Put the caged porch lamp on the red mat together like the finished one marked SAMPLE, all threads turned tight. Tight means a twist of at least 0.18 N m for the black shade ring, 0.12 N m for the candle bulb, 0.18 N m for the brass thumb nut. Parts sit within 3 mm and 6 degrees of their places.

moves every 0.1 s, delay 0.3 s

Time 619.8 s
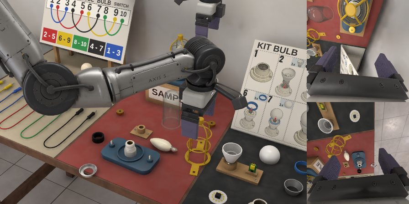C534 R524641434500600500453500412094e447598407 L541629540500600500547500588094e474596586

hold
R500497500 L500497500
R500490500e500491500 L500490500e500491500
R500482500e500482500 L500482500e500482500
R501477500e500478500 L501477500e500478500
R500476500e500479499 L500476500e501478501
R500477500e500479500 L500477500e501479501
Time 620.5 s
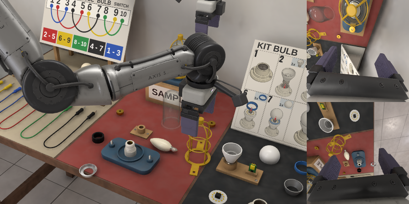C534 R524638434500600500453500412094e447596407 L540625540500600500547500588094e474594586

R500482500e500480500 L500482500e499480499
R500490500e500483501 L500490500e498484499
hold
hold
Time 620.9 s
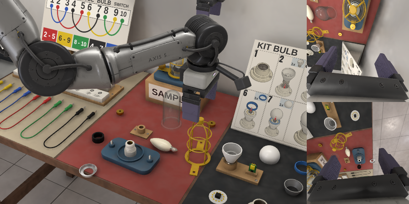C534 R524628434500600500453500412094e447587406 L541615540500600500547500588094e474585586

hold
hold
hold
B500500497
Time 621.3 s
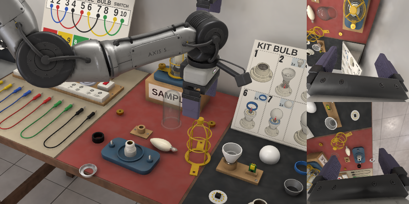C534 R524626434500600500453500412094e447582407 L540614540500600500547500588094e474581586

B499500490
B498500479
B496500468
B495500457
B494500448
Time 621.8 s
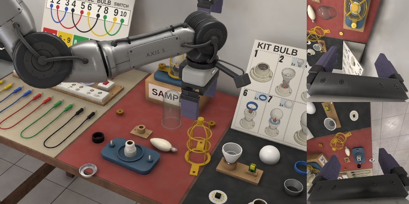C534 R522626432500600500452500413094e445582406 L542614538500600500548500587094e475581585

B494500440
B493499433
B492498428
B492498424
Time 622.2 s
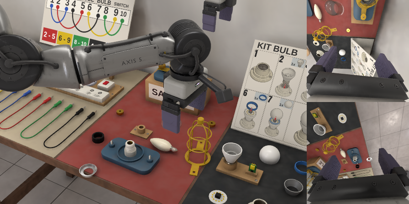C534 R512626418500600500440500420094e434582404 L546614521500600500560500580094e485581578

B492498423
B492497422
B492497423
B493497426
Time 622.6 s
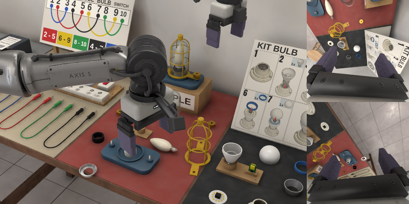C534 R491626399500600500424500436094e412582403 L547614492500600500576500564094e500581561

B494496432
B494496438
B495496445
B496497453
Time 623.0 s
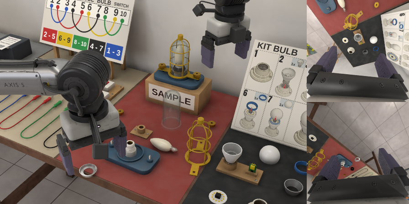C534 R465626385500600500411500455094e389582407 L541614462500600500589500545094e512581540

B497498463
B498498474
B499499486
hold
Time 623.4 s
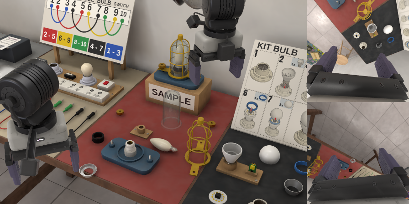C534 R445626378500600500405500470094e373582412 L532614442500600500595500530094e516581523

hold
hold
hold
L491508501500499500474
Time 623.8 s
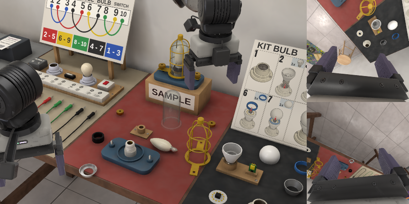C534 R441626377500600500404500473094e368582414 L530614438500600500596500527094e517581517

L481517503500498500500
L468527505500497500500
L459535507500496500500
L454540508500495500500
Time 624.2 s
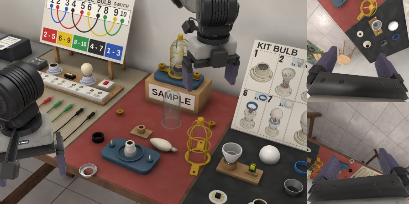C534 R441626377500600500404500473094e368582414 L527616438500600500596500528094e516581518

L452541508500495500500
L452541507500495500500
L452541507500495500500
L452541508500496500500
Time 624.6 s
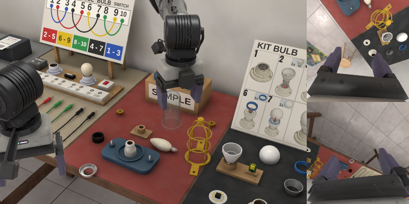C534 R441626377500600500404500473094e368582414 L509632441500600500594500534071e504587522

L452541508500496500500
L453541508499495500500
L452541508499495500500
L452540508500495500500
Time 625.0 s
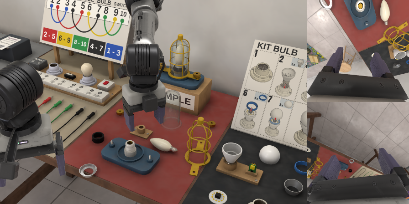C534 R441626377500600500404500473094e368582414 L488650444500600501591499541068e489593525

L453540507500495501500
L454539507500495501500
L457536507500496500500
L466528505500497500500
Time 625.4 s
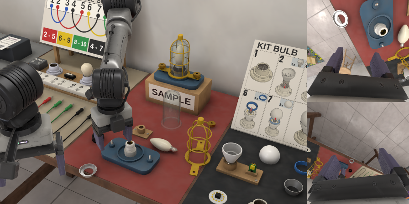C534 R441626377500600500404500473094e368582414 L467668447500600500588500548068e472596525

L478518504500498500500
L490509502
hold
hold
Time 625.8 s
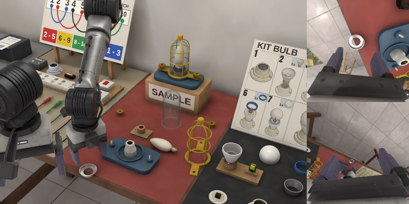C534 R441626377500600500404500473094e368582414 L450682450500600501585500553068e459597521

hold
L501507500
L501515499
L501520499
L501522499
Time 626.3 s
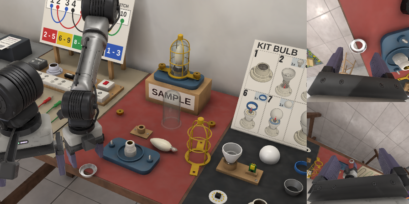C534 R441626377500600500404500473094e368582414 L449684450500600500585500553068e457598521

L500519500
L500513500
L500507500
hold
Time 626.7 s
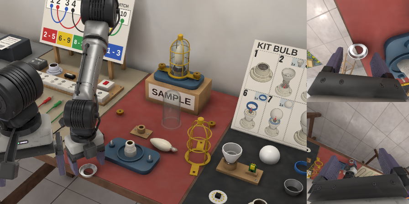C534 R441626377500600500404500473094e368582414 L449692450500600501585500553068e457599516

L500500500
L500500501500500500475
hold
hold
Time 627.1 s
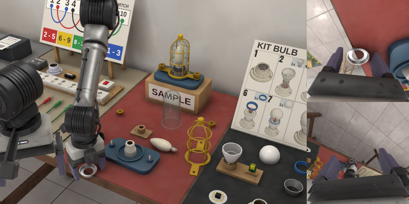C534 R441626377500600500404500473094e368582414 L449696450500600500585500553068e457599513

hold
hold
hold
hold
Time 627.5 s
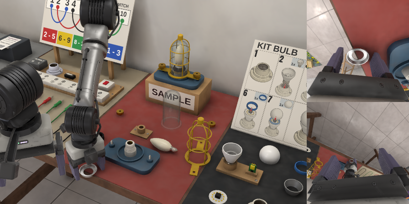C534 R441626377500600500404500473094e368582414 L449696450500600500585500553062e457599513

hold
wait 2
L500490500500493500500
L502479500500486500500
L510470505500475500500
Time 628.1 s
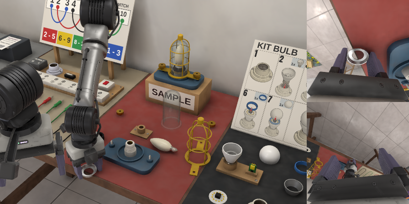C534 R441626377500600500404500473094e368582414 L449696450500600500585500553049e457599513

L521465511500465500500
L536470520500460500500
L548479525500459500500
L550487526500462500500
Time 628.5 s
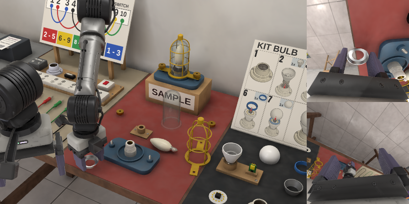C534 R441626377500600500404500473094e368582414 L452686451499600500566500575049e454598519

L545493524501467499500
L532501517501477499500
L518506510500487500500
L508505504500494500500
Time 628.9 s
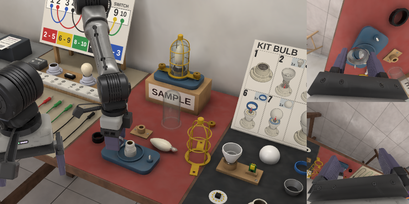C534 R441626377500600500404500473094e368582414 L472677462499600500514500599049e449594530

hold
hold
hold
L500506500500500499500
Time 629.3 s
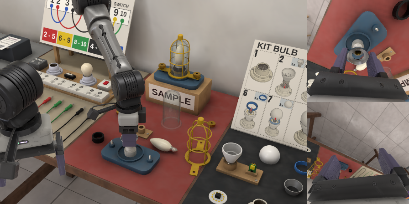C534 R441626377500600500404500473094e368582414 L479679466499600500496500600049e448594530

L501512499500500498500
L500514499
L500513500
L500513500
L500511500
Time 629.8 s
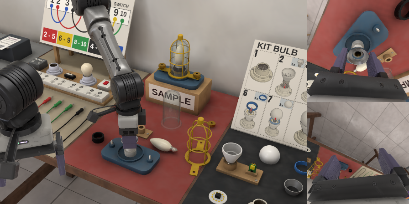C534 R441626377500600500404500473094e368582414 L479681465501600500496500600049e448594529

L500507500
hold
hold
L500500500500500500512
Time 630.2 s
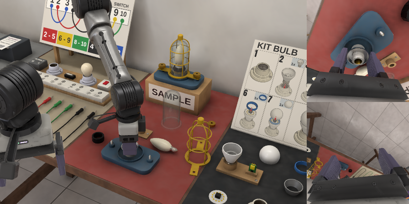C534 R441626377500600500404500473094e368582414 L479687465501600500496500600049e449595527

hold
hold
hold
hold
hold
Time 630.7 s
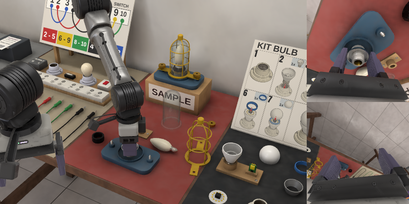C534 R441626377500600500404500473094e368582414 L479687465501600500496500600049e450595526

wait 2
L500491500500507500500e507498509
L499482500500514500500
L495481506500518500500
L486486511500523501494
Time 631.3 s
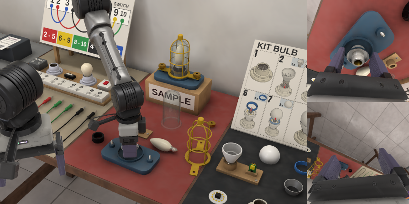C534 R441626377500600500404500473094e368582414 L479687465501600500496500600061e450595526

L472493522500532501500
L460499532500539500500
L454503537500541500500
L456505534500538501500
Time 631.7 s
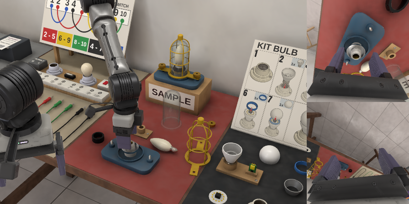C534 R441626377500600500404500473094e368582414 L476680468501600500523500597061e454593535

L467504525501529501500
L479503517501519501500
L490502508500509501500
hold
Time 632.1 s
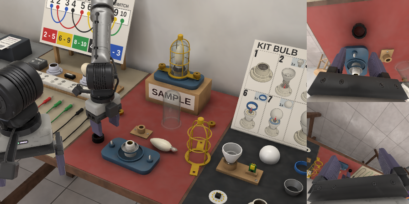C534 R441626377500600500404500473094e368582414 L458681482501600500574500567055e457586548

L500500500500500500500
hold
hold
L500508499
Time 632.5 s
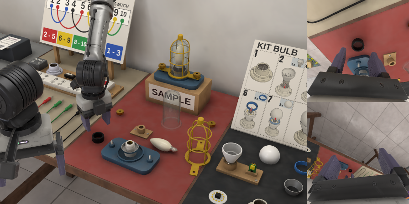C534 R441626377500600500404500473094e368582414 L452681486500600500585500553055e459585550

L501516499e503506490
L500521499e503508488
L501523500
L499520500
L499514500
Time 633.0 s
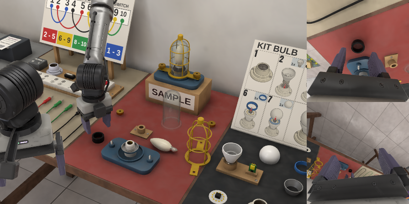C534 R441626377500600500404500473094e368582414 L452685486500600500585500553055e459586548

L500507500
hold
hold
L500500500500500500460
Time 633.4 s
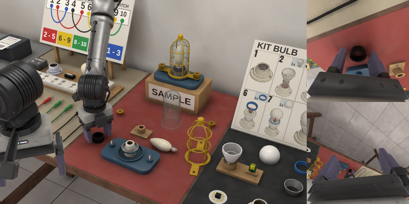C534 R441626377500600500404500473094e368583414 L452693486500600500585500553055e459589543

L500500501500500500460
L500500500500500500460
hold
L500500500500500500460
L500500500500500500460
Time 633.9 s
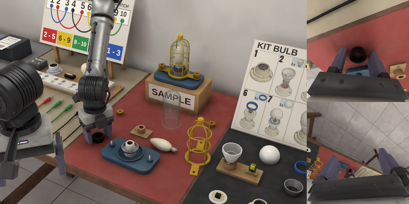C534 R441626377500600500404500473094e368583414 L452694486500600500585500553055e459589543

hold
hold
hold
hold
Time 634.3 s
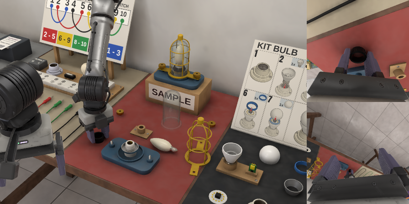C534 R441626377500600500404500473094e368583414 L452694486500600500585500553037e459589543

L500492500500493500500
L501484499500484500500
L506478496500472500500
L513474490500461500500
L523475482500455500500
L530480477500453499500
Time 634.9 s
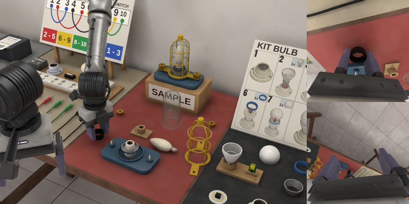C534 R441626377500600500404500473094e368583414 L453689486500600500575500567037e457588545

L535483473500452499500e475508474
L536486472500452500500e480511467
L535490474501456500500e489512467
L530494477501462500500e501512473
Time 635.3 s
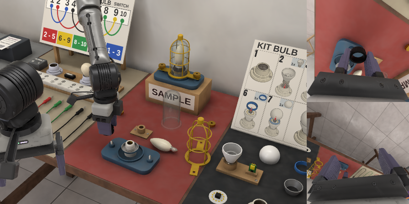C534 R441626377500600500404500473094e368583414 L463679478500600500515500599037e443587543

L521500484500474499500e504509480
L512504491500485499500e502505486
L504504496500493500500
hold
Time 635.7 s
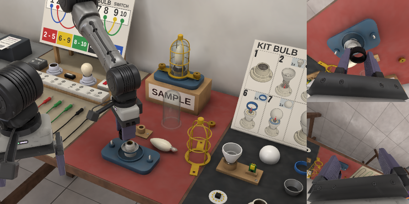C534 R441626377500600500404500473094e368582414 L478675467500600500455500589037e439592530

hold
hold
L500504499
L500509500
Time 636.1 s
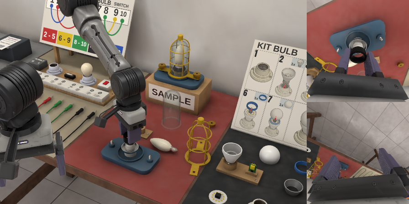C534 R441626377500600500404500473094e368582414 L480677466500600500446500584037e440593526

L500511500
L500510500
L500510500
L500509500
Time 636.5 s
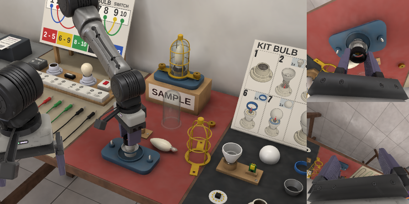C534 R441626377500600500404500473094e368582414 L479679466500600500447500585037e440593526

L500505500
hold
L500501500
hold
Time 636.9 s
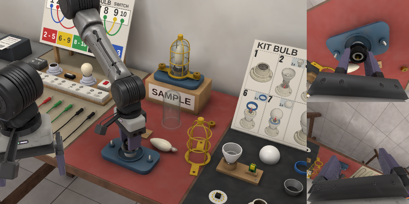C534 R441626377500600500404500473094e368582414 L479683466500600500447500585037e441594524

L500501500500504500500
L500501499500522500500
L500501499500542500500
L500501499500551500500
L500501499500553500500e547499517
L500501499500553500500
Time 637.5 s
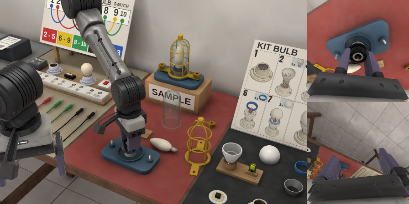C534 R441626377500600500404500473094e368582414 L479683466500600500459500591037e444594526

L500501499500553500500
L500501499500553500500
L500501499500553500500
L499501499500553500500
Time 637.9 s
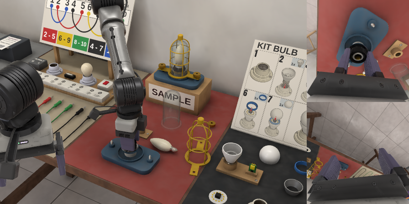C534 R441626377500600500404500473094e368583414 L479683465500600500535500594037e463594533

L499501500500553500500
L499501500500553500500
L499501500500553500500
L499501500500553501500
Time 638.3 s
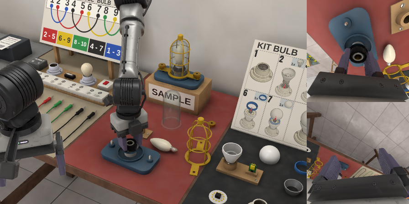C534 R441626377500600500404500473094e368583414 L479683465500600500591500541037e482592533

L499501500500553500500
L500501500500553500500
L500501500500553500500
L500501501500553500500
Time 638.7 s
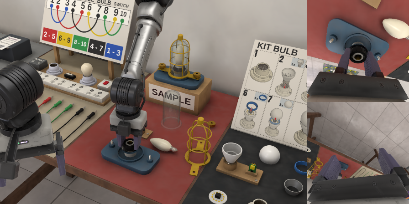C534 R441626377500600500404500473094e368583414 L479684465500600500593500463037e499588527

L500501501500554500500
L500501501500553500500
L500501501500553500500
L501501500500553500500
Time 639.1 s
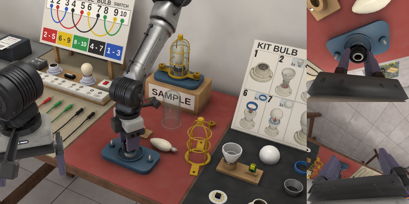C534 R441626377500600500404500473094e368583414 L479684465500600500539500408037e511584519

L501501500500553500500
L501501500500553500500
L501501500500553500500
L501501500500553500500
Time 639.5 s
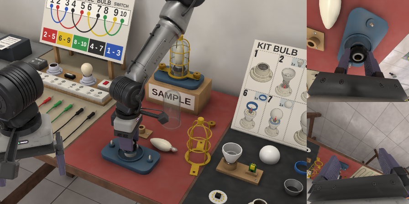C534 R441626377500600500404500473094e368583414 L479684466500600500461500408037e519581509

L501501500500553500500
L501501500500552500500
L501501500500552500500
L501501500500553500500
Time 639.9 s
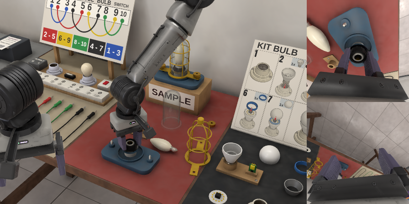C534 R441626377500600500404500473094e368583414 L479684466500600500407500464037e524578499

L501501499500553500500
L501501499500553500500
L501501499500550500510
L500501500500531500500
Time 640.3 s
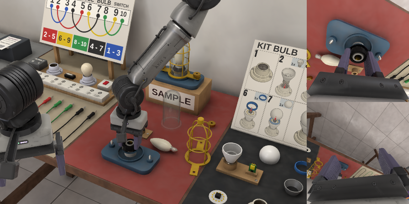C534 R441626377500600500404500473094e368583414 L479684466500600500409500541037e526575488

L500501500500511500500
hold
hold
hold
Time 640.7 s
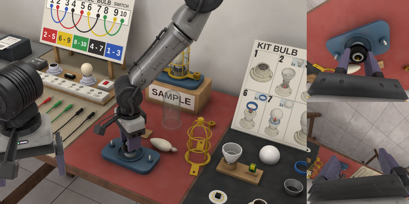C534 R441626377500600500404500473094e368583414 L479684466500600500453500588037e527572478

hold
L500500500
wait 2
L500500500500477500500e500501506
L500500500500455500500
L500500500500447500500
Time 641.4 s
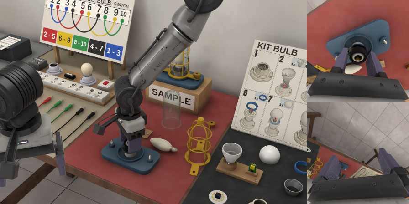C534 R441626377500600500404500473094e368583414 L479684466500600500454500589047e527572477

L500500501500446500500
L500500500500446500500
L500500500500447500500
L499500500500447500500
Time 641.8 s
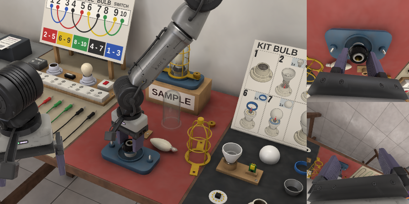C534 R441626377500600500404500473094e368582414 L479684466500600500415500553047e527574484

L500500500500446499500
L500500500500447499500
L499500500499447500500
L499500500499447500500
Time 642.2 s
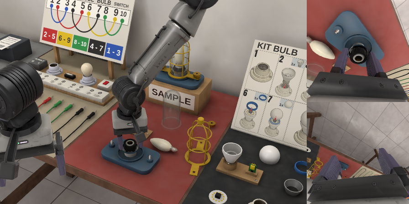C534 R441626377500600500404500473094e368582414 L479684466499600501403500474047e525577495

L500500500500447500500
L500500500500446500500
L500500500500446500500
L499500500500447500500
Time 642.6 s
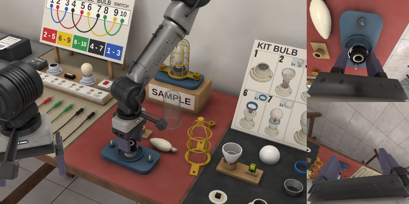C534 R441626377500600500404500473094e368582414 L479684466500600500453500412047e521580506

L500500500500447499500
L500500500500447499500
L500500500500447500500
L499500500500447500500
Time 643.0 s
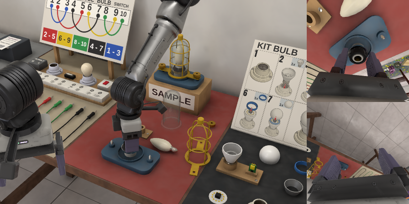C534 R441626377500600500404500473094e368582414 L479684466499600500532500405047e514583515

L500500500500446500500
L499500500500446500500
L500500500500447499500
L500500500500447499500
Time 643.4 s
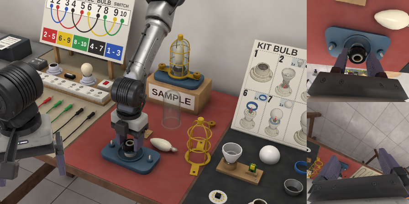C534 R441626377500600500404500473094e368582414 L479684466500600500591500458047e504587524

L500500500500447500500
L499500500500447500500
L499500499500447499500
L499500499500446499500
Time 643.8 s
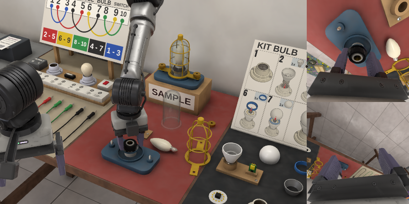C534 R441626377500600500404500473094e368582414 L479684466500600500593500538047e488590532

L500500500500446499500
L500500500500447500500
L499500499500447500500
L500500498500447499500e457502482
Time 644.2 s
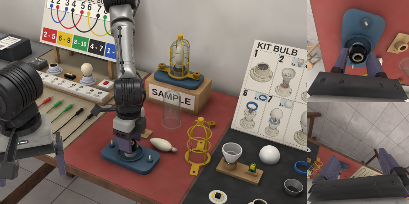C534 R441626377500600500404500473094e368582414 L479684466500600500535500594047e468593533

L499500498500451499500
L500500499500470499500
L500500499500489499500
hold
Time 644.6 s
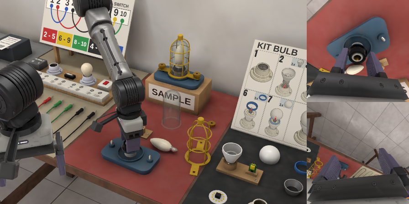C534 R441626377500600500404500473094e368582414 L479684466499600500456499590047e448594527

L500500499500501500460
L500500499500501500460
L500500500500500500460
hold
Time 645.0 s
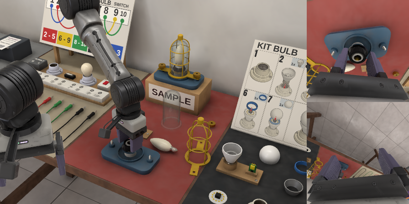C534 R441626377500600500404500473094e368582414 L479684466500600500433500574047e441594524

hold
L500499500500501500460
hold
L500500500500500500500
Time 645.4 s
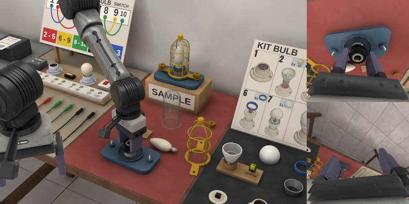C534 R441626377500600500404500473094e368582414 L479684466500600500433500574040e441594524

hold
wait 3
L500500500500523500500
L500500500500545500500e537500520
L500500500500553500500
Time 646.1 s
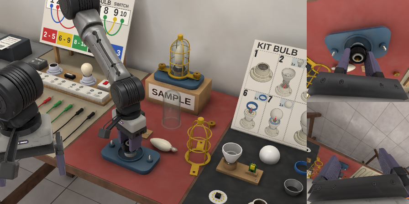C534 R441626377500600500404500473094e368582414 L479684466500600500434500575038e441594524

L500500500500554500500
L500500500500554500500
L500500500500553500500
L500500500500554500500
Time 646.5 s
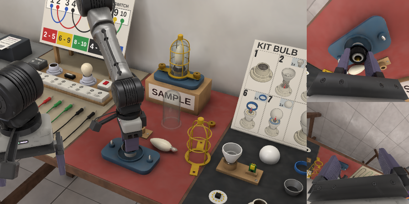C534 R441626377500600500404500473094e368582414 L479684466500600500481500598038e454594530

L500500500500554500500
L500500500500554500500e548493494
L500500500500554500500
L500500500500553500500
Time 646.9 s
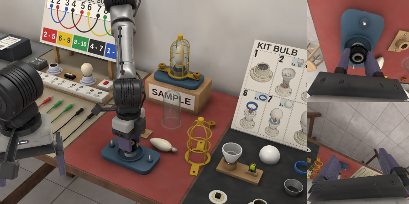C534 R441626377500600500404500473094e368582414 L479684465500600500559500581038e474593533

L500500500500553500500
L500500500500554500500
L500500500500554500500
L500500500500554500500
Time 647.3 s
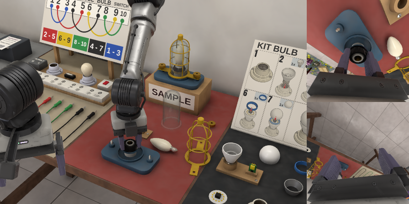C534 R441626377500600500404500473094e368582414 L479684465500600500599500513038e493590530

L500500500500553500500
L500500500500553500500
L500500500500554500500
L500500500500554500500
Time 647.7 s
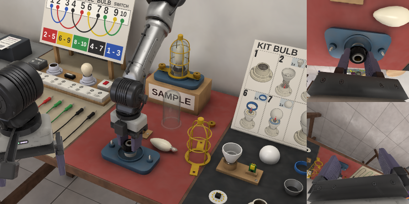C534 R441626377500600500404500473094e368582414 L479684465500600500577500436038e507586522

L500500500500553500500
L500500500500553500500
L500500500500554500500
L500500500500554500500
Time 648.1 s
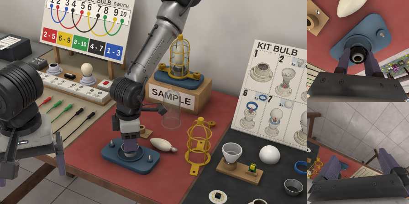C534 R441626377500600500404500473094e368582414 L479684466500600500506500400038e517582512

L500500500500553500500
L500500500500553500500
L500500500500554500500
L500500500500554500500
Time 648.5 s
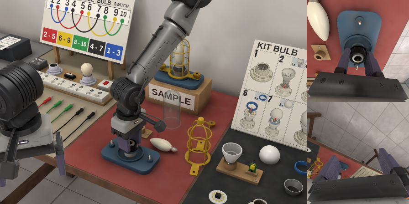C534 R441626377500600500404500473094e368582414 L479684466500600500431500428038e522579502

L500500500500553500500
L500500500500553500500
L500500500500554500500
L500500500500554500500
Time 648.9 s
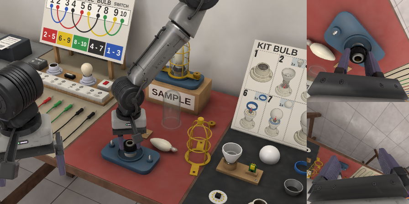C534 R441626377500600500404500473094e368582414 L479685466500600500400500500038e525576491

L500500500500549500510
L500500500500531500509
hold
hold
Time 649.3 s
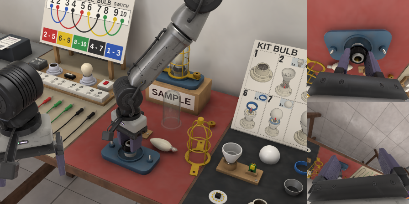C534 R441626377500600500404500473094e368582414 L479685466500600500432500573038e526573478

hold
hold
L500500500500477500500
L500500500500455500500
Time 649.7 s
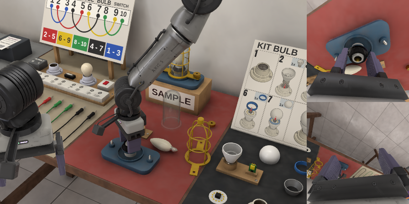C534 R441626377500600500404500473094e368582414 L479685466500600500454500589047e526572474

L500500501500447500500
L500500500499446500500
L500500499499446500500
L501500500500447500500
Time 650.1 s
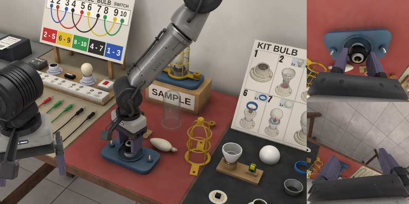C534 R441626377500600500404500473094e368582414 L479685466500600501421500561047e526573479

L500500500500447500500
L499500500500447500500
L500500500500447500500
L500500500500446500500
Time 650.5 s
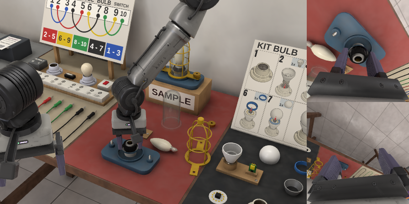C534 R441626377500600500404500473094e368582414 L479685466500600500401500484047e525576491

L500500500500446499500
L499500500500447499500e486509527
L500500500499447500500
L500500501499447500500
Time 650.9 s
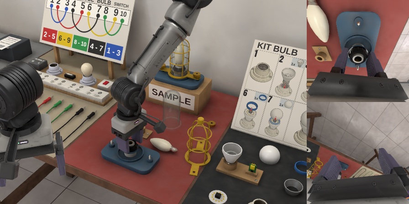C534 R441626377500600500404500473094e368582414 L479684466500600501444500417047e522579502

L500500500500447500500
L499500499500447500500
L500500500500446500500
L500500500500446500500
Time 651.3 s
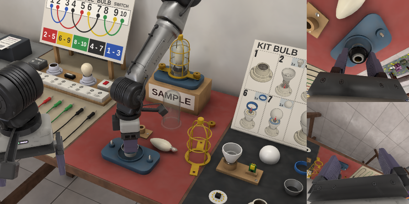C534 R441626377500600500404500473094e368583414 L479684466500600500522500402047e516583513

L500500500500447500500
L499500500500447499500
L500500500500447499500
L500500500500446500500
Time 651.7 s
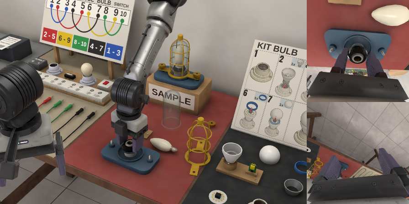C534 R441626377500600500404500473094e368583414 L479684466499600500586501450047e506586522

L500500500500447500500
L499501500500447500500
L499501500500447500500
L500500500500447499500
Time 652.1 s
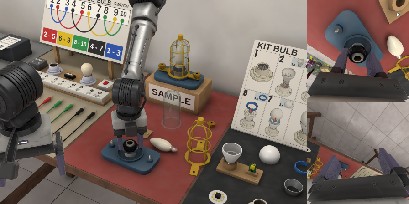C534 R441626377500600500404500473094e368583414 L479684466500600500596500529047e492590530

L500500500500446499500
L499500499500447500500
L500500499500447500500
L500499499500447499500e456502486
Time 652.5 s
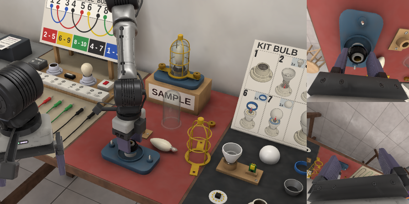C534 R441626377500600500404500473094e368583414 L479684466500600500545500589047e473593533

L499500499500447499500
L500500499500450499500
L500500499500469500500
L500500499500490500500
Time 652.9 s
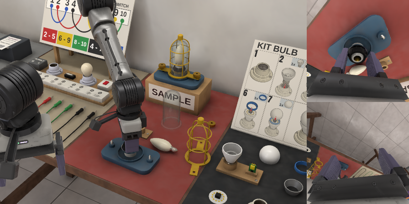C534 R441626377500600500404500473094e368582414 L479684466500600500466500594047e452595529

hold
L500499499500501499460
L500499499500501499460
L500500500500500500460
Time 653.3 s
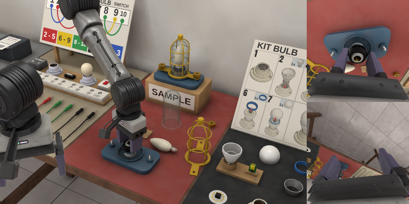C534 R441626377500600500404500473094e368582414 L479685466500600500433500574047e441594523

hold
L500500499500500500460
L500500500500500500462
hold
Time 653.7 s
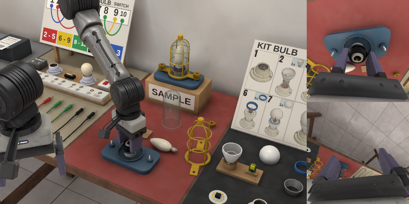C534 R441626377500600500404500473094e368582414 L479684466500600500433500575041e441594523

hold
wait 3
L500500500500523500500e520501512
L500500499500546500500
L500500500500555500500
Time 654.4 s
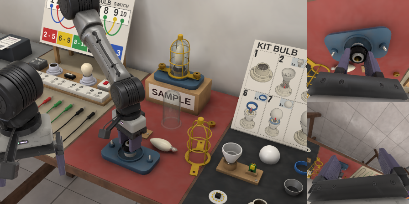C534 R441626377500600500404500473094e368582414 L479684466500600500433500575037e441594523

L500500500500555500500
L500500500500555500500
L500500500500556500500e551495507
L500500500500556500500
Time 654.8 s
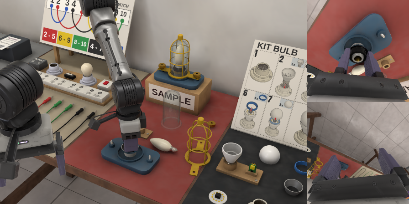C534 R441626377500600500404500473094e368583414 L479684466500600500492500600037e454595530

L500501500500555500500
L500501500500555500500
L500501500500555500500
L500501500501555500500
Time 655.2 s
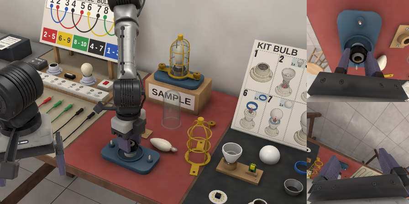C534 R441626377500600500404500473094e368582414 L479685465500600500568500573037e475593533

L500501500501556500500
L500501500500556500500
L500501500500555500500
L500501500500555500500
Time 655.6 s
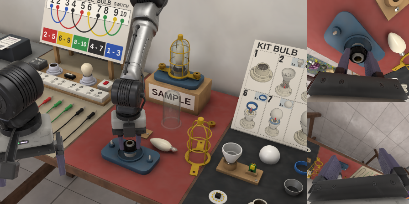C534 R441626377500600500404500473094e368582414 L479685465500600500600500499037e493590529

L500501500500555500500
L500501500500555500500
L501501500500555500500
L501501500500555500500
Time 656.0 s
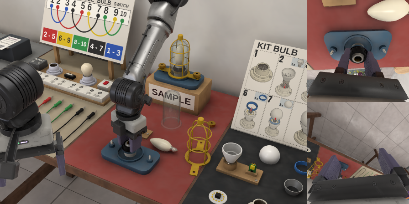C534 R441626377500600500404500473094e368582414 L479685465500600500566500425037e507586521

L501501500500556500500
L501501500500556500500
L501501500500555500500
L501501500500555500500
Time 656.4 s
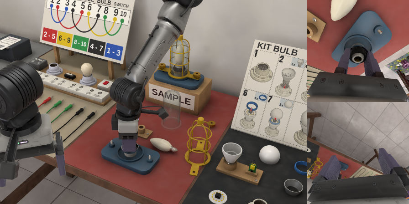C534 R441626377500600500404500473094e368582414 L479685466500600500490500401037e517582511

L501501500500555500500
L500501500500555500500
L500501500500555500500
L500501499499555500500
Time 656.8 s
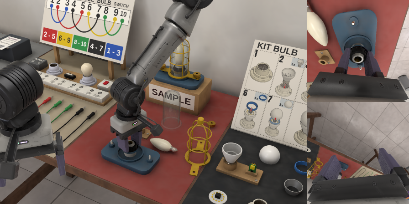C534 R441626377500600500404500473094e368582414 L479685466500600500419500441037e522579501

L500501499499553500500
L500501499500545500500
L500501500500535500500
L500501500500530500500
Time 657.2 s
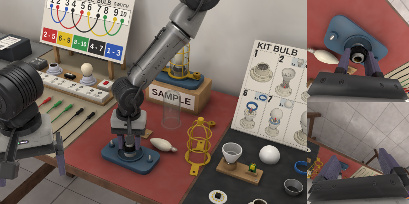C534 R441626377500600500404500473094e368582414 L479685466500600500402500520037e525576489

L500501500500528500500
L500501499500519500500
hold
hold
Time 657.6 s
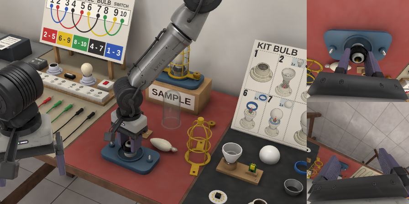C534 R441626377500600500404500473094e368582414 L479685466500600500424500565037e526574481

hold
L500501500500502500510
L500501500500502500509
hold
hold
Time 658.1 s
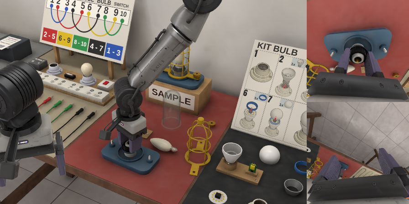C534 R441626377500600500404500473094e368582414 L479685466500600500432500573038e526573478

hold
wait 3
L500493500500491500500
L500487501499482500500
L503486505496472502500
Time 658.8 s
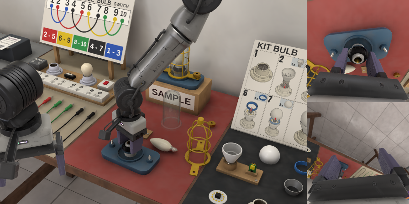C534 R441626377500600500404500473094e368582414 L479685466500600500433500574047e526573478

L505488509491463505497
L510493516485459506500
L514498519479458505500
L518501517476457502500
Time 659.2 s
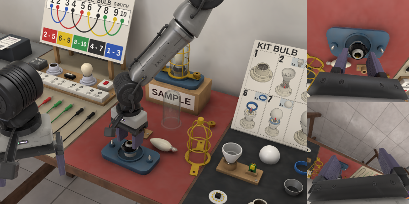C534 R441626377500600500404500473094e368582414 L479681466499600498417500555047e529572484

L523502512475457498500
L528502506475457494500
L531501503477458490500
L532500500479459487500
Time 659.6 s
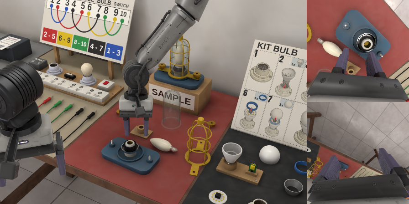C534 R441626377500600500404500473094e368582414 L485679473502595470400501495044e529572511

L531500499482461485500
L524500499487470487500
L516500499492480490500
L509500499497489494500
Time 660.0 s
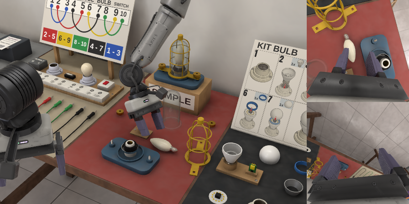C534 R441626377500600500404500473094e368582414 L498680475540578452423501436044e517577527

L503500500499496498500
hold
hold
L499509499
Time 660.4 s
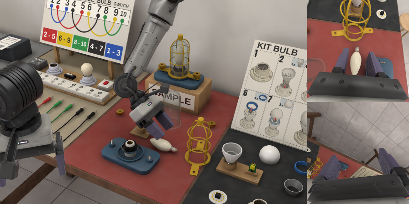C534 R441626377500600500404500473094e368582414 L506680474565565461448500415044e508583528

L499517499
L498522499
L499523500
L499520500
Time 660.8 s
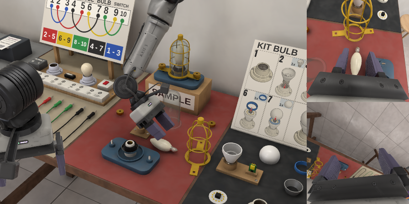C534 R441626377500600500404500473094e368582414 L506681475566564461449500414044e507584527

L500514500
L500507500
L500502500
hold
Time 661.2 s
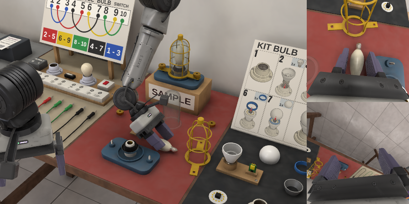C534 R441626377500600500404500473094e368582414 L506690474566564461449500414044e500589522

L500500500500500500482
hold
hold
hold
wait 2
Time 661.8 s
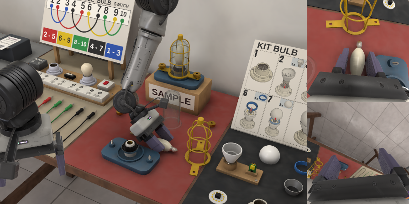C534 R441626377500600500404500473094e368582414 L506692474566564460449500414044e499590521

hold
hold
L500492500501499501500
L498483500502498503500
L493479499507494514500
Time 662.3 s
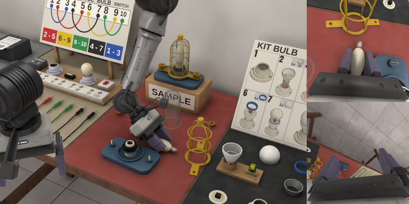C534 R441626377500600500404500473094e368582414 L506692474566564461449500414031e499590521

L485479497513489525500
L480480494515487533500e526481509
L477482494515486536500e516486512
L476483494513486537500e512489508
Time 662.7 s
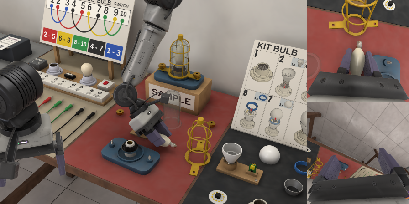C534 R441626377500600500404500473094e368582414 L504686474561572467453500412031e505586525

L476483493510486537500e517489498
L477482491508486537500e520488492
L477482491507486537500e508494498
L475483491505486538500e490504508
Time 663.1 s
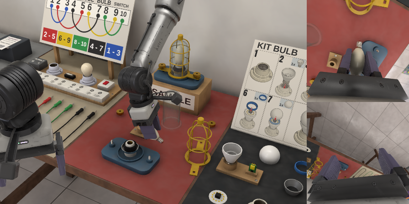C534 R441626377500600500404500473094e368583414 L495678472520598494472500404031e513579529

L476485491503486537500e479511511
L483492492501490528500e482511505
L491499494499494517500
L496501497500497508500
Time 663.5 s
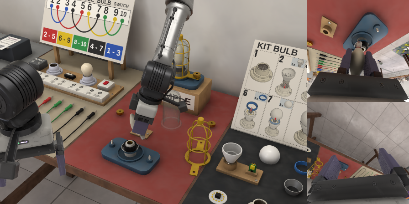C534 R441626377500600500404500473094e368582414 L485670468465594503493500400031e516577529

hold
hold
L499505501
L498509501
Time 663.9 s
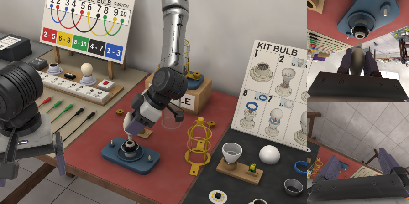C534 R441626377500600500404500473094e368582414 L480669466439580498503500400031e511580530

L498511501
L499511500
L500510500
L500509500
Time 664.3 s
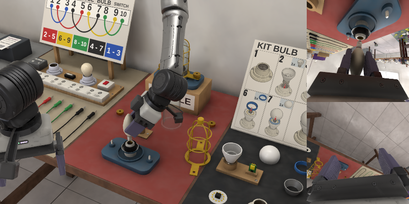C534 R441626377500600500404500473094e368582414 L479670466439579498504500400031e510581529

L499506500
hold
hold
L499502501500500500515
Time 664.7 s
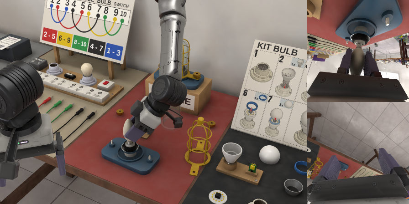C534 R441626377500600500404500473094e368582414 L479675466439580498503500400031e508583527

hold
hold
hold
hold
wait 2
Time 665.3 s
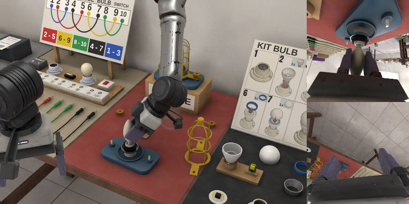C534 R441626377500600500404500473094e368582414 L479675466439579498504500400031e508583527

hold
hold
hold
L500499500502483491500
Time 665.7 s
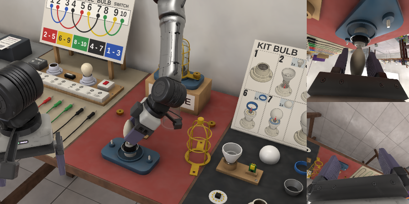C534 R441626377500600500404500473094e368582414 L479675466439579498504500400046e508584527

L500499500504466482500e481495535
L498499503506460480500
L497499500509460480500e450508530
L499499498512459481500
L500500500515459483500
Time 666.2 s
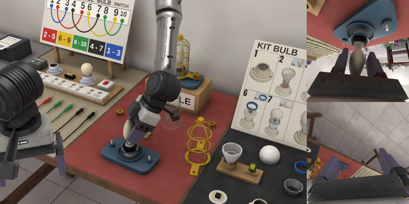C534 R441626377500600500404500473094e368582414 L479675466452587487528501404046e504582534

L500500500517459486500e435517493
L500500499517462489480
L499500500511476493500
L501500501505491497500
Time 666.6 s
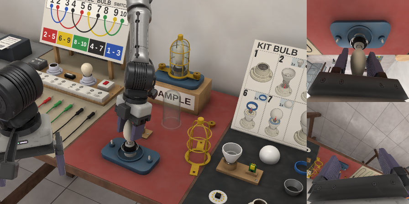C534 R441626377500600500404500473094e368582414 L479675466487598486578501437046e481587542

hold
hold
hold
hold
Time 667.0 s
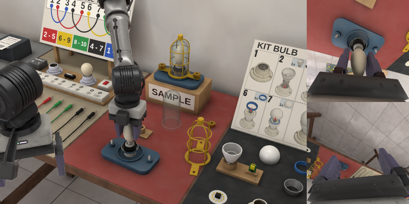C534 R441626377500600500404500473094e368582414 L479675466500600500595500469036e466592538

hold
L499500499500521500504
L499500499500543500500
L499500499500551501500
L499500499500550501500e544493495
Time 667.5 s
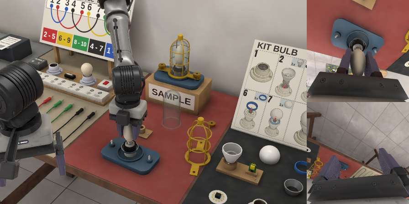C534 R441626377500600500404500473094e368582414 L479675466501600500594500466033e466592538

L499500500500550500500
L498500500500550500500
L498500500500550500500
L498500500500550500500e535492484
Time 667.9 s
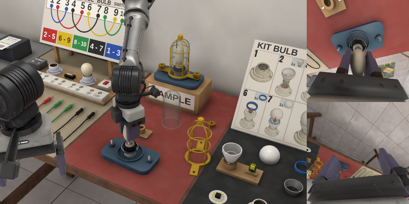C534 R441626377500600500404500473094e368582414 L479675466500600500545500411033e485589537

L498500500500550500500
L498500501501550500500
L499500501501550500500e526491480
L499500501501551500500
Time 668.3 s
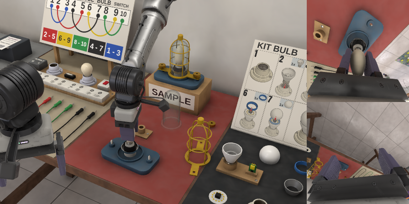C534 R441626377500600500404500473094e368582414 L479675465500600500470500405033e502585531

L499500501501551500500
L499500502500550500500
L499500502500550500500e516493481
L499500502501550500500
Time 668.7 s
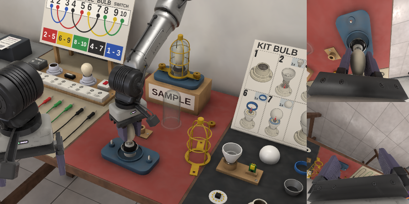C534 R441626377500600500404500473094e368582414 L479675465500600500412500453033e514581522

L500500502501550500500
L500500502500549500500
L500500501500541500500e512492476
L500500501500533500500e512491471
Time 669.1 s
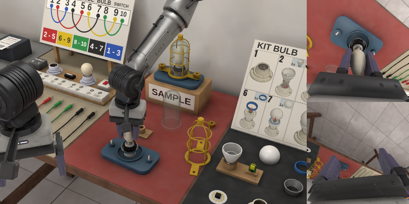C534 R441626377500600500404500473094e368583414 L479675465500600500404500527033e522578513

L500500501500529500500e512488462
L501500501500522499513e510489464
L501500501500510499500
hold
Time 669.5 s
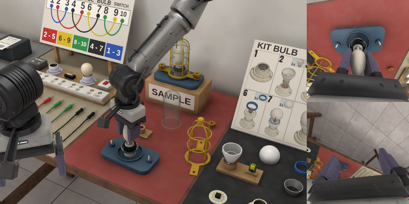C534 R441626377500600500404500473094e368583414 L478675465500600500435500576033e528574502

L501500501500500500500
hold
hold
hold
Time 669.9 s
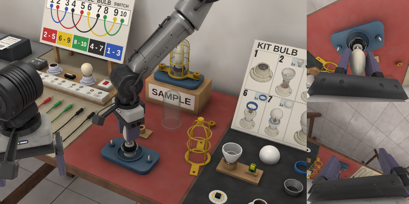C534 R441626377500600500404500473094e368582414 L479675466500600500447500585042e530571493

hold
L500500500500477500500e500500500
L500500500500453500500
L500500500500445500500
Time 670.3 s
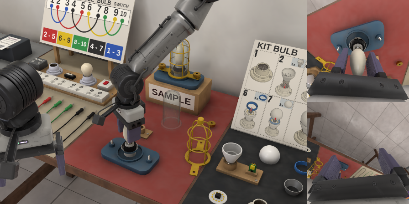C534 R441626377500600500404500473094e368582414 L479675466500600500447500585046e530571493

L500500501500445500500
L500500500500445500500
L500500499500445500500
L500500500500446499500
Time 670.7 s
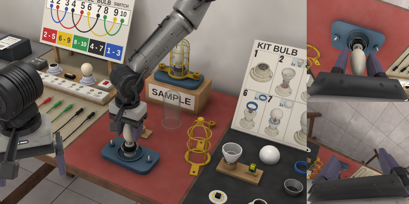C534 R441626377500600500404500473094e368582414 L479675466500600500406500534046e529573497

L499500500500446499500
L499500500500445500500
L500500500500445500500
L500500500500445500500
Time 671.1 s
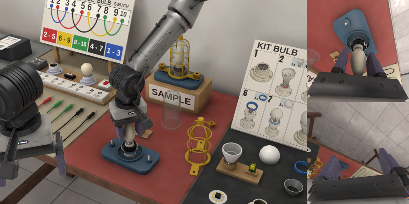C534 R441626377500600500404500473094e368582414 L479675466500600500411500454046e526576507

L500501500500445500500e479509525
L500500500500445500500
L500500501500446499500
L500500500500446499500
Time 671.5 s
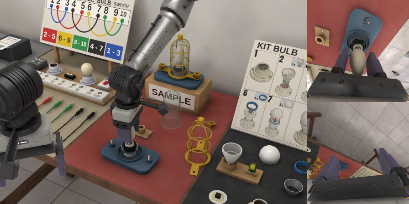C534 R441626377500600500404500473094e368582414 L479675466500600500476500403046e519579516

L499500500500445500500
L500500499500445500500
L500500500500446499500
L500500500500446499500e456511518
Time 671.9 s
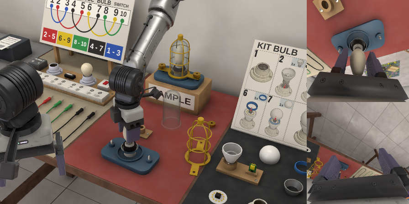C534 R441626377500600500404500473094e368582414 L479675466500600500556501417046e509583526

L499500500500445500500
L499501500500445500500
L500500499500446499500
L500500499500446499500
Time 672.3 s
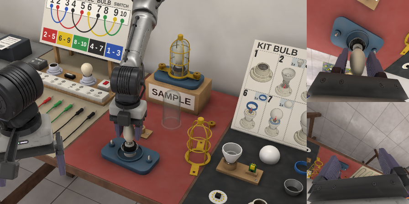C534 R441626377500600500404500473094e368582414 L479675466500600500599500486046e492588535

L499500500500445499500
L500500499500445499500
L500500499500445500500
L500500499500446500500
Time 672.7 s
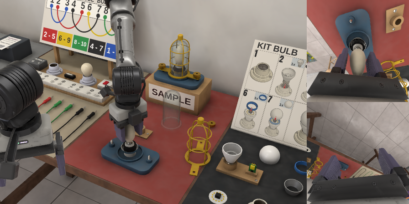C534 R441626377500600500404500473094e368582414 L479675466500600500577500564046e471591538

L499500499500446499500
L499500499500446499500e466500482
L499500498500449499500e485500491
L502499499500469499500
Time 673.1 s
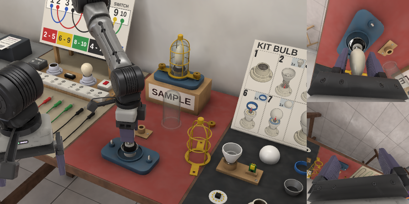C534 R441626377500600500404500473094e368582414 L479675466499600500504500600046e448593532

L501499499500489500500e500500499
hold
L500500500500501500480
hold
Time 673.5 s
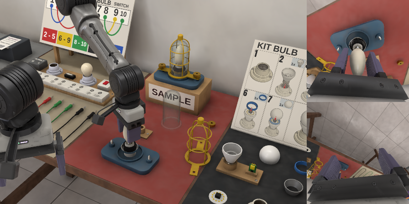C534 R441626377500600500404500473094e368582414 L479675466500600500448500585046e438593527

hold
hold
hold
hold
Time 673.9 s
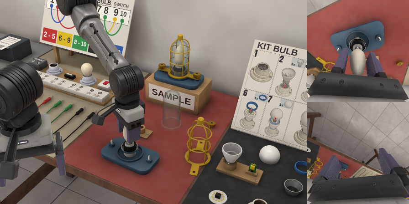C534 R441626377500600500404500473094e368582414 L479675466500600500448500585046e439593527

hold
hold
hold
L500500500500500500504
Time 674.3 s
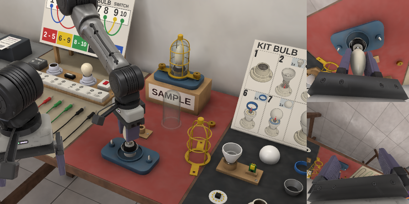C534 R441626377500600500404500473094e368582414 L479675466500600500448500585033e439593527

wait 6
L500500500500523500500
L500500499500546500500
L500500499499554500500e549500522
L500500499499555500500
L500500499500556500500
L500500499500556500500
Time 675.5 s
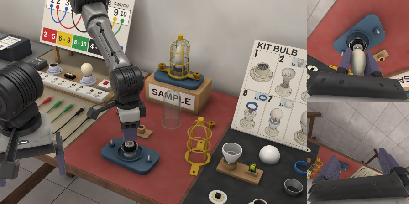C534 R441626377500600500404500473094e368582414 L479675466500600501489499599033e446593531

L500500499499555500500
L500500499499555500500
L500500499500555500500
L500500499500555500500
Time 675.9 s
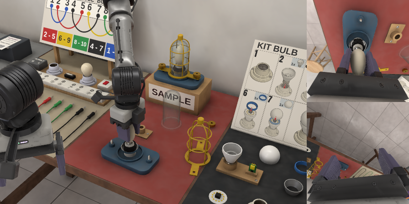C534 R441626377500600500404500473094e368582414 L479675466500600500567500574033e469592537

L500500499500555500500
L500500499500555500500
L500500499500555500500
L500500499500555500500
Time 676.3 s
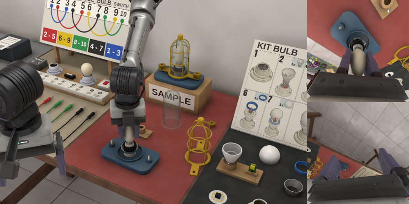C534 R441626377500600500404500473094e368582414 L479675466500600500600500500033e490588535

L500500499500555500500
L500500499500555500500
L500500499500554500500
L500500499500554500500
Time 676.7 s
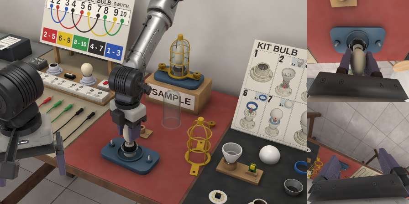C534 R441626377500600500404500473094e368582414 L479675466500600500567500426033e507584527

L499500499500555500500
L499500499500555500500
L499500499500555500500
L499500499500555500500
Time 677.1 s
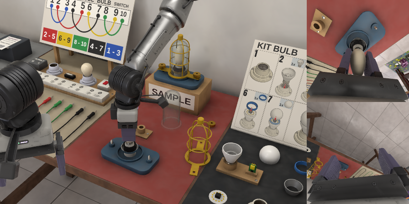C534 R441626377500600500404500473094e368582414 L479675466500600500490500400033e519580517

L500500499500555500500
L500500499500555500500
L499500500500554500500
L499500500500554500500
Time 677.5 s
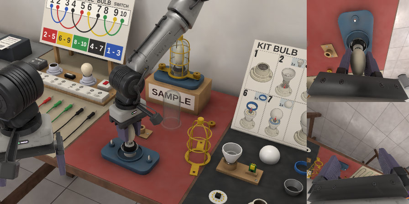C534 R441626377500600500404500473094e368582414 L479676466500600500419500441033e525576506

L500500500500555500500
L500500500500555500500
L500500500500555500500
L500500500500551500513
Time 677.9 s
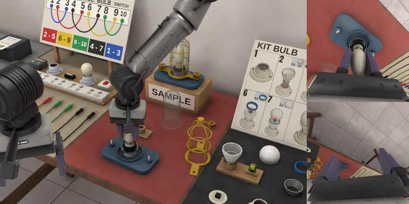C534 R441626377500600500404500473094e368582414 L479676466500600500402500520033e529573496

L500500500500532500500
hold
hold
hold
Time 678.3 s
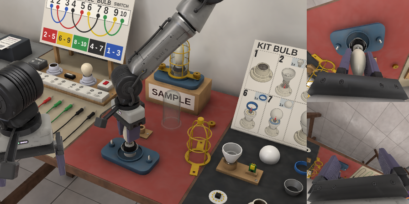C534 R441626377500600500404500473094e368582414 L479676466500600501444500583033e531570485

hold
hold
hold
L500500500500477500500e500501505
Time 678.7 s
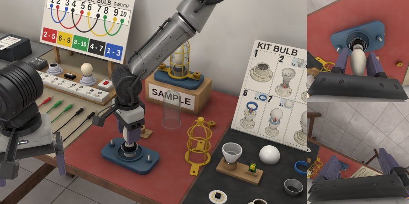C534 R441626377500600500404500473094e368582414 L479676466500600500447500585046e531569484

L500500500500454500500
L500501500500446500500
L500501500500445500500
L500500500499445500500
L500500500499445500500
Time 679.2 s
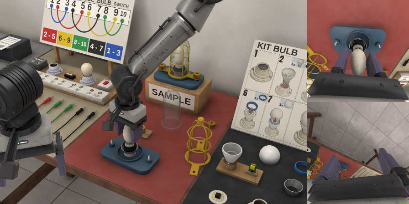C534 R441626377500600500404500473094e368582414 L479676465500600501415500553046e531570487

L500500500500445500500
L500500500500445500500
L500500500500446500500
L499500501500446500500
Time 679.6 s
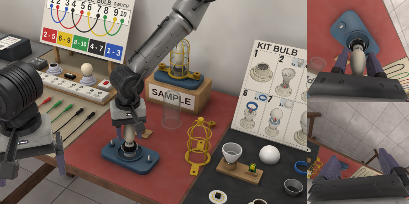C534 R441626377500600500404500473094e368582414 L479676466500600500404500473046e529573498

L499500500500445499500
L500500500500445499500
L500500500500445500500
L500500500500445500500
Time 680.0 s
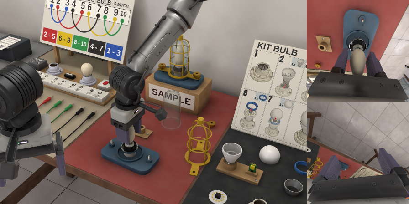C534 R441626377500600500404500473094e368582414 L479676466500600500456500410046e525576508

L500500500500445500500
L500500500500446500500
L500500500500446500500
L500501500500445499500
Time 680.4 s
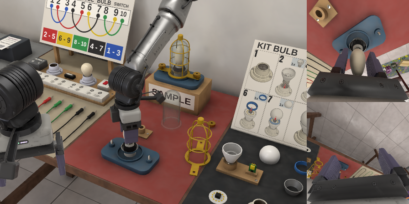C534 R441626377500600500404500473094e368582414 L479676465500600500537500407046e518580517

L500501500500445499500
L499500500500445500500
L500500500500446500500
L500500500500446499500
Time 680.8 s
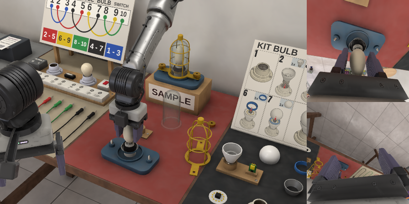C534 R441626377500600500404500473094e368582414 L479676465500600500594500465046e507584527

L500500500500445499500
L499500500500445500500
L500500500500446500500
L500500500500446499500
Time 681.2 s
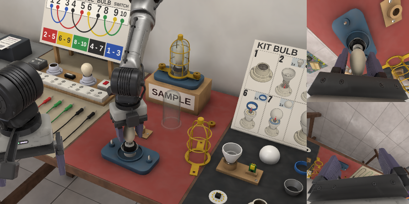C534 R441626377500600500404500473094e368582414 L479676466500600500589500546046e491588535

L499500500500445499500
L499500499500445499500
L500500499500446499500
L500500499500450499500
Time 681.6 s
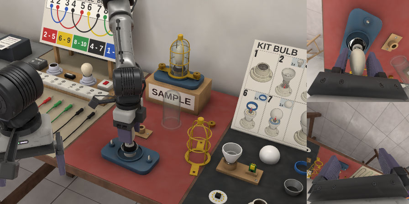C534 R441626377500600500404500473094e368582414 L479676466500600501525500597046e469592537

L499500499500468500500
hold
hold
L501500499500501499497
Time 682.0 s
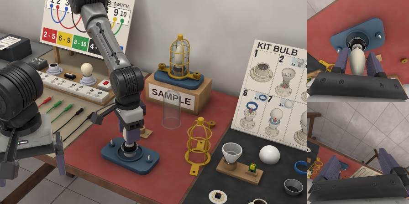C534 R441626377500600500404500473094e368582414 L479676466499600501451499587046e446593531

hold
hold
L500500499499500500497
hold
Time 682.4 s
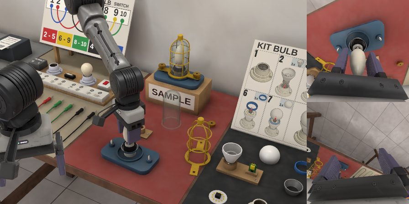C534 R441626377500600500404500473094e368582414 L479676466500600501448500585046e444593530

L499500500500500500497
hold
L500500500500500500497
hold
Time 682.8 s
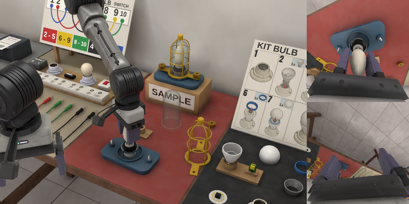C534 R441626377500600500404500473094e368582414 L479676466500600500448500585037e443593530

L500500500500500500497
hold
L500500500500500500497
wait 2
L501500500500523500500
L501500500500546500500e543500518
L501500500500554500500
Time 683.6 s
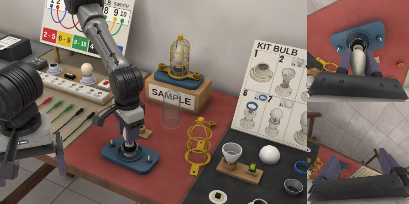C534 R441626377500600500404500473094e368582414 L479676466500600500448500585034e443593529

L501500500500554500500
L501500500500554500500
L500500500500554500500
L500500500500554500500e554493498
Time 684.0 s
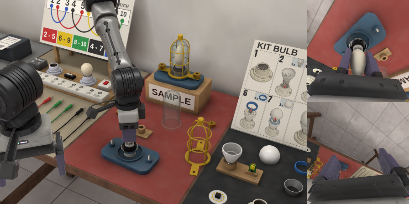C534 R441626377500600500404500473094e368583414 L479676466500600500499500600034e457593535

L500500499500555500500
L500500499500555500500
L500500499500554500500
L500500499500554500500
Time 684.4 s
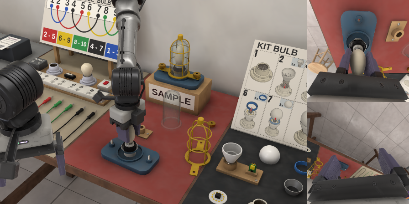C534 R441626377500600500404500473094e368583414 L479676466500600500572500569034e480590537

L500500499500554500500
L500500499500554500500
L500500499500554499500
L500500499500554500500
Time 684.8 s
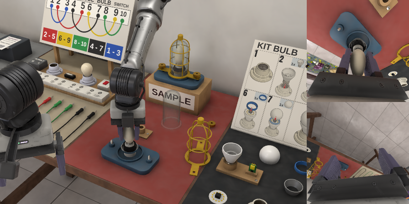C534 R441626377500600500404500473094e368583414 L479676466500600500600500494034e499586532

L500500499500554500500
L500500500500554500500
L500500500500553500500
L500500500500553500500
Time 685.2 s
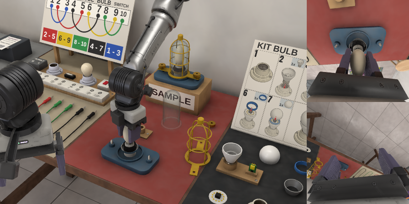C534 R441626377500600500404500473094e368583414 L479676466500600500564500423034e513582522

L500500500500554500500
L500500500500554500500
L500500500500554500500
L500500500500554500500
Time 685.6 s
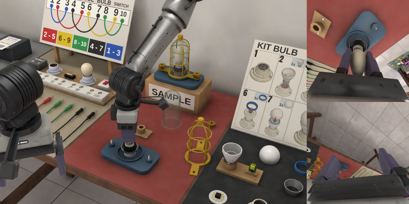C534 R441626377500600500404500473094e368583414 L479676466500600500487500401034e521578512

L500500500500554500500
L500500500500553500500
L500500500500552500500
L500500500500544500500
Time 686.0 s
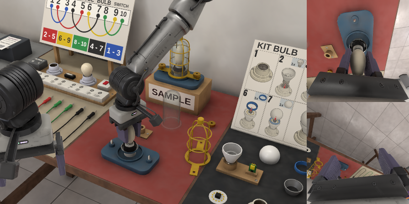C534 R441626377500600500404500473094e368583414 L479676466500600500419500442034e527575502

L500500500500535500500
L500500500500530500500
L500500500500530500500
L500499500500530500500
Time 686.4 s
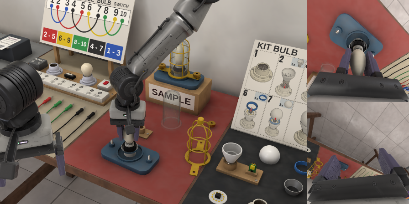C534 R441626377500600500404500473094e368583414 L479677466500600500401500514034e529572493

L500499500500528500500
L500500500500517500497
L500500500500506500497
hold
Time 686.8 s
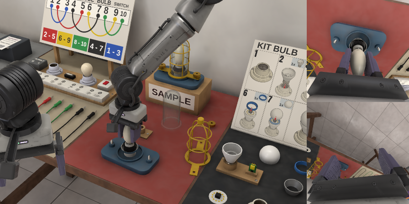C534 R441626377500600500404500473094e368583414 L479677466500600500417500556033e530571486

hold
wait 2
L500500500500510500500
L500500500500519500500
L500500500500515500500
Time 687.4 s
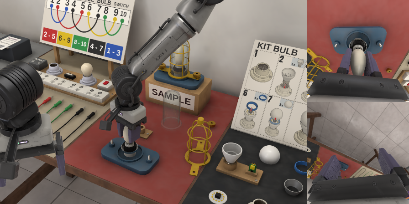C534 R441626377500600500404500473094e368583414 L479676466500600500427500568032e531570484

hold
hold
L500500500501512501500e500496488
L500500500501521501500
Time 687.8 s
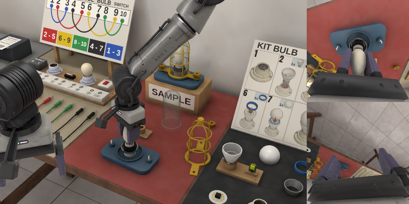C534 R441626377500600500404500473094e368583414 L479676466501600500440501580032e531569482

L499500499500515500500e499496486
L500500500
hold
hold
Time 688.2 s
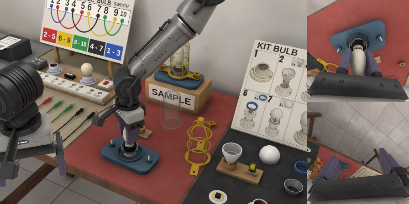C534 R441626377500600500404500473094e368582414 L479676466500600500453500588034e530568478

L500500500501501501513
hold
hold
hold
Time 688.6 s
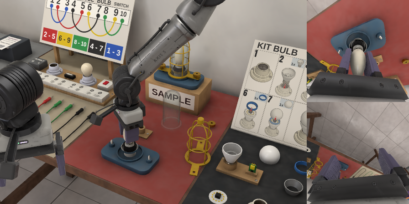C534 R441626377500600500404500473094e368582414 L479676466501600500457500590033e530568476

hold
hold
hold
hold
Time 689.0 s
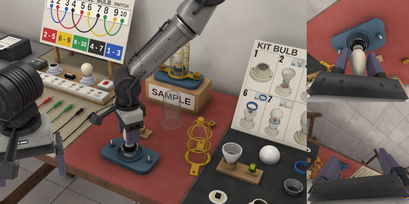C534 R441626377500600500404500473094e368582414 L479676466500600500457500590046e530568476

L500490500500497500500
L500479500500494500500
L503472502500492500500
L505470506500490500500
L515475518500487500500
L525482531500485500538
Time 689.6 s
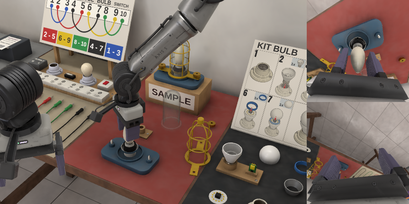C534 R441626377500600500404500473094e368582414 L479672466500600500454500589046e533565477

L533490541500483500500
L536496545500483500500
L538499546500484500500
L538500546500484499500
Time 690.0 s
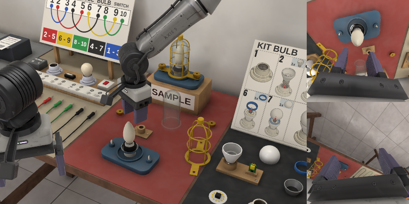C534 R441626377500600500404500473094e368582414 L485661473500600500438499578046e541557487

L535501543500485499500
L531501539500487500500
L524502528500490500500
L515503518500494500500
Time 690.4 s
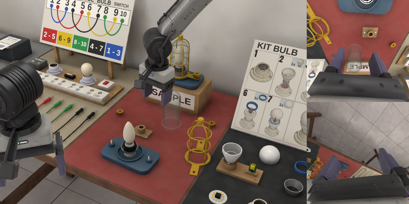C534 R441626377500600500404500473094e368582414 L501660493500600500420500560065e547547504

L505502507
L502501502
hold
hold
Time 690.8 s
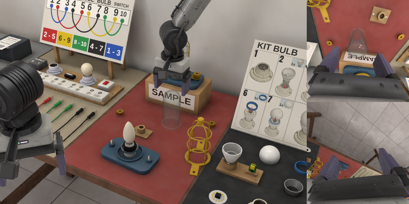C534 R441626377500600500404500473094e368582414 L511661506500600500412500547084e548542512

L499509500
L499519500
L499526500
L500528500
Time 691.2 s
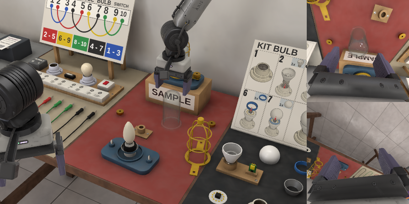C534 R441626377500600500404500473094e368582414 L512661507500600500412500547084e548542512

L500524500
L500517500
L500509500
hold
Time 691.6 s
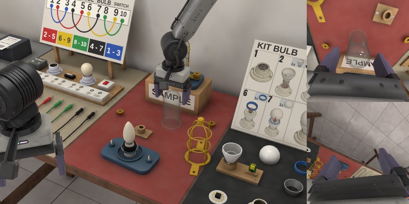C534 R441626377500600500404500473094e368582414 L512671507500600500412500547084e545551510

hold
L501499500500500500468
hold
L500500500
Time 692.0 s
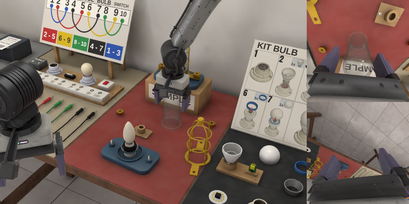C534 R441626377500600500404500473094e368582414 L511676507500600500412500547084e543555509

hold
hold
hold
hold
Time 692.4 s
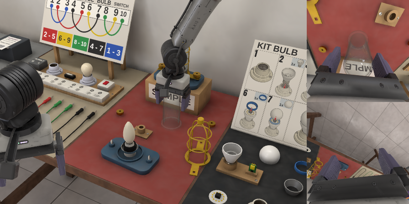C534 R441626377500600500404500473094e368582414 L512676507500600500412500547074e543554509

hold
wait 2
L500489500500500500504
L499476499
L498461496
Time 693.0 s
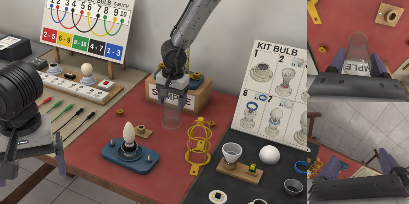C534 R441626377500600500404500473094e368582414 L512676507500600500412500547059e543554509

L493450491
L484450480
L475456470
L468466461
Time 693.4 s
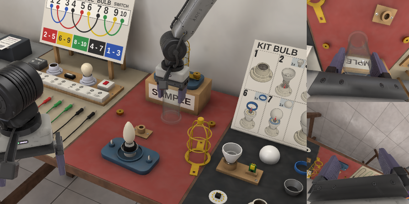C534 R441626377500600500404500473094e368582414 L511666506500600500412500547059e547547510

L465474457
L463479455
L463482455
L465485457
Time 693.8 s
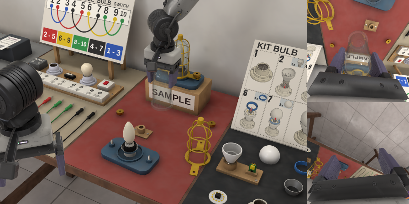C534 R441626377500600500404500473094e368582414 L501647494500600500412500547059e550538510

L468488460
L477496472
L487502484
L495503493
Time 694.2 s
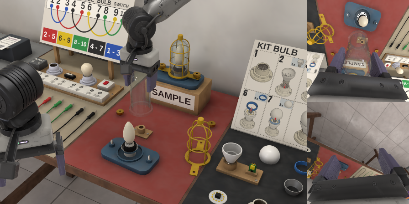C534 R441626377500600500404500473094e368582414 L486639474500600500412500547059e548546498

hold
hold
hold
L500510500
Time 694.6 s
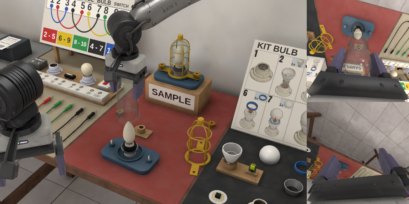C534 R441626377500600500404500473094e368582414 L479639466500600501412500547059e545551491

L500523500
L499534500
L500541500
L500544500
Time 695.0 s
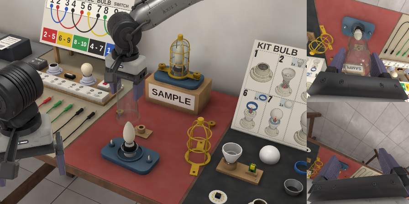C534 R441626377500600500404500473094e368582414 L479640465500600500412500547059e544552490

L500543500
L500534500
L500524501
L501517501
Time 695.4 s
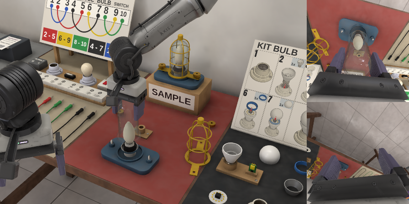C534 R441626377500600500404500473094e368582414 L479658465500600500412500547059e539561488

L501512500
L500506500
L500501500
hold
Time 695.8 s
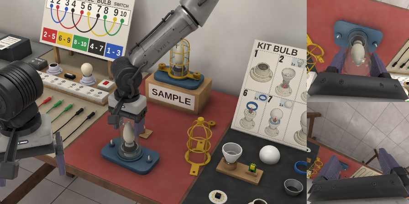C534 R441626377500600500404500473094e368582414 L479670466500600500412500547059e533567486

hold
L500500500501500500515
hold
hold
hold
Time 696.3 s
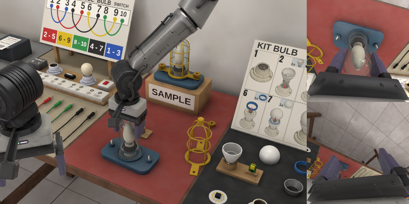C534 R441626377500600500404500473094e368582414 L479672465500600500412500547059e533568486

hold
hold
hold
hold
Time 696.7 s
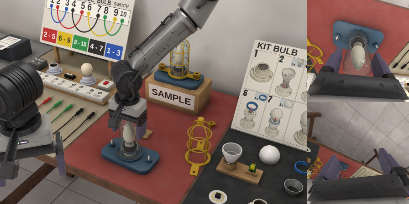C534 R441626377500600500404500473094e368582414 L479672466500600501412500547074e533568486

L500491500500493500500
L500481500500486500500
L503470500500477499500
L506463500500469500500
L519465500500461500500
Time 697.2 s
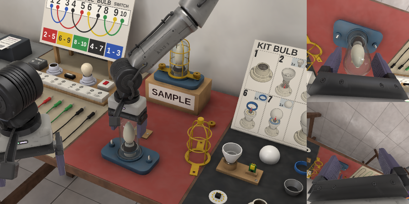C534 R441626377500600500404500473094e368582414 L479669465500600501409499541074e533567486

L535473500500455500466
L549483500500453500500
L557492500500454500500
L561497500500454500500
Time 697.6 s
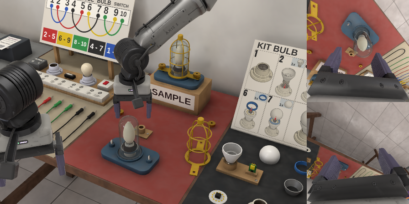C534 R441626377500600500404500473094e368582414 L484655465500600501400500491074e540560494

L561498499499456499500
L557498499500460499500
L549499499500465500500
L536499500500474500500
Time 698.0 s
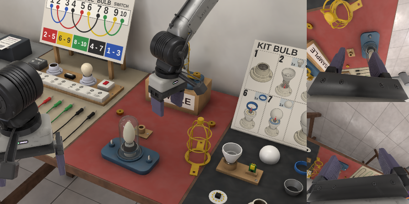C534 R441626377500600500404500473094e368582414 L509651466499600501430500428054e547547505

L523500501500483499500
L511500500500492499500
hold
L500500500500500500500
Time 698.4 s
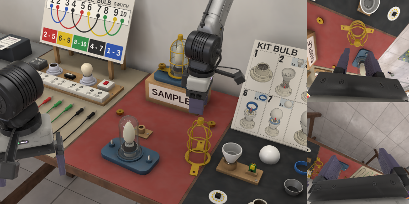C534 R441626377500600500404500473094e368582414 L528651466499600500471500404040e550539509

hold
L500501500
L499508500
L499516500
L498521500
L499523500
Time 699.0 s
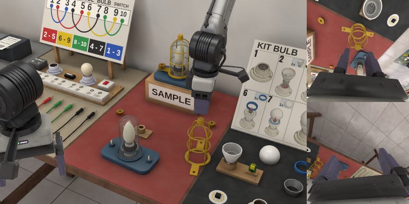C534 R441626377500600500404500473094e368582414 L530651466500600500475500403040e550539509

L500520500
L500514500
L500507500
hold
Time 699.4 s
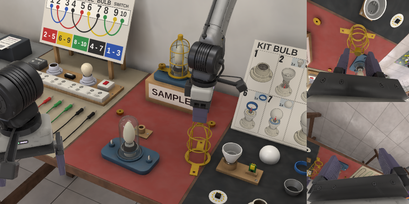C534 R441626377500600500404500473094e368582414 L530659466500600500475500403040e548545507

hold
L500500500500500500460
hold
hold
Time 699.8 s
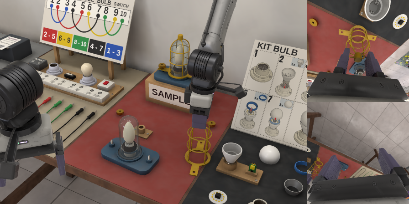C534 R441626377500600500404500473094e368582414 L530663466500600500475500403040e546548506

hold
hold
hold
hold
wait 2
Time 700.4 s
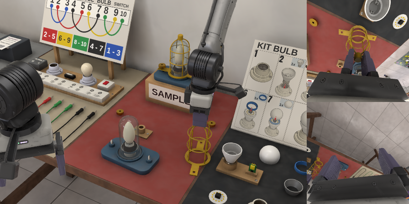C534 R441626377500600500404500473094e368582414 L530663466500600500475500403018e546548506

hold
L500488500
L500473500
L498456500500497500500
L492445500500493500500
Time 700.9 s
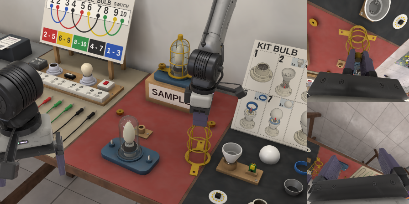C534 R441626377500600500404500473094e368582414 L530663466500600500475500403017e546548506

L479443500500486500500
L467448500500477500500
L453460500500467501500
L444471500500460501500
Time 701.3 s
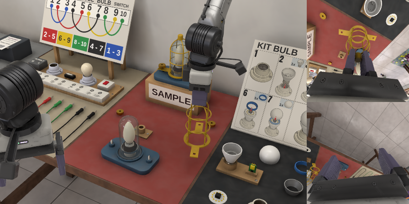C534 R441626377500600500404500473094e368582414 L527643466501600500482500402017e551536511

L437478500500456501500
L437481500500456500500
L442485500500459500500e489537489
L450489500500464501500
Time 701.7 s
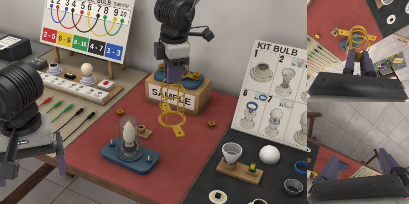C534 R441626377500600500404500473094e368582414 L506626465500600500534500406017e552531513

L465496500500474501500
L479503501500485500500
L491504500500493500500
hold
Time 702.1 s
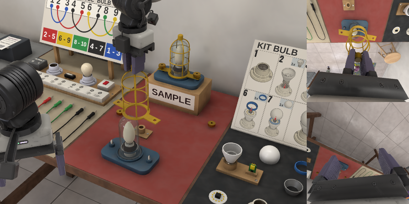C534 R441626377500600500404500473094e368583414 L482620465500600500580500440017e547546509

hold
hold
L500510501
L500522501
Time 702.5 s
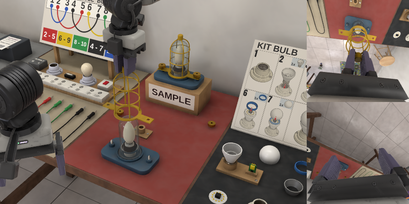C534 R441626377500600500404500473094e368583414 L479621465500600500585500448017e544552508

L500532500
L500539500
L500542500
L500540501
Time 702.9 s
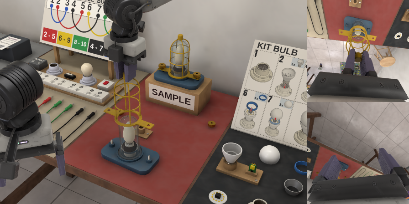C534 R441626377500600500404500473094e368583414 L479628466500600500585500448017e543554509

L500533500
L500523500
L501512500
hold
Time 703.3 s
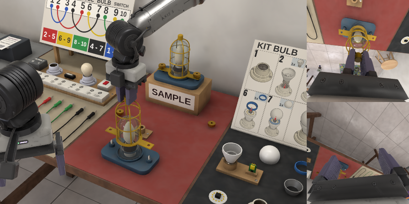C534 R441626377500600500404500473094e368583414 L479646466500600500585500447017e538562508

L500499500
hold
hold
hold
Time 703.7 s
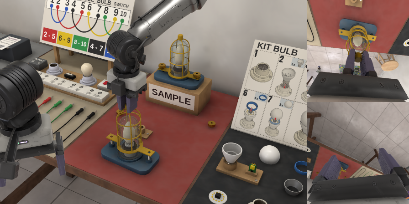C534 R441626377500600500404500473094e368583414 L479651466500600500585500448017e536565508

L500506500
L499512499
L499514500
L500513500
L500508500
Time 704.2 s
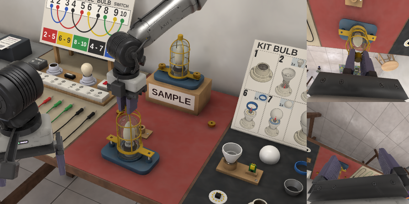C534 R441626377500600500404500473094e368583414 L479653466500600500585500448017e535565508

hold
hold
L501501500500499500517
hold
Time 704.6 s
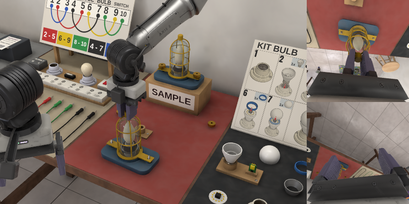C534 R441626377500600500404500473094e368583414 L478657465500600500585500447017e533568508

hold
hold
L500501500500500500500
hold
hold
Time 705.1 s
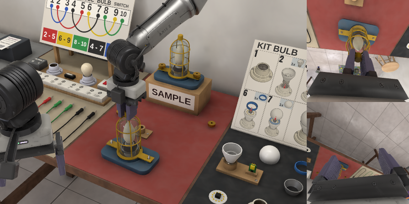C534 R441626377500600500404500473094e368583414 L478657465500600500585500448020e533568508

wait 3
L501492500500495500500e504495499
L501486503501489499500
L503491513504482498500
L503501527509475497508
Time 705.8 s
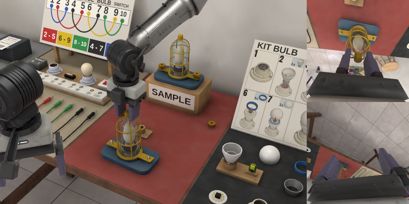C534 R441626377500600500404500473094e368583414 L478657465500600500585500448034e533568508

L505513542515467497500
L506523553519462498500
L500528559521459501500
L491529560522458504500
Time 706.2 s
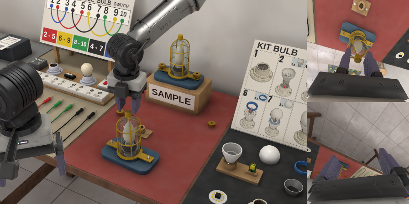C534 R441626377500600500404500473094e368582414 L479654471502600507596500472034e534566511

L483529558522458508500
L477528555520459511500
L475526549516462513500
L475523542513465513500
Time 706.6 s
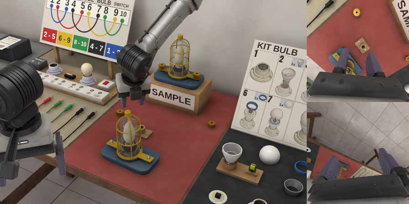C534 R441626377500600500404500473094e368582414 L479665496487593535594501533042e530568520

L480517530509474510500
L487511519505483507500
L494505508502492504500
L498501502500498501500
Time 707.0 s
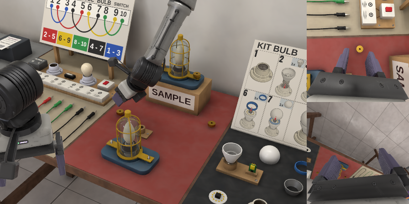C534 R441626377500600500404500473094e368582414 L468677518448576539560500580042e522572530

hold
hold
L500507501
L500516500
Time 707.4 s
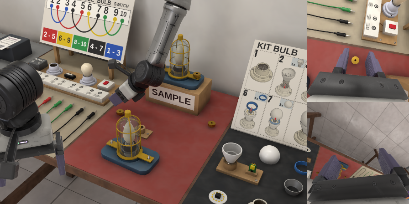C534 R441626377500600500404500473094e368582414 L464680523438571533546500589042e518574533

L499522499
L500523499
L500519500
L500514500
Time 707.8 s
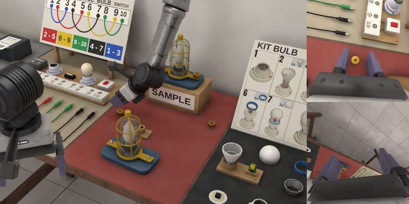C534 R441626377500600500404500473094e368582414 L465683523438571533547500588042e516576532

L500508500500500500500
hold
hold
L501500500500500500460
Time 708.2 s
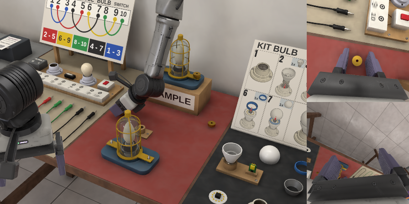C534 R441626377500600500404500473094e368582414 L464692523437571533547500588042e509582530

L500500500500500500460
L500500500500500500460
L500500500500500500460
hold
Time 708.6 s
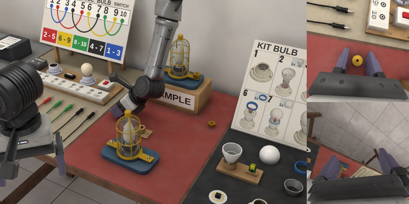C534 R441626377500600500404500473094e368582414 L465693523437571533547500588042e508582529

L500500500
hold
hold
hold
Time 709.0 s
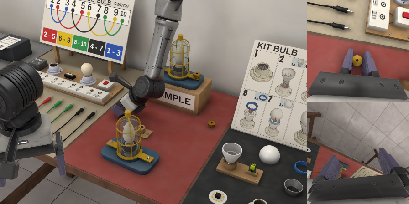C534 R441626377500600500404500473094e368582414 L465693523437571533547500588024e508582529

hold
L500492500
L503484498e517488502
L515482490
L528484478500501500500
L538488469
L545491463500501500500
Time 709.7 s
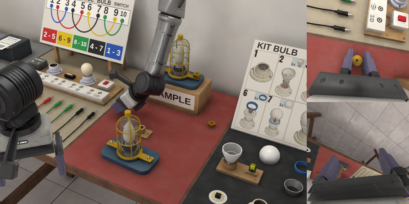C534 R441626377500600500404500473094e368582414 L466688522438571533547500588024e512580530

L546492458500502500500
L542493453
L532493447500501500500
L521493443500502500500
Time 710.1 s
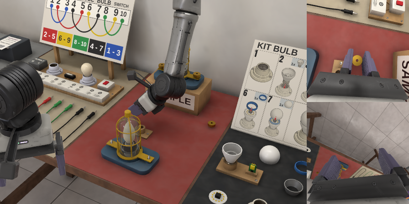C534 R441626377500600500404500473094e368582414 L483683508438571534548500588024e520576525

L511494439
L503495438500502500500
L497496440
L496498445500501500500e489509458
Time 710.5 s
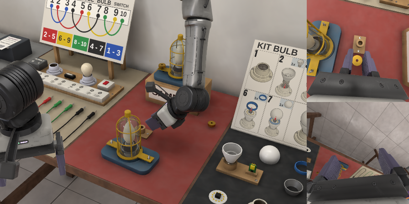C534 R441626377500600500404500473094e368582414 L496680484439571536550500586024e524577512

L497503460500501500500
L498507476
L498506491
hold
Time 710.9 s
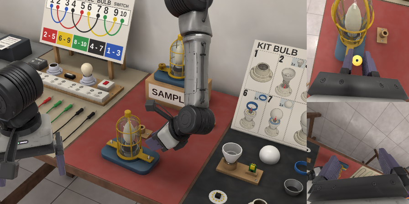C534 R441626377500600500404500473094e368582414 L496679459439571537552500585024e520581494

hold
hold
hold
L493501505
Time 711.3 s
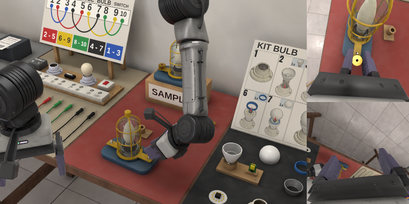C534 R441626377500600500404500473094e368582414 L495680455440571537552500585024e516583488

L487502509500499500500
L489505508
L495507503
L499508500
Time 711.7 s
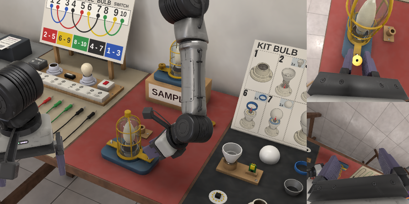C534 R441626377500600500404500473094e368582414 L493681457440571537552500585024e516583488

L500508500
L500505500
hold
hold
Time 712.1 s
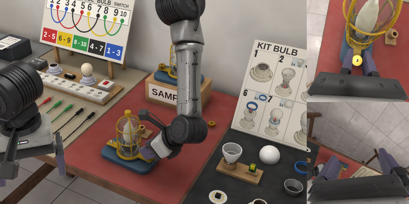C534 R441626377500600500404500473094e368582414 L491684458439571536552500586024e514585489

L500501500500500500510
L500501500500500500504
hold
hold
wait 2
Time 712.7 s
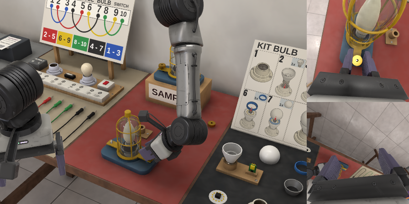C534 R441626377500600500404500473094e368582414 L491685458439570537551500586024e513585488

hold
hold
L500506498
L501512496
L505509493
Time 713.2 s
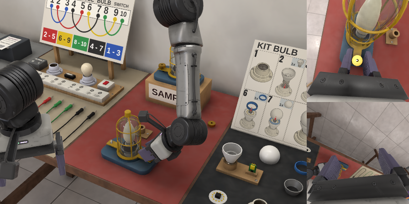C534 R441626377500600500404500473094e368582414 L491685458439571537552500586028e512586488

L510503493
L509500496
L504500502
L491500511
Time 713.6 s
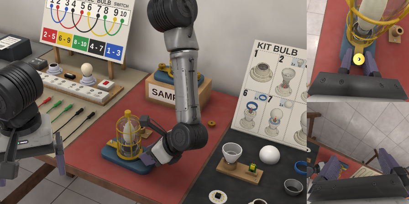C534 R441626377500600500404500473094e368582414 L492688457439570537551500586029e508587483

L480500515
L482501509
L494501499
L509500490
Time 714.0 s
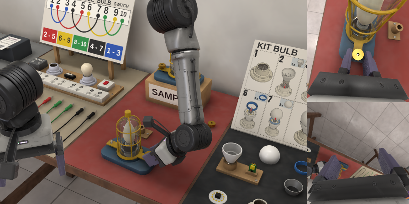C534 R441626377500600500404500473094e368582414 L493688457439571536551500586029e509587484

L521499486
L518499491
L506500501
L490501511
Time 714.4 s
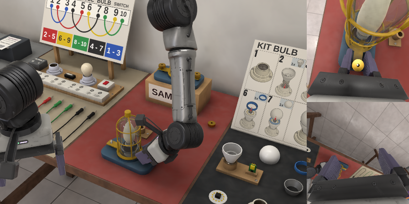C534 R441626377500600500404500473094e368582414 L490688458439570537551500586028e508588485

L480500514
L483500509
L494500499
L509500490
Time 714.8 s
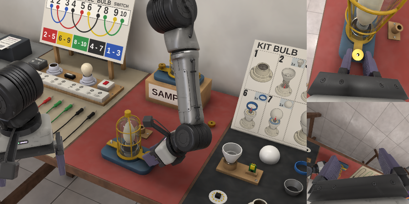C534 R441626377500600500404500473094e368582414 L493688457439571536551500586029e508587484

L520500486
L517500491
L506500501
L491500511
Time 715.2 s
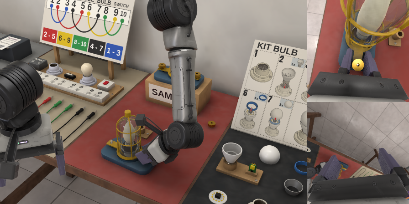C534 R441626377500600500404500473094e368582414 L490688458439570537552500586028e508588485

L480500514e508499520
L483500509
L494500499
L509500490
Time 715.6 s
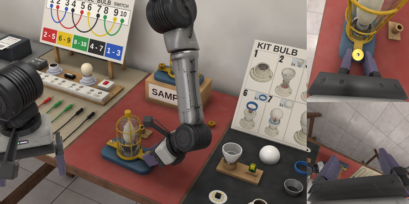C534 R441626377500600500404500473094e368582414 L493688457439571536551500586029e508587484

L519500486
L517499491
L507500500
L491501511
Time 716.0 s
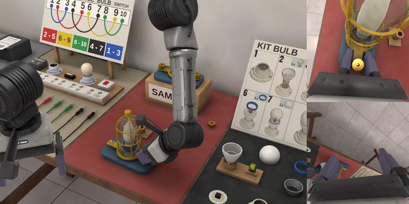C534 R441626377500600500404500473094e368583414 L490688458439570537552500586028e509587485

L480500515
L482500510
L493500499
L509500489
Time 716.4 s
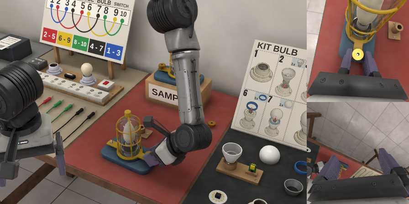C534 R441626377500600500404500473094e368583414 L493688457439571536551500586029e509587484

L520500486
L518499491
L507500500
L491501511
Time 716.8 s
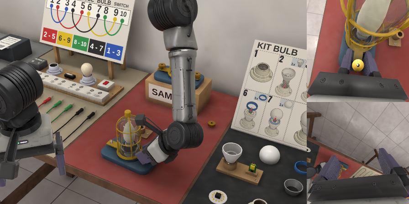C534 R441626377500600500404500473094e368583414 L490688458439570537552500586029e509587485

L479500515
L482500510
L494500499
L509500489
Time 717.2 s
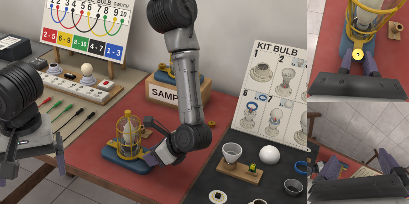C534 R441626377500600500404500473094e368583414 L493688457439571536551500586029e509587484

L520500486
L518499491
L507500501
L491500511
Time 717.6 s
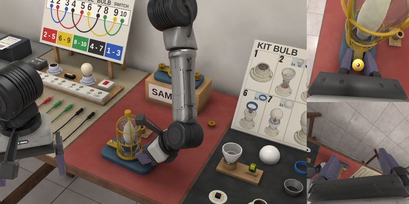C534 R441626377500600500404500473094e368582414 L490688458439570537552500586029e508588485

L480500514
L484501512
L494501506
hold
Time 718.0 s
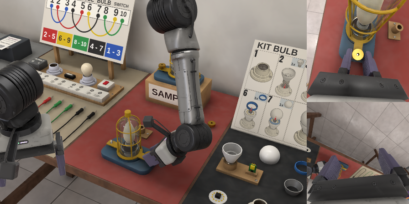C534 R441626377500600500404500473094e368583414 L493688457439571536551500586029e509587484

hold
L499500499
L500500496
L509500489
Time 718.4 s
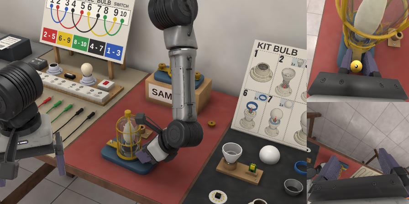C534 R441626377500600500404500473094e368583414 L489688460439571536552500586029e509588488

L520500485
L518499491
L506499501
L491500512e507498513
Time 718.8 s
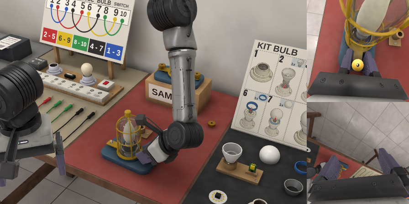C534 R441626377500600500404500473094e368583414 L490688458439570537552500586029e508588485

L480501515e507499519
L482501510e503500512
L493501501
L509500490
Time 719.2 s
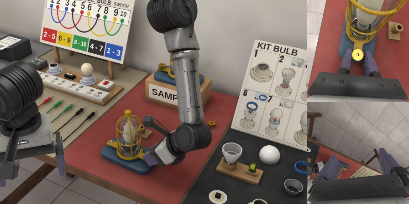C534 R441626377500600500404500473094e368582414 L493688457439571536551500586029e509587484

L520499485
L517499492
L506500501
L490501512
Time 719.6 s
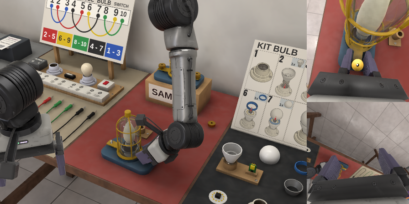C534 R441626377500600500404500473094e368582414 L490688458439571537551500586028e509587485

L480501515
L483501510
L493500500
L508500490
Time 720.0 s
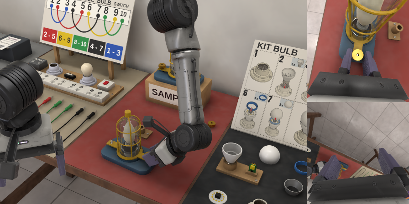C534 R441626377500600500404500473094e368582414 L493688457439571536551500586029e509587484

L520500486
L518499492
L507499501
L490501511
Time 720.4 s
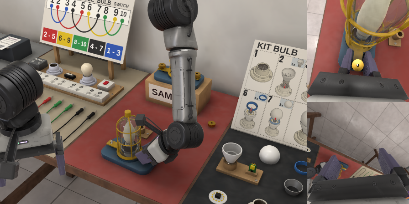C534 R441626377500600500404500473094e368582414 L490688458439570537552500586029e509587485

L479501514
L482501510
L494500499
L510500490
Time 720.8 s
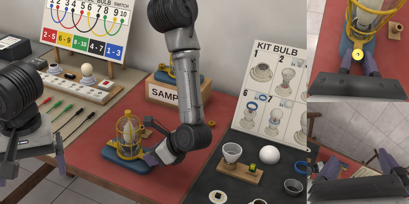C534 R441626377500600500404500473094e368582414 L493688457439571536551500586029e509587484

L520499486
L517499492
L506500501
L490501511
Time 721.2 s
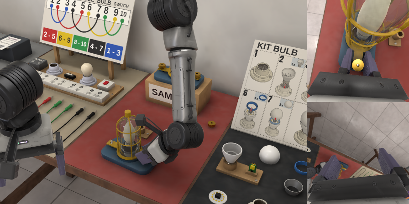C534 R441626377500600500404500473094e368582414 L490688458439571537551500586028e508588485

L480500514
L483500510
L494500500
L509500490
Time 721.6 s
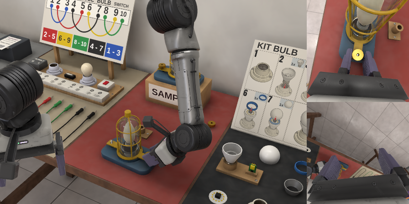C534 R441626377500600500404500473094e368582414 L493688457439571536551500586029e509587484

L520500485
L517500492
L506500501
L491500511
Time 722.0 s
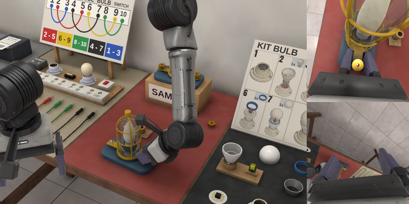C534 R441626377500600500404500473094e368582414 L490688458439570537552500586029e509588485

L480500514
L483500510
L493500500
L509500490
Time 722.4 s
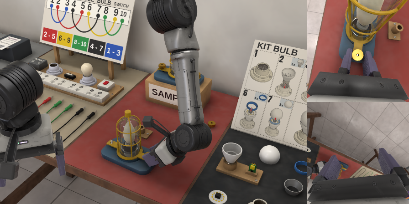C534 R441626377500600500404500473094e368583414 L493688457439571536551500586029e509587484

L520500485
L517500492
L506500501
L491500511e507498512
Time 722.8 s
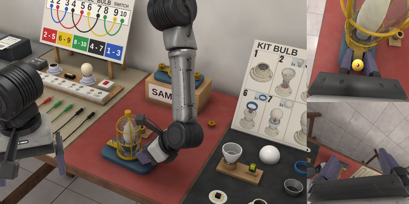C534 R441626377500600500404500473094e368582414 L490688458439571537552500586028e508588485

L480500515
L484500512
hold
hold
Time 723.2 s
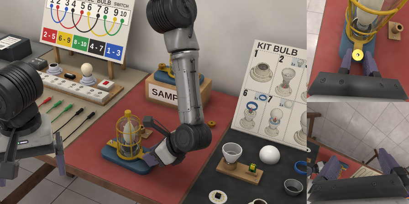C534 R441626377500600500404500473094e368582414 L493688457439571536551500586029e509587484

hold
L499500499
L500501496
L509500489
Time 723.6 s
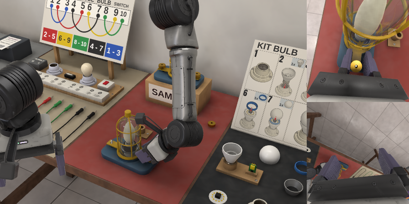C534 R441626377500600500404500473094e368582414 L489688460439571536552500586029e510587488

L519500485
L518499491
L507499501
L491500512
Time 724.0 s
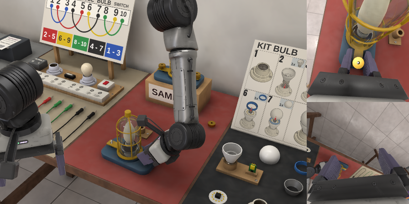C534 R441626377500600500404500473094e368582414 L491688458439570537552500586029e509587485

L480501515
L483501510
L493501500
L509500490
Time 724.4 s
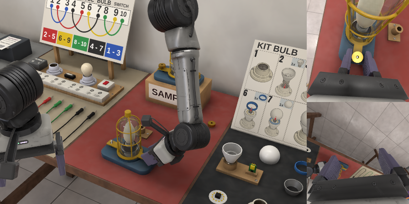C534 R441626377500600500404500473094e368582414 L492688458439571536551500586029e509587484

L520499485
L518499492
L506500501
L490501511
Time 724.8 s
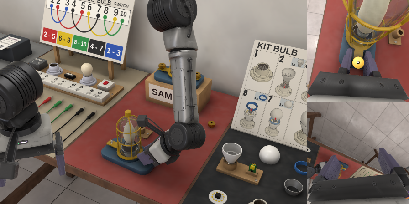C534 R441626377500600500404500473094e368582414 L491688458439570537552500586028e508587485

L479500514
L483500510
L494500500
L509500490
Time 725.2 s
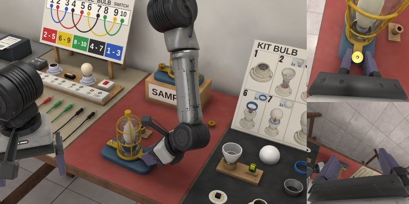C534 R441626377500600500404500473094e368582414 L492688458439571536551500586028e509587484

L520500485
L518500491
L506500501
L490500511
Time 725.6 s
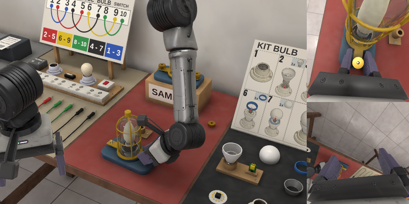C534 R441626377500600500404500473094e368582414 L491688458439570537552500586028e508588485

L480500514
L483500510
L494500500
L509500490
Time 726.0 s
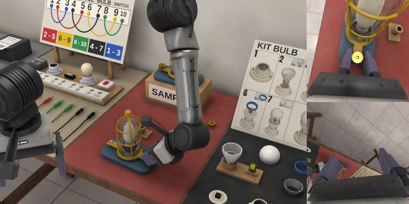C534 R441626377500600500404500473094e368582414 L492688458439571536552500586028e508587484

L520500485
L517500492
L506500501
L491500511e508498512
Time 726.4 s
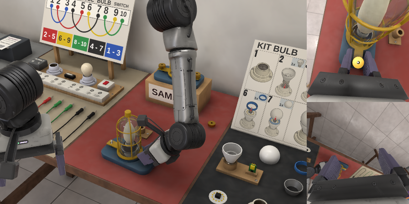C534 R441626377500600500404500473094e368582414 L491688457439570537552500586028e508588485

L480500514
L483500510
L492501501
L509500490
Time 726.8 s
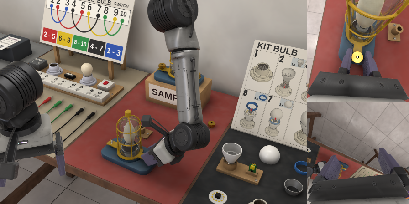C534 R441626377500600500404500473094e368582414 L492688458439571536551500586029e509587484

L520499485
L518499491
L507500501
L490501512
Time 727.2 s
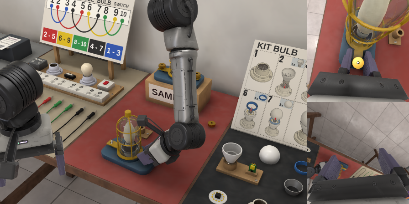C534 R441626377500600500404500473094e368583414 L491688457439570537551500586029e509587485

L479501515
L483500509
L492500501
L504500495
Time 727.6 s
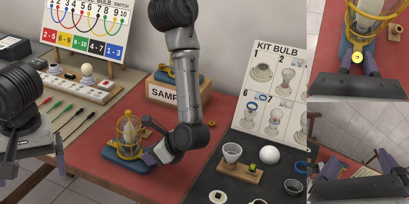C534 R441626377500600500404500473094e368583414 L492688458439571536551500586029e509587484

L511499494500497500500
L507495496500483500500
L500491498500472500472
L499493501500479500500
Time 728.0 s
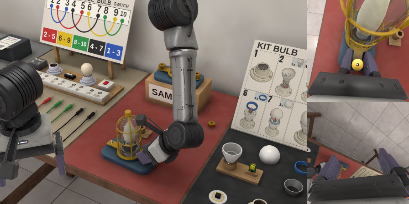C534 R441626377500600500404500473094e368583414 L490688458439571536551500586028e509587486

L499497499500492500500
L500499499500498500500
hold
L500499499
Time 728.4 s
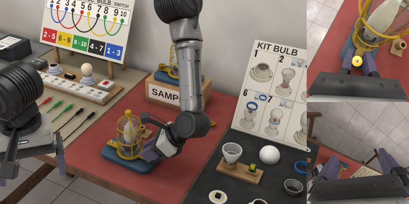C534 R441626377500600500404500473094e368583414 L491686458432571518525500597025e513586495

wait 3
L500499500500508500500
L500499500500515500500
L500499501500518500500
L501500501500519500500
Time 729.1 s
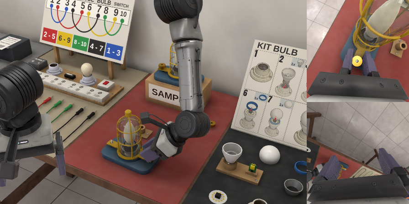C534 R441626377500600500404500473094e368583414 L491686458432571518525500597025e513586495

L502500501500519500500
L502500501500517500500
L501500500500511500500
hold
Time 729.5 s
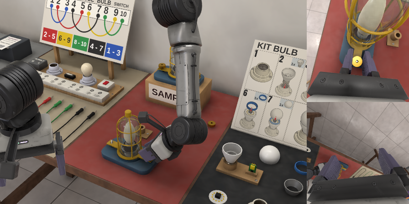C534 R441626377500600500404500473094e368582414 L491686458439571536550500586024e512586489

hold
L500500499500501500510
L500500499500500500509
hold
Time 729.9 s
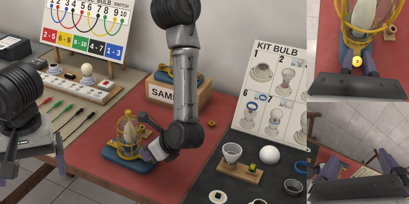C534 R441626377500600500404500473094e368582414 L491686459444571543561500579024e511586485

hold
L501500501
hold
hold
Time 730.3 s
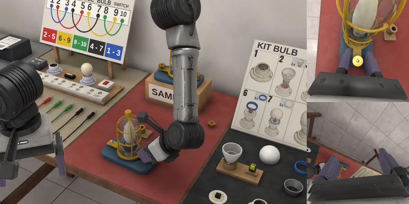C534 R441626377500600500404500473094e368583414 L491686458444571543561500580033e511586485

hold
hold
hold
L500500500500500500467
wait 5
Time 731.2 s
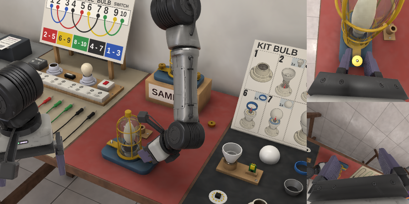C534 R441626377500600500404500473094e368583414 L491686458444571543561500579032e511586485

L499500500500503500500
L500500501500507500500
L500500501500510500500
L500500501500510500500
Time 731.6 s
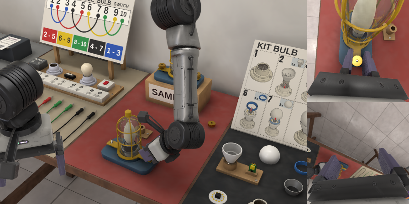C534 R441626377500600500404500473094e368583414 L491686459444571543561499579024e511586485

L500500501500510500500
L500500500500511501500e499498491
L500500500500509501500
L500500500
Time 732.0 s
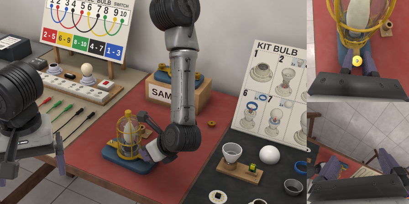C534 R441626377500600500404500473094e368583414 L491686459450571550571499571024e510586483

hold
hold
L500500500499506500500
L500500500499511500500
L501500500500513500500
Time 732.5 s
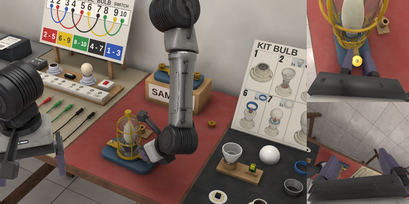C534 R441626377500600500404500473094e368583414 L492686459455570555577500564024e510586480

L501500500500512500500
L500500500
hold
hold
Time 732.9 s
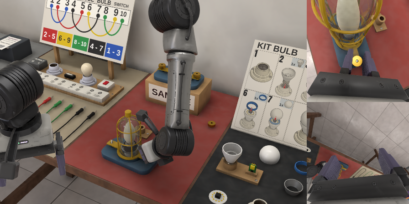C534 R441626377500600500404500473094e368583414 L492686459461571559584500555024e509586479

hold
hold
L499500500500501500510
L499500500500501500509
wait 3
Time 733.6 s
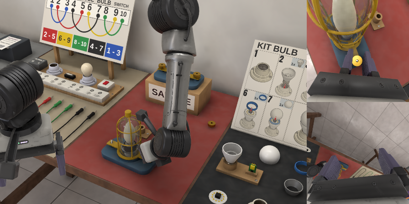C534 R441626377500600500404500473094e368583414 L492686459465571561587499550024e509586478

hold
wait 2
L501492501
L503485501500502500500
L513485506500507500500
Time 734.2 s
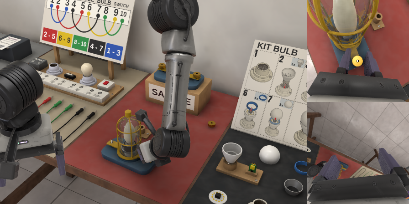C534 R441626377500600500404500473094e368583414 L492686459465571561587500549033e509586478

L522489511500514501509
L536493519500523501500
L548497524500530500500
L553499529500534500500e517487504
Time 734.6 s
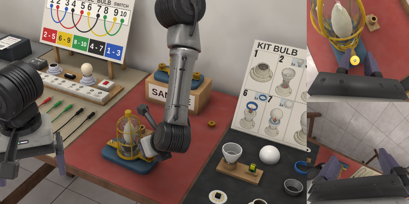C534 R441626377500600500404500473094e368583414 L494681460469571563589500545033e514583481

L553500533501536500500
L550501536500536499500
L546502540500536499500
L543501543500537500500
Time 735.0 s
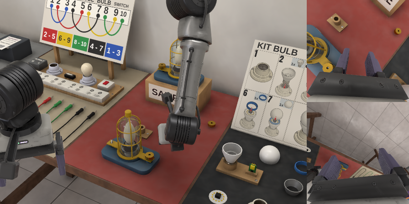C534 R441626377500600500404500473094e368582414 L513679471497571570600500504042e521579483

L539501543500536500500
L534501541500533500500
L528501537500529500500
L520500527500522500500
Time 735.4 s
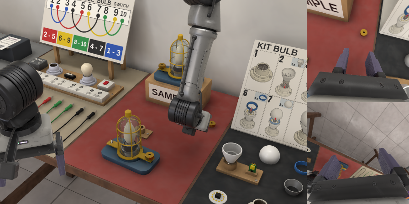C534 R441626377500600500404500473094e368582414 L534680488535571562587500451042e529573492

L513500518500514500500
L506501507500506500500
L502500503500502500500
hold
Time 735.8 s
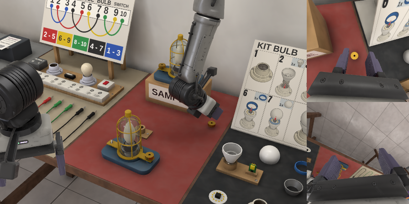C534 R441626377500600500404500473094e368582414 L546680504557571541558501419042e533568501

L500500500
L500502499
L499508499
L499515500
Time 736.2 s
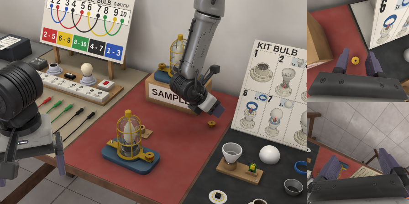C534 R441626377500600500404500473094e368582414 L548680506560571538553500415042e534568503

L499521500
L499523499e480520490
L499520499
L500515499
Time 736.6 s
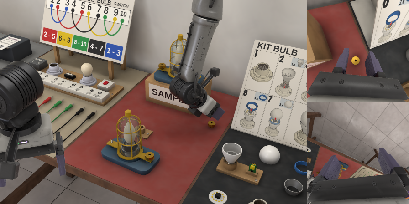C534 R441626377500600500404500473094e368582414 L548683506560571538553500415042e531571502

L500507501
hold
hold
L501500500500500500460
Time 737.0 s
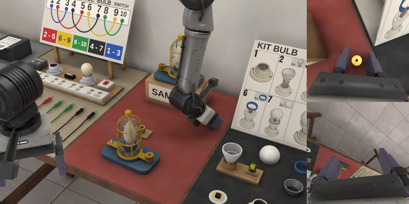C534 R441626377500600500404500473094e368582414 L548692506560571538553500415042e523578499

L500501500500500500460
L500500500500500500460
hold
L500500500500500499464
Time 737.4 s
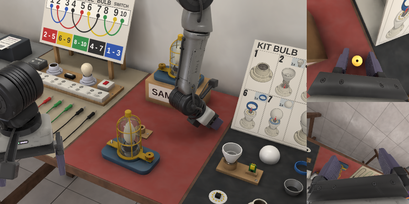C534 R441626377500600500404500473094e368582414 L548693506560571538553500415042e522579499

hold
hold
hold
hold
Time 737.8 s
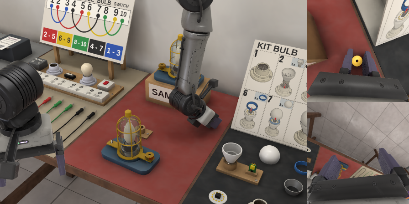C534 R441626377500600500404500473094e368582414 L548693506560570538553500415025e522579498

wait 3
L499492500
L496484500500501501500
L486482502500505500500
L470486504500511500500
L452490505500516500500
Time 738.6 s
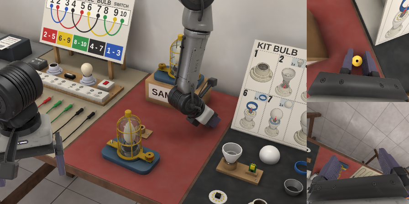C534 R441626377500600500404500473094e368582414 L547690506560571537553500415025e524578499

L442492506500519500500
L437493504500521499500e485514501
L436494500500522499500e480519497
L436495493500522500500e476520495
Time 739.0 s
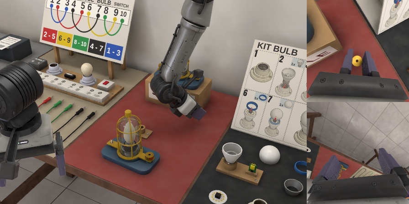C534 R441626377500600500404500473094e368582414 L532684507566571526537500407025e528574502

L437495486500522500500e472521492
L439495477500523500500e471520487
L442495469500523500500e471519482
L446494463500522499500e472516478
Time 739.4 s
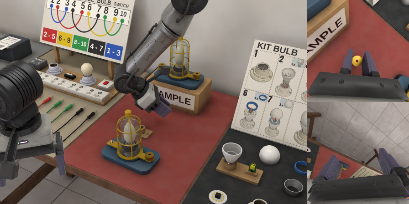C534 R441626377500600500404500473094e368583414 L504681506571571503505500400025e520581502

L449494459499520499500e472514475
L453497459500519500500e473511474
L458500462500518500500e473509475
L469504472500513500500
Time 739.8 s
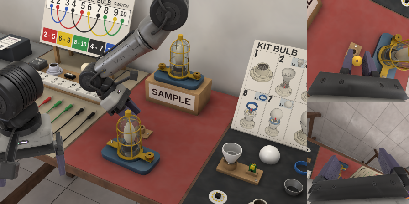C534 R441626377500600500404500473094e368582414 L479679491568570480471500404025e508589494

L481507484500508500500
L492505493500504500500
hold
hold
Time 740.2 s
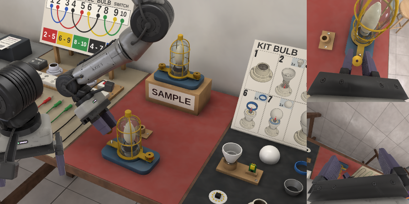C534 R441626377500600500404500473094e368582414 L463680477562570465450500413025e496593484

hold
hold
L509501496
L516502492
L514504493
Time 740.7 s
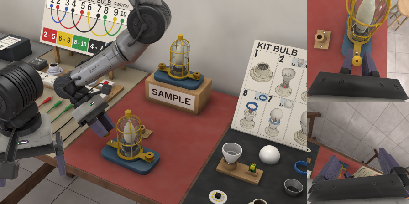C534 R441626377500600500404500473094e368582414 L462681476561570463448500414025e494594483

L505507497
L500509500
L500509500
hold
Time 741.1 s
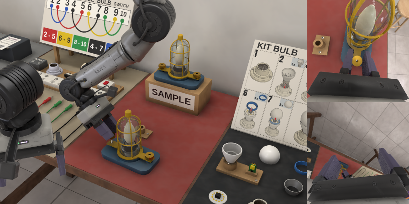C534 R441626377500600500404500473094e368582414 L467682473561570463448500414025e497593482

hold
L500501501500500500510
L500501501500500500503
hold
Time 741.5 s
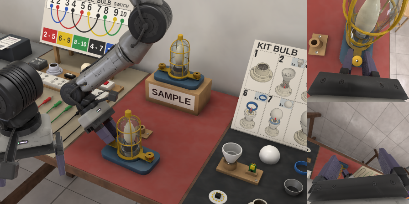C534 R441626377500600500404500473094e368582414 L467685473561570463448500414025e495593483

hold
hold
hold
hold
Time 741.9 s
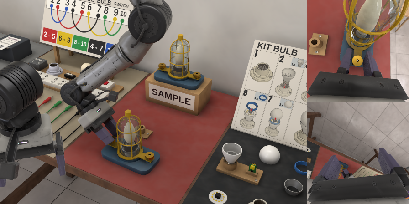C534 R441626377500600500404500473094e368582414 L467685473561570463448500414028e495594483

hold
L500506501
L499512503
L493509507
L489503509
L491501504
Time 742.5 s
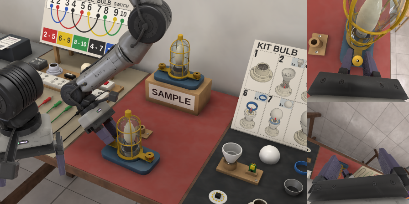C534 R441626377500600500404500473094e368582414 L467686473561570463448500414028e494594483

L497500498
L509500490
L520500485
L518500490
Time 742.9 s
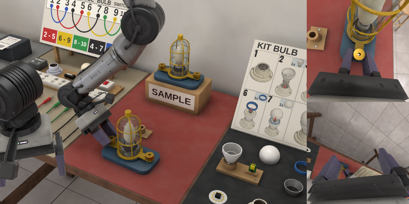C534 R441626377500600500404500473094e368582414 L464688475561570463448500415028e490595485

L507500500
L490500511
L480500514
L482500510e487504501
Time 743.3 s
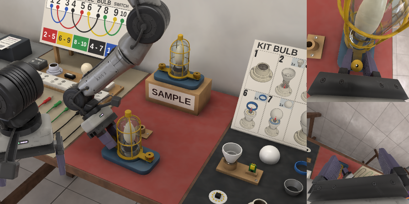C534 R441626377500600500404500473094e368582414 L469688471561570463448500414028e494594483

L492500500
L509500489
L521500486
L519500490
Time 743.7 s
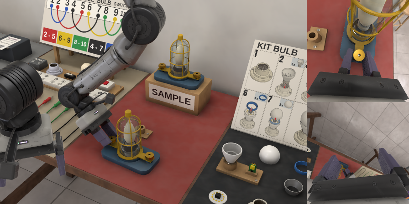C534 R441626377500600500404500473094e368582414 L464688476561570463448500414028e490595484

L508500499
L490500510
L479500514
L481500510
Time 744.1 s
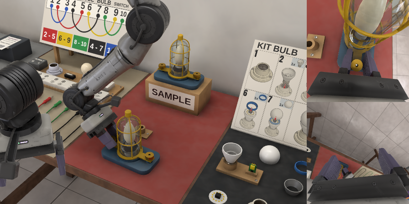C534 R441626377500600500404500473094e368582414 L469688471561570463448500414028e494594483

L493500499
L510500489
L521500485
L518499490
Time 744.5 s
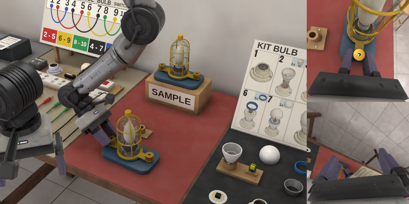C534 R441626377500600500404500473094e368582414 L463688476561570463448500414028e490595485

L507500500
L490500510
L480500515
L482500509
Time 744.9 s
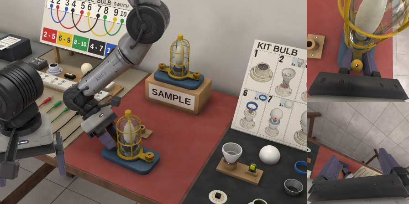C534 R441626377500600500404500473094e368582414 L469688471561570463448500414028e494594483

L493500500e495501496
L510500489e506497491
L520500485
L518500490
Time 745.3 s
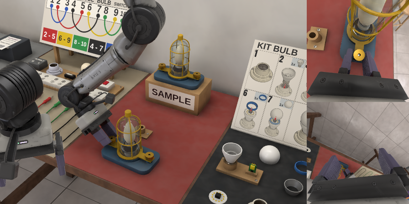C534 R441626377500600500404500473094e368582414 L463688475561570463448500414028e490595485

L507500500
L491500511
L480500515
L481500510
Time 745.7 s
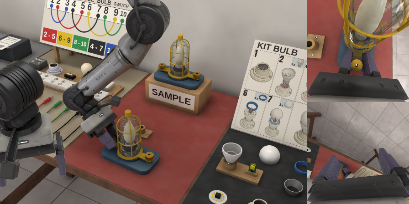C534 R441626377500600500404500473094e368583414 L469688471561570463448500414028e494594482

L493500500
L510500489
L521500485
L518500489
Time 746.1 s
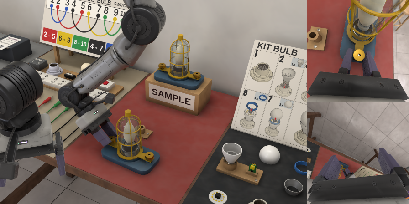C534 R441626377500600500404500473094e368583414 L463688476561570463448500414028e490595485

L507500499
L490500510
L480500515
L482500509
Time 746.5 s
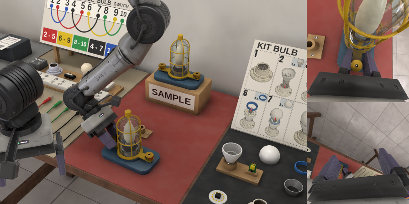C534 R441626377500600500404500473094e368583414 L469688471561570463448500414028e494594483

L492500500
L510500489e506496491
L520500485
L517500487
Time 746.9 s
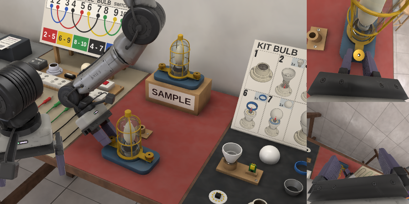C534 R441626377500600500404500473094e368583414 L463688475561570463448500414028e490595485

hold
hold
hold
L500500501
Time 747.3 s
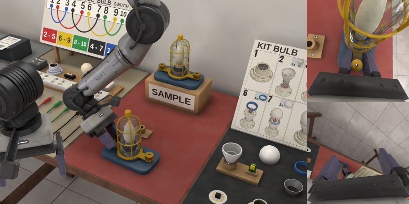C534 R441626377500600500404500473094e368582414 L469688471561570463448500414028e494594482

L500500505
L490500511
L480500514
L481500510
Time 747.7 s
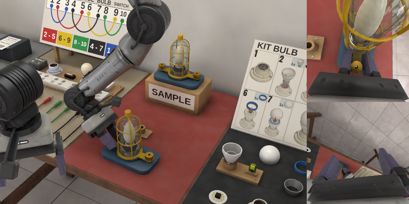C534 R441626377500600500404500473094e368582414 L469688471561570463448500414028e494594482

L493500499
L511500489
L521500485
L518500490
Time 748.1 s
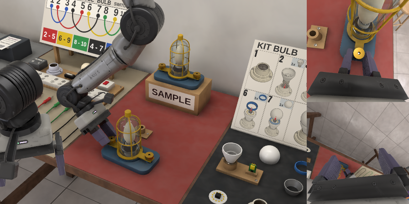C534 R441626377500600500404500473094e368582414 L463688476561570463448500414028e490595485

L507500500
L490500510
L480500514
L482500510
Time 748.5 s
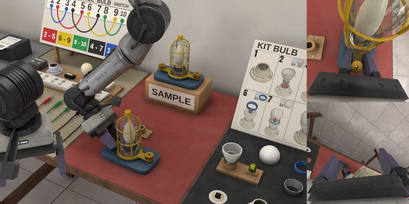C534 R441626377500600500404500473094e368582414 L470688472561570463448500414028e494594483

L493500500
L510500489
L520500485e514493490
L518500490
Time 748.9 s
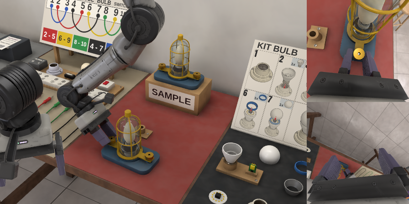C534 R441626377500600500404500473094e368582414 L463688476561570463448500414028e490595485

L508500499
L491500510
L479500515
L481500510
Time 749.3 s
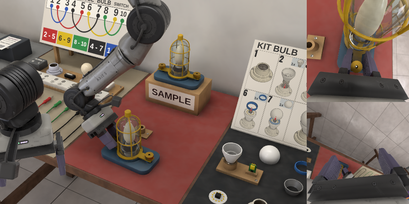C534 R441626377500600500404500473094e368582414 L470688471561570463448500414028e494594483

L493500499
L511500489500500500500
L521500485
L518500490
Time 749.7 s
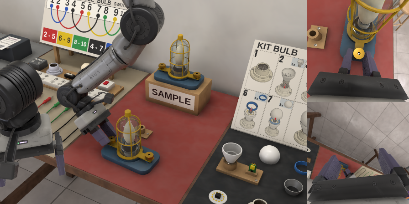C534 R441626377500600500404500473094e368582414 L463688476561570463448500414028e490595485

L507500500
L490500510
L479500514
L482500509
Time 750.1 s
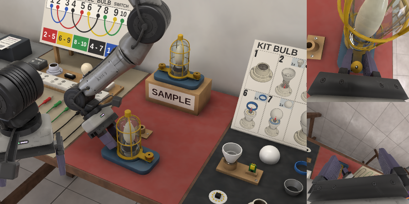C534 R441626377500600500404500473094e368582414 L470688472561570463448500414028e494594483

L493500499
L510500489e506497491
L520500485
L518500489
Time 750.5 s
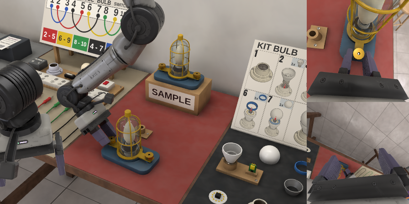C534 R441626377500600500404500473094e368582414 L463688475561570463448500414028e490595485

L508500499
L491500510
L480500515
L482500509
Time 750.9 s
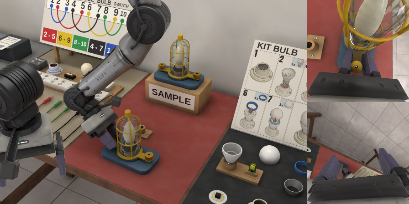C534 R441626377500600500404500473094e368583414 L469688471561570463448500414028e494594482

L493500499
L510500489
L520500485
L518500489
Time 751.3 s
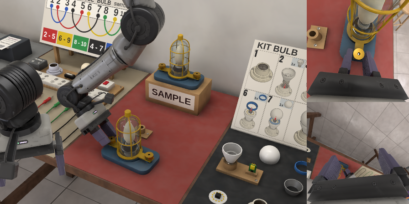C534 R441626377500600500404500473094e368583414 L463688475561570463448500414028e490595484

L508500499
L491500510
L480500515
L481500509
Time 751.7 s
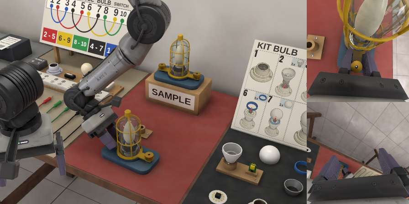C534 R441626377500600500404500473094e368583414 L469688471561570463448500414028e494594483

L493500499
L510500489
L520500484e513493490
L516499487
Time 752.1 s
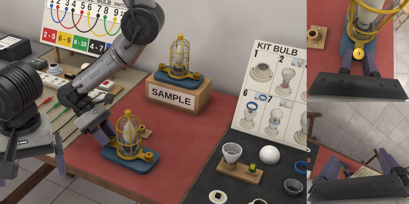C534 R441626377500600500404500473094e368583414 L463688475561570463448500414028e490596485

L507500493
hold
hold
L501500501
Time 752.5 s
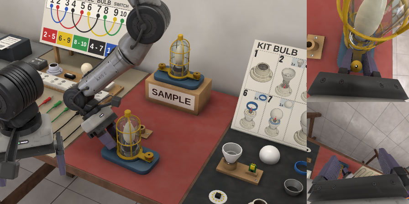C534 R441626377500600500404500473094e368582414 L469688471561570463448500414028e494594482

L500500504
L490500511
L480500514
L481500510
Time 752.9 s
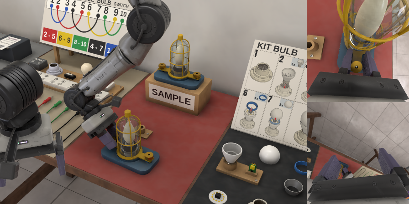C534 R441626377500600500404500473094e368582414 L469688472561570463448500414028e494594482

L492500500
L510500489
L521500486
L518499490
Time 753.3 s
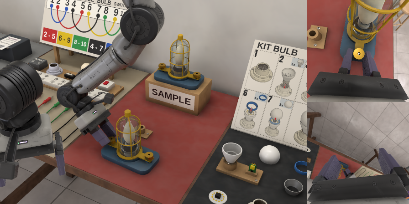C534 R441626377500600500404500473094e368582414 L463688476561570463448500414028e490595485

L508500499
L495500505
L489499506500497500500
L493495505500484500500
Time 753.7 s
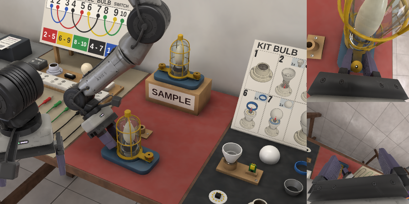C534 R441626377500600500404500473094e368582414 L469688472561570463448500414028e494594483

L500492503500472500472e499501501
L503493500500479500500e501500499
L501497499500492500500
hold
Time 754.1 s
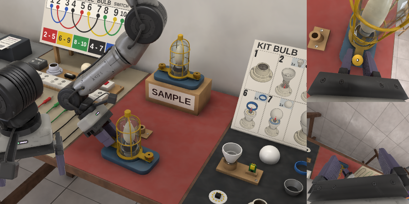C534 R441626377500600500404500473094e368582414 L466687474566570474463500407028e492595484

hold
hold
hold
hold
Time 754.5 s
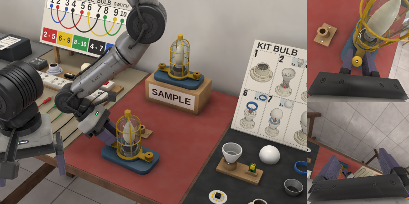C534 R441626377500600500404500473094e368582414 L467685474569570483476500403025e492595484

L499500499500508500500
L499500498500516500500
L499500498500519500500
L499500498500519500500
L499500498500519500500
L499500499500519500500
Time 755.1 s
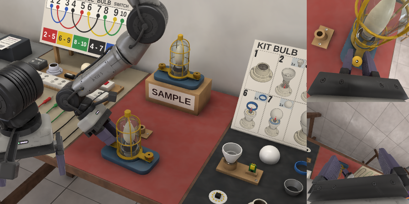C534 R441626377500600500404500473094e368582414 L467685474566570475464500407025e493594484

L499500499500519500500e507497502
L499500499500519500500
L499500499500519500500e510497508
L499500499500517500500
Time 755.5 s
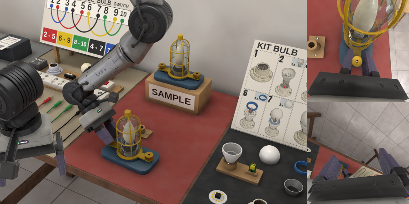C534 R441626377500600500404500473094e368582414 L467685473557570457439500421025e495593483

L499500500500511500500
hold
hold
L500500500501505500500e505499507
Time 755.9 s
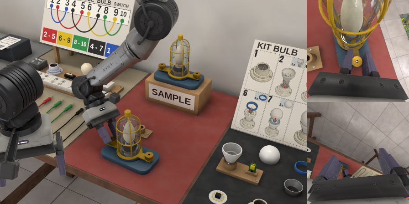C534 R441626377500600500404500473094e368582414 L466685472542570443420500440025e499592485

L499500500501510500500e508498510
L499500500500512500500
L499500500500511500500e507498504
L500500500500507500500
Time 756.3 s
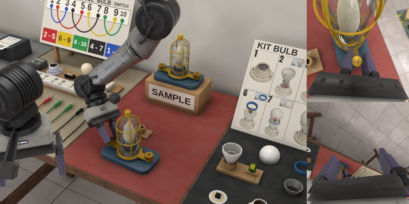C534 R441626377500600500404500473094e368582414 L466686472539571441416500445024e500592486

hold
hold
hold
L500500500500501499510
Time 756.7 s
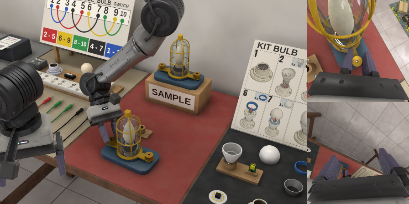C534 R441626377500600500404500473094e368582414 L465686472530571436410500457024e503591488

L500500500500501499509
hold
hold
hold
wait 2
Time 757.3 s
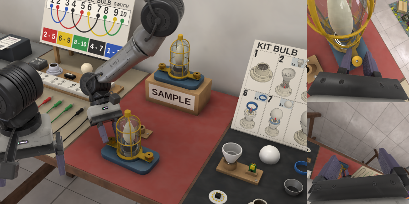C534 R441626377500600500404500473094e368582414 L465685472530570436409500458034e503591488

hold
L500492501
L499482503500500500537
L497471508
L494464514
L491461519e518491518
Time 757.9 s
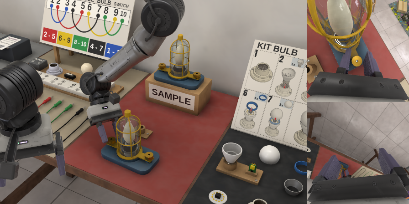C534 R441626377500600500404500473094e368582414 L465684472530570436409500458033e504590488

L490463521e514493521
L492471518e509495515
L495481511e506497513
L497491505e503498509
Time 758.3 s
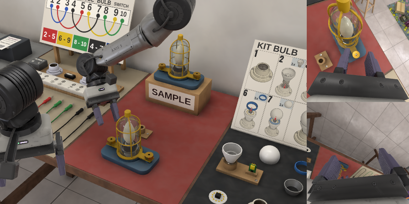C534 R441626377500600500404500473094e368582414 L463670478530571436409500458044e511587492

hold
hold
hold
hold
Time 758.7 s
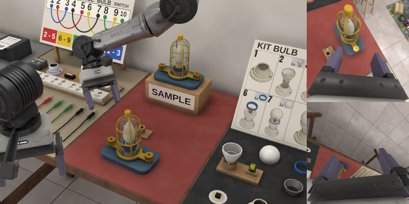C534 R441626377500600500404500473094e368582414 L461661484530571436409501458070e514585498

hold
L500500500
hold
hold
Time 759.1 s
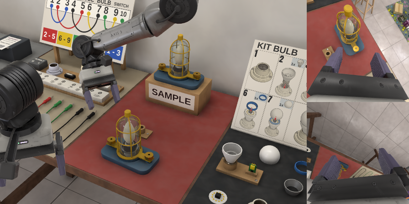C534 R441626377500600500404500473094e368582414 L460661483530570436409500458070e514585498

hold
hold
hold
hold
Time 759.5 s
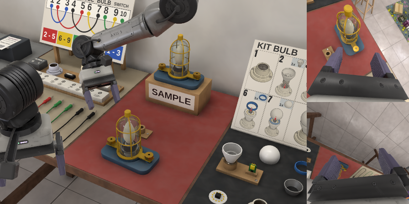C534 R441626377500600500404500473094e368582414 L460661483530570435409500458070e514585498

hold
hold
hold
hold
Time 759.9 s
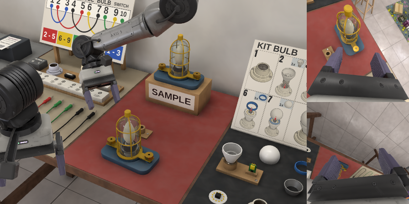C534 R441626377500600500404500473094e368582414 L460661483530570435409500458070e514585498

done
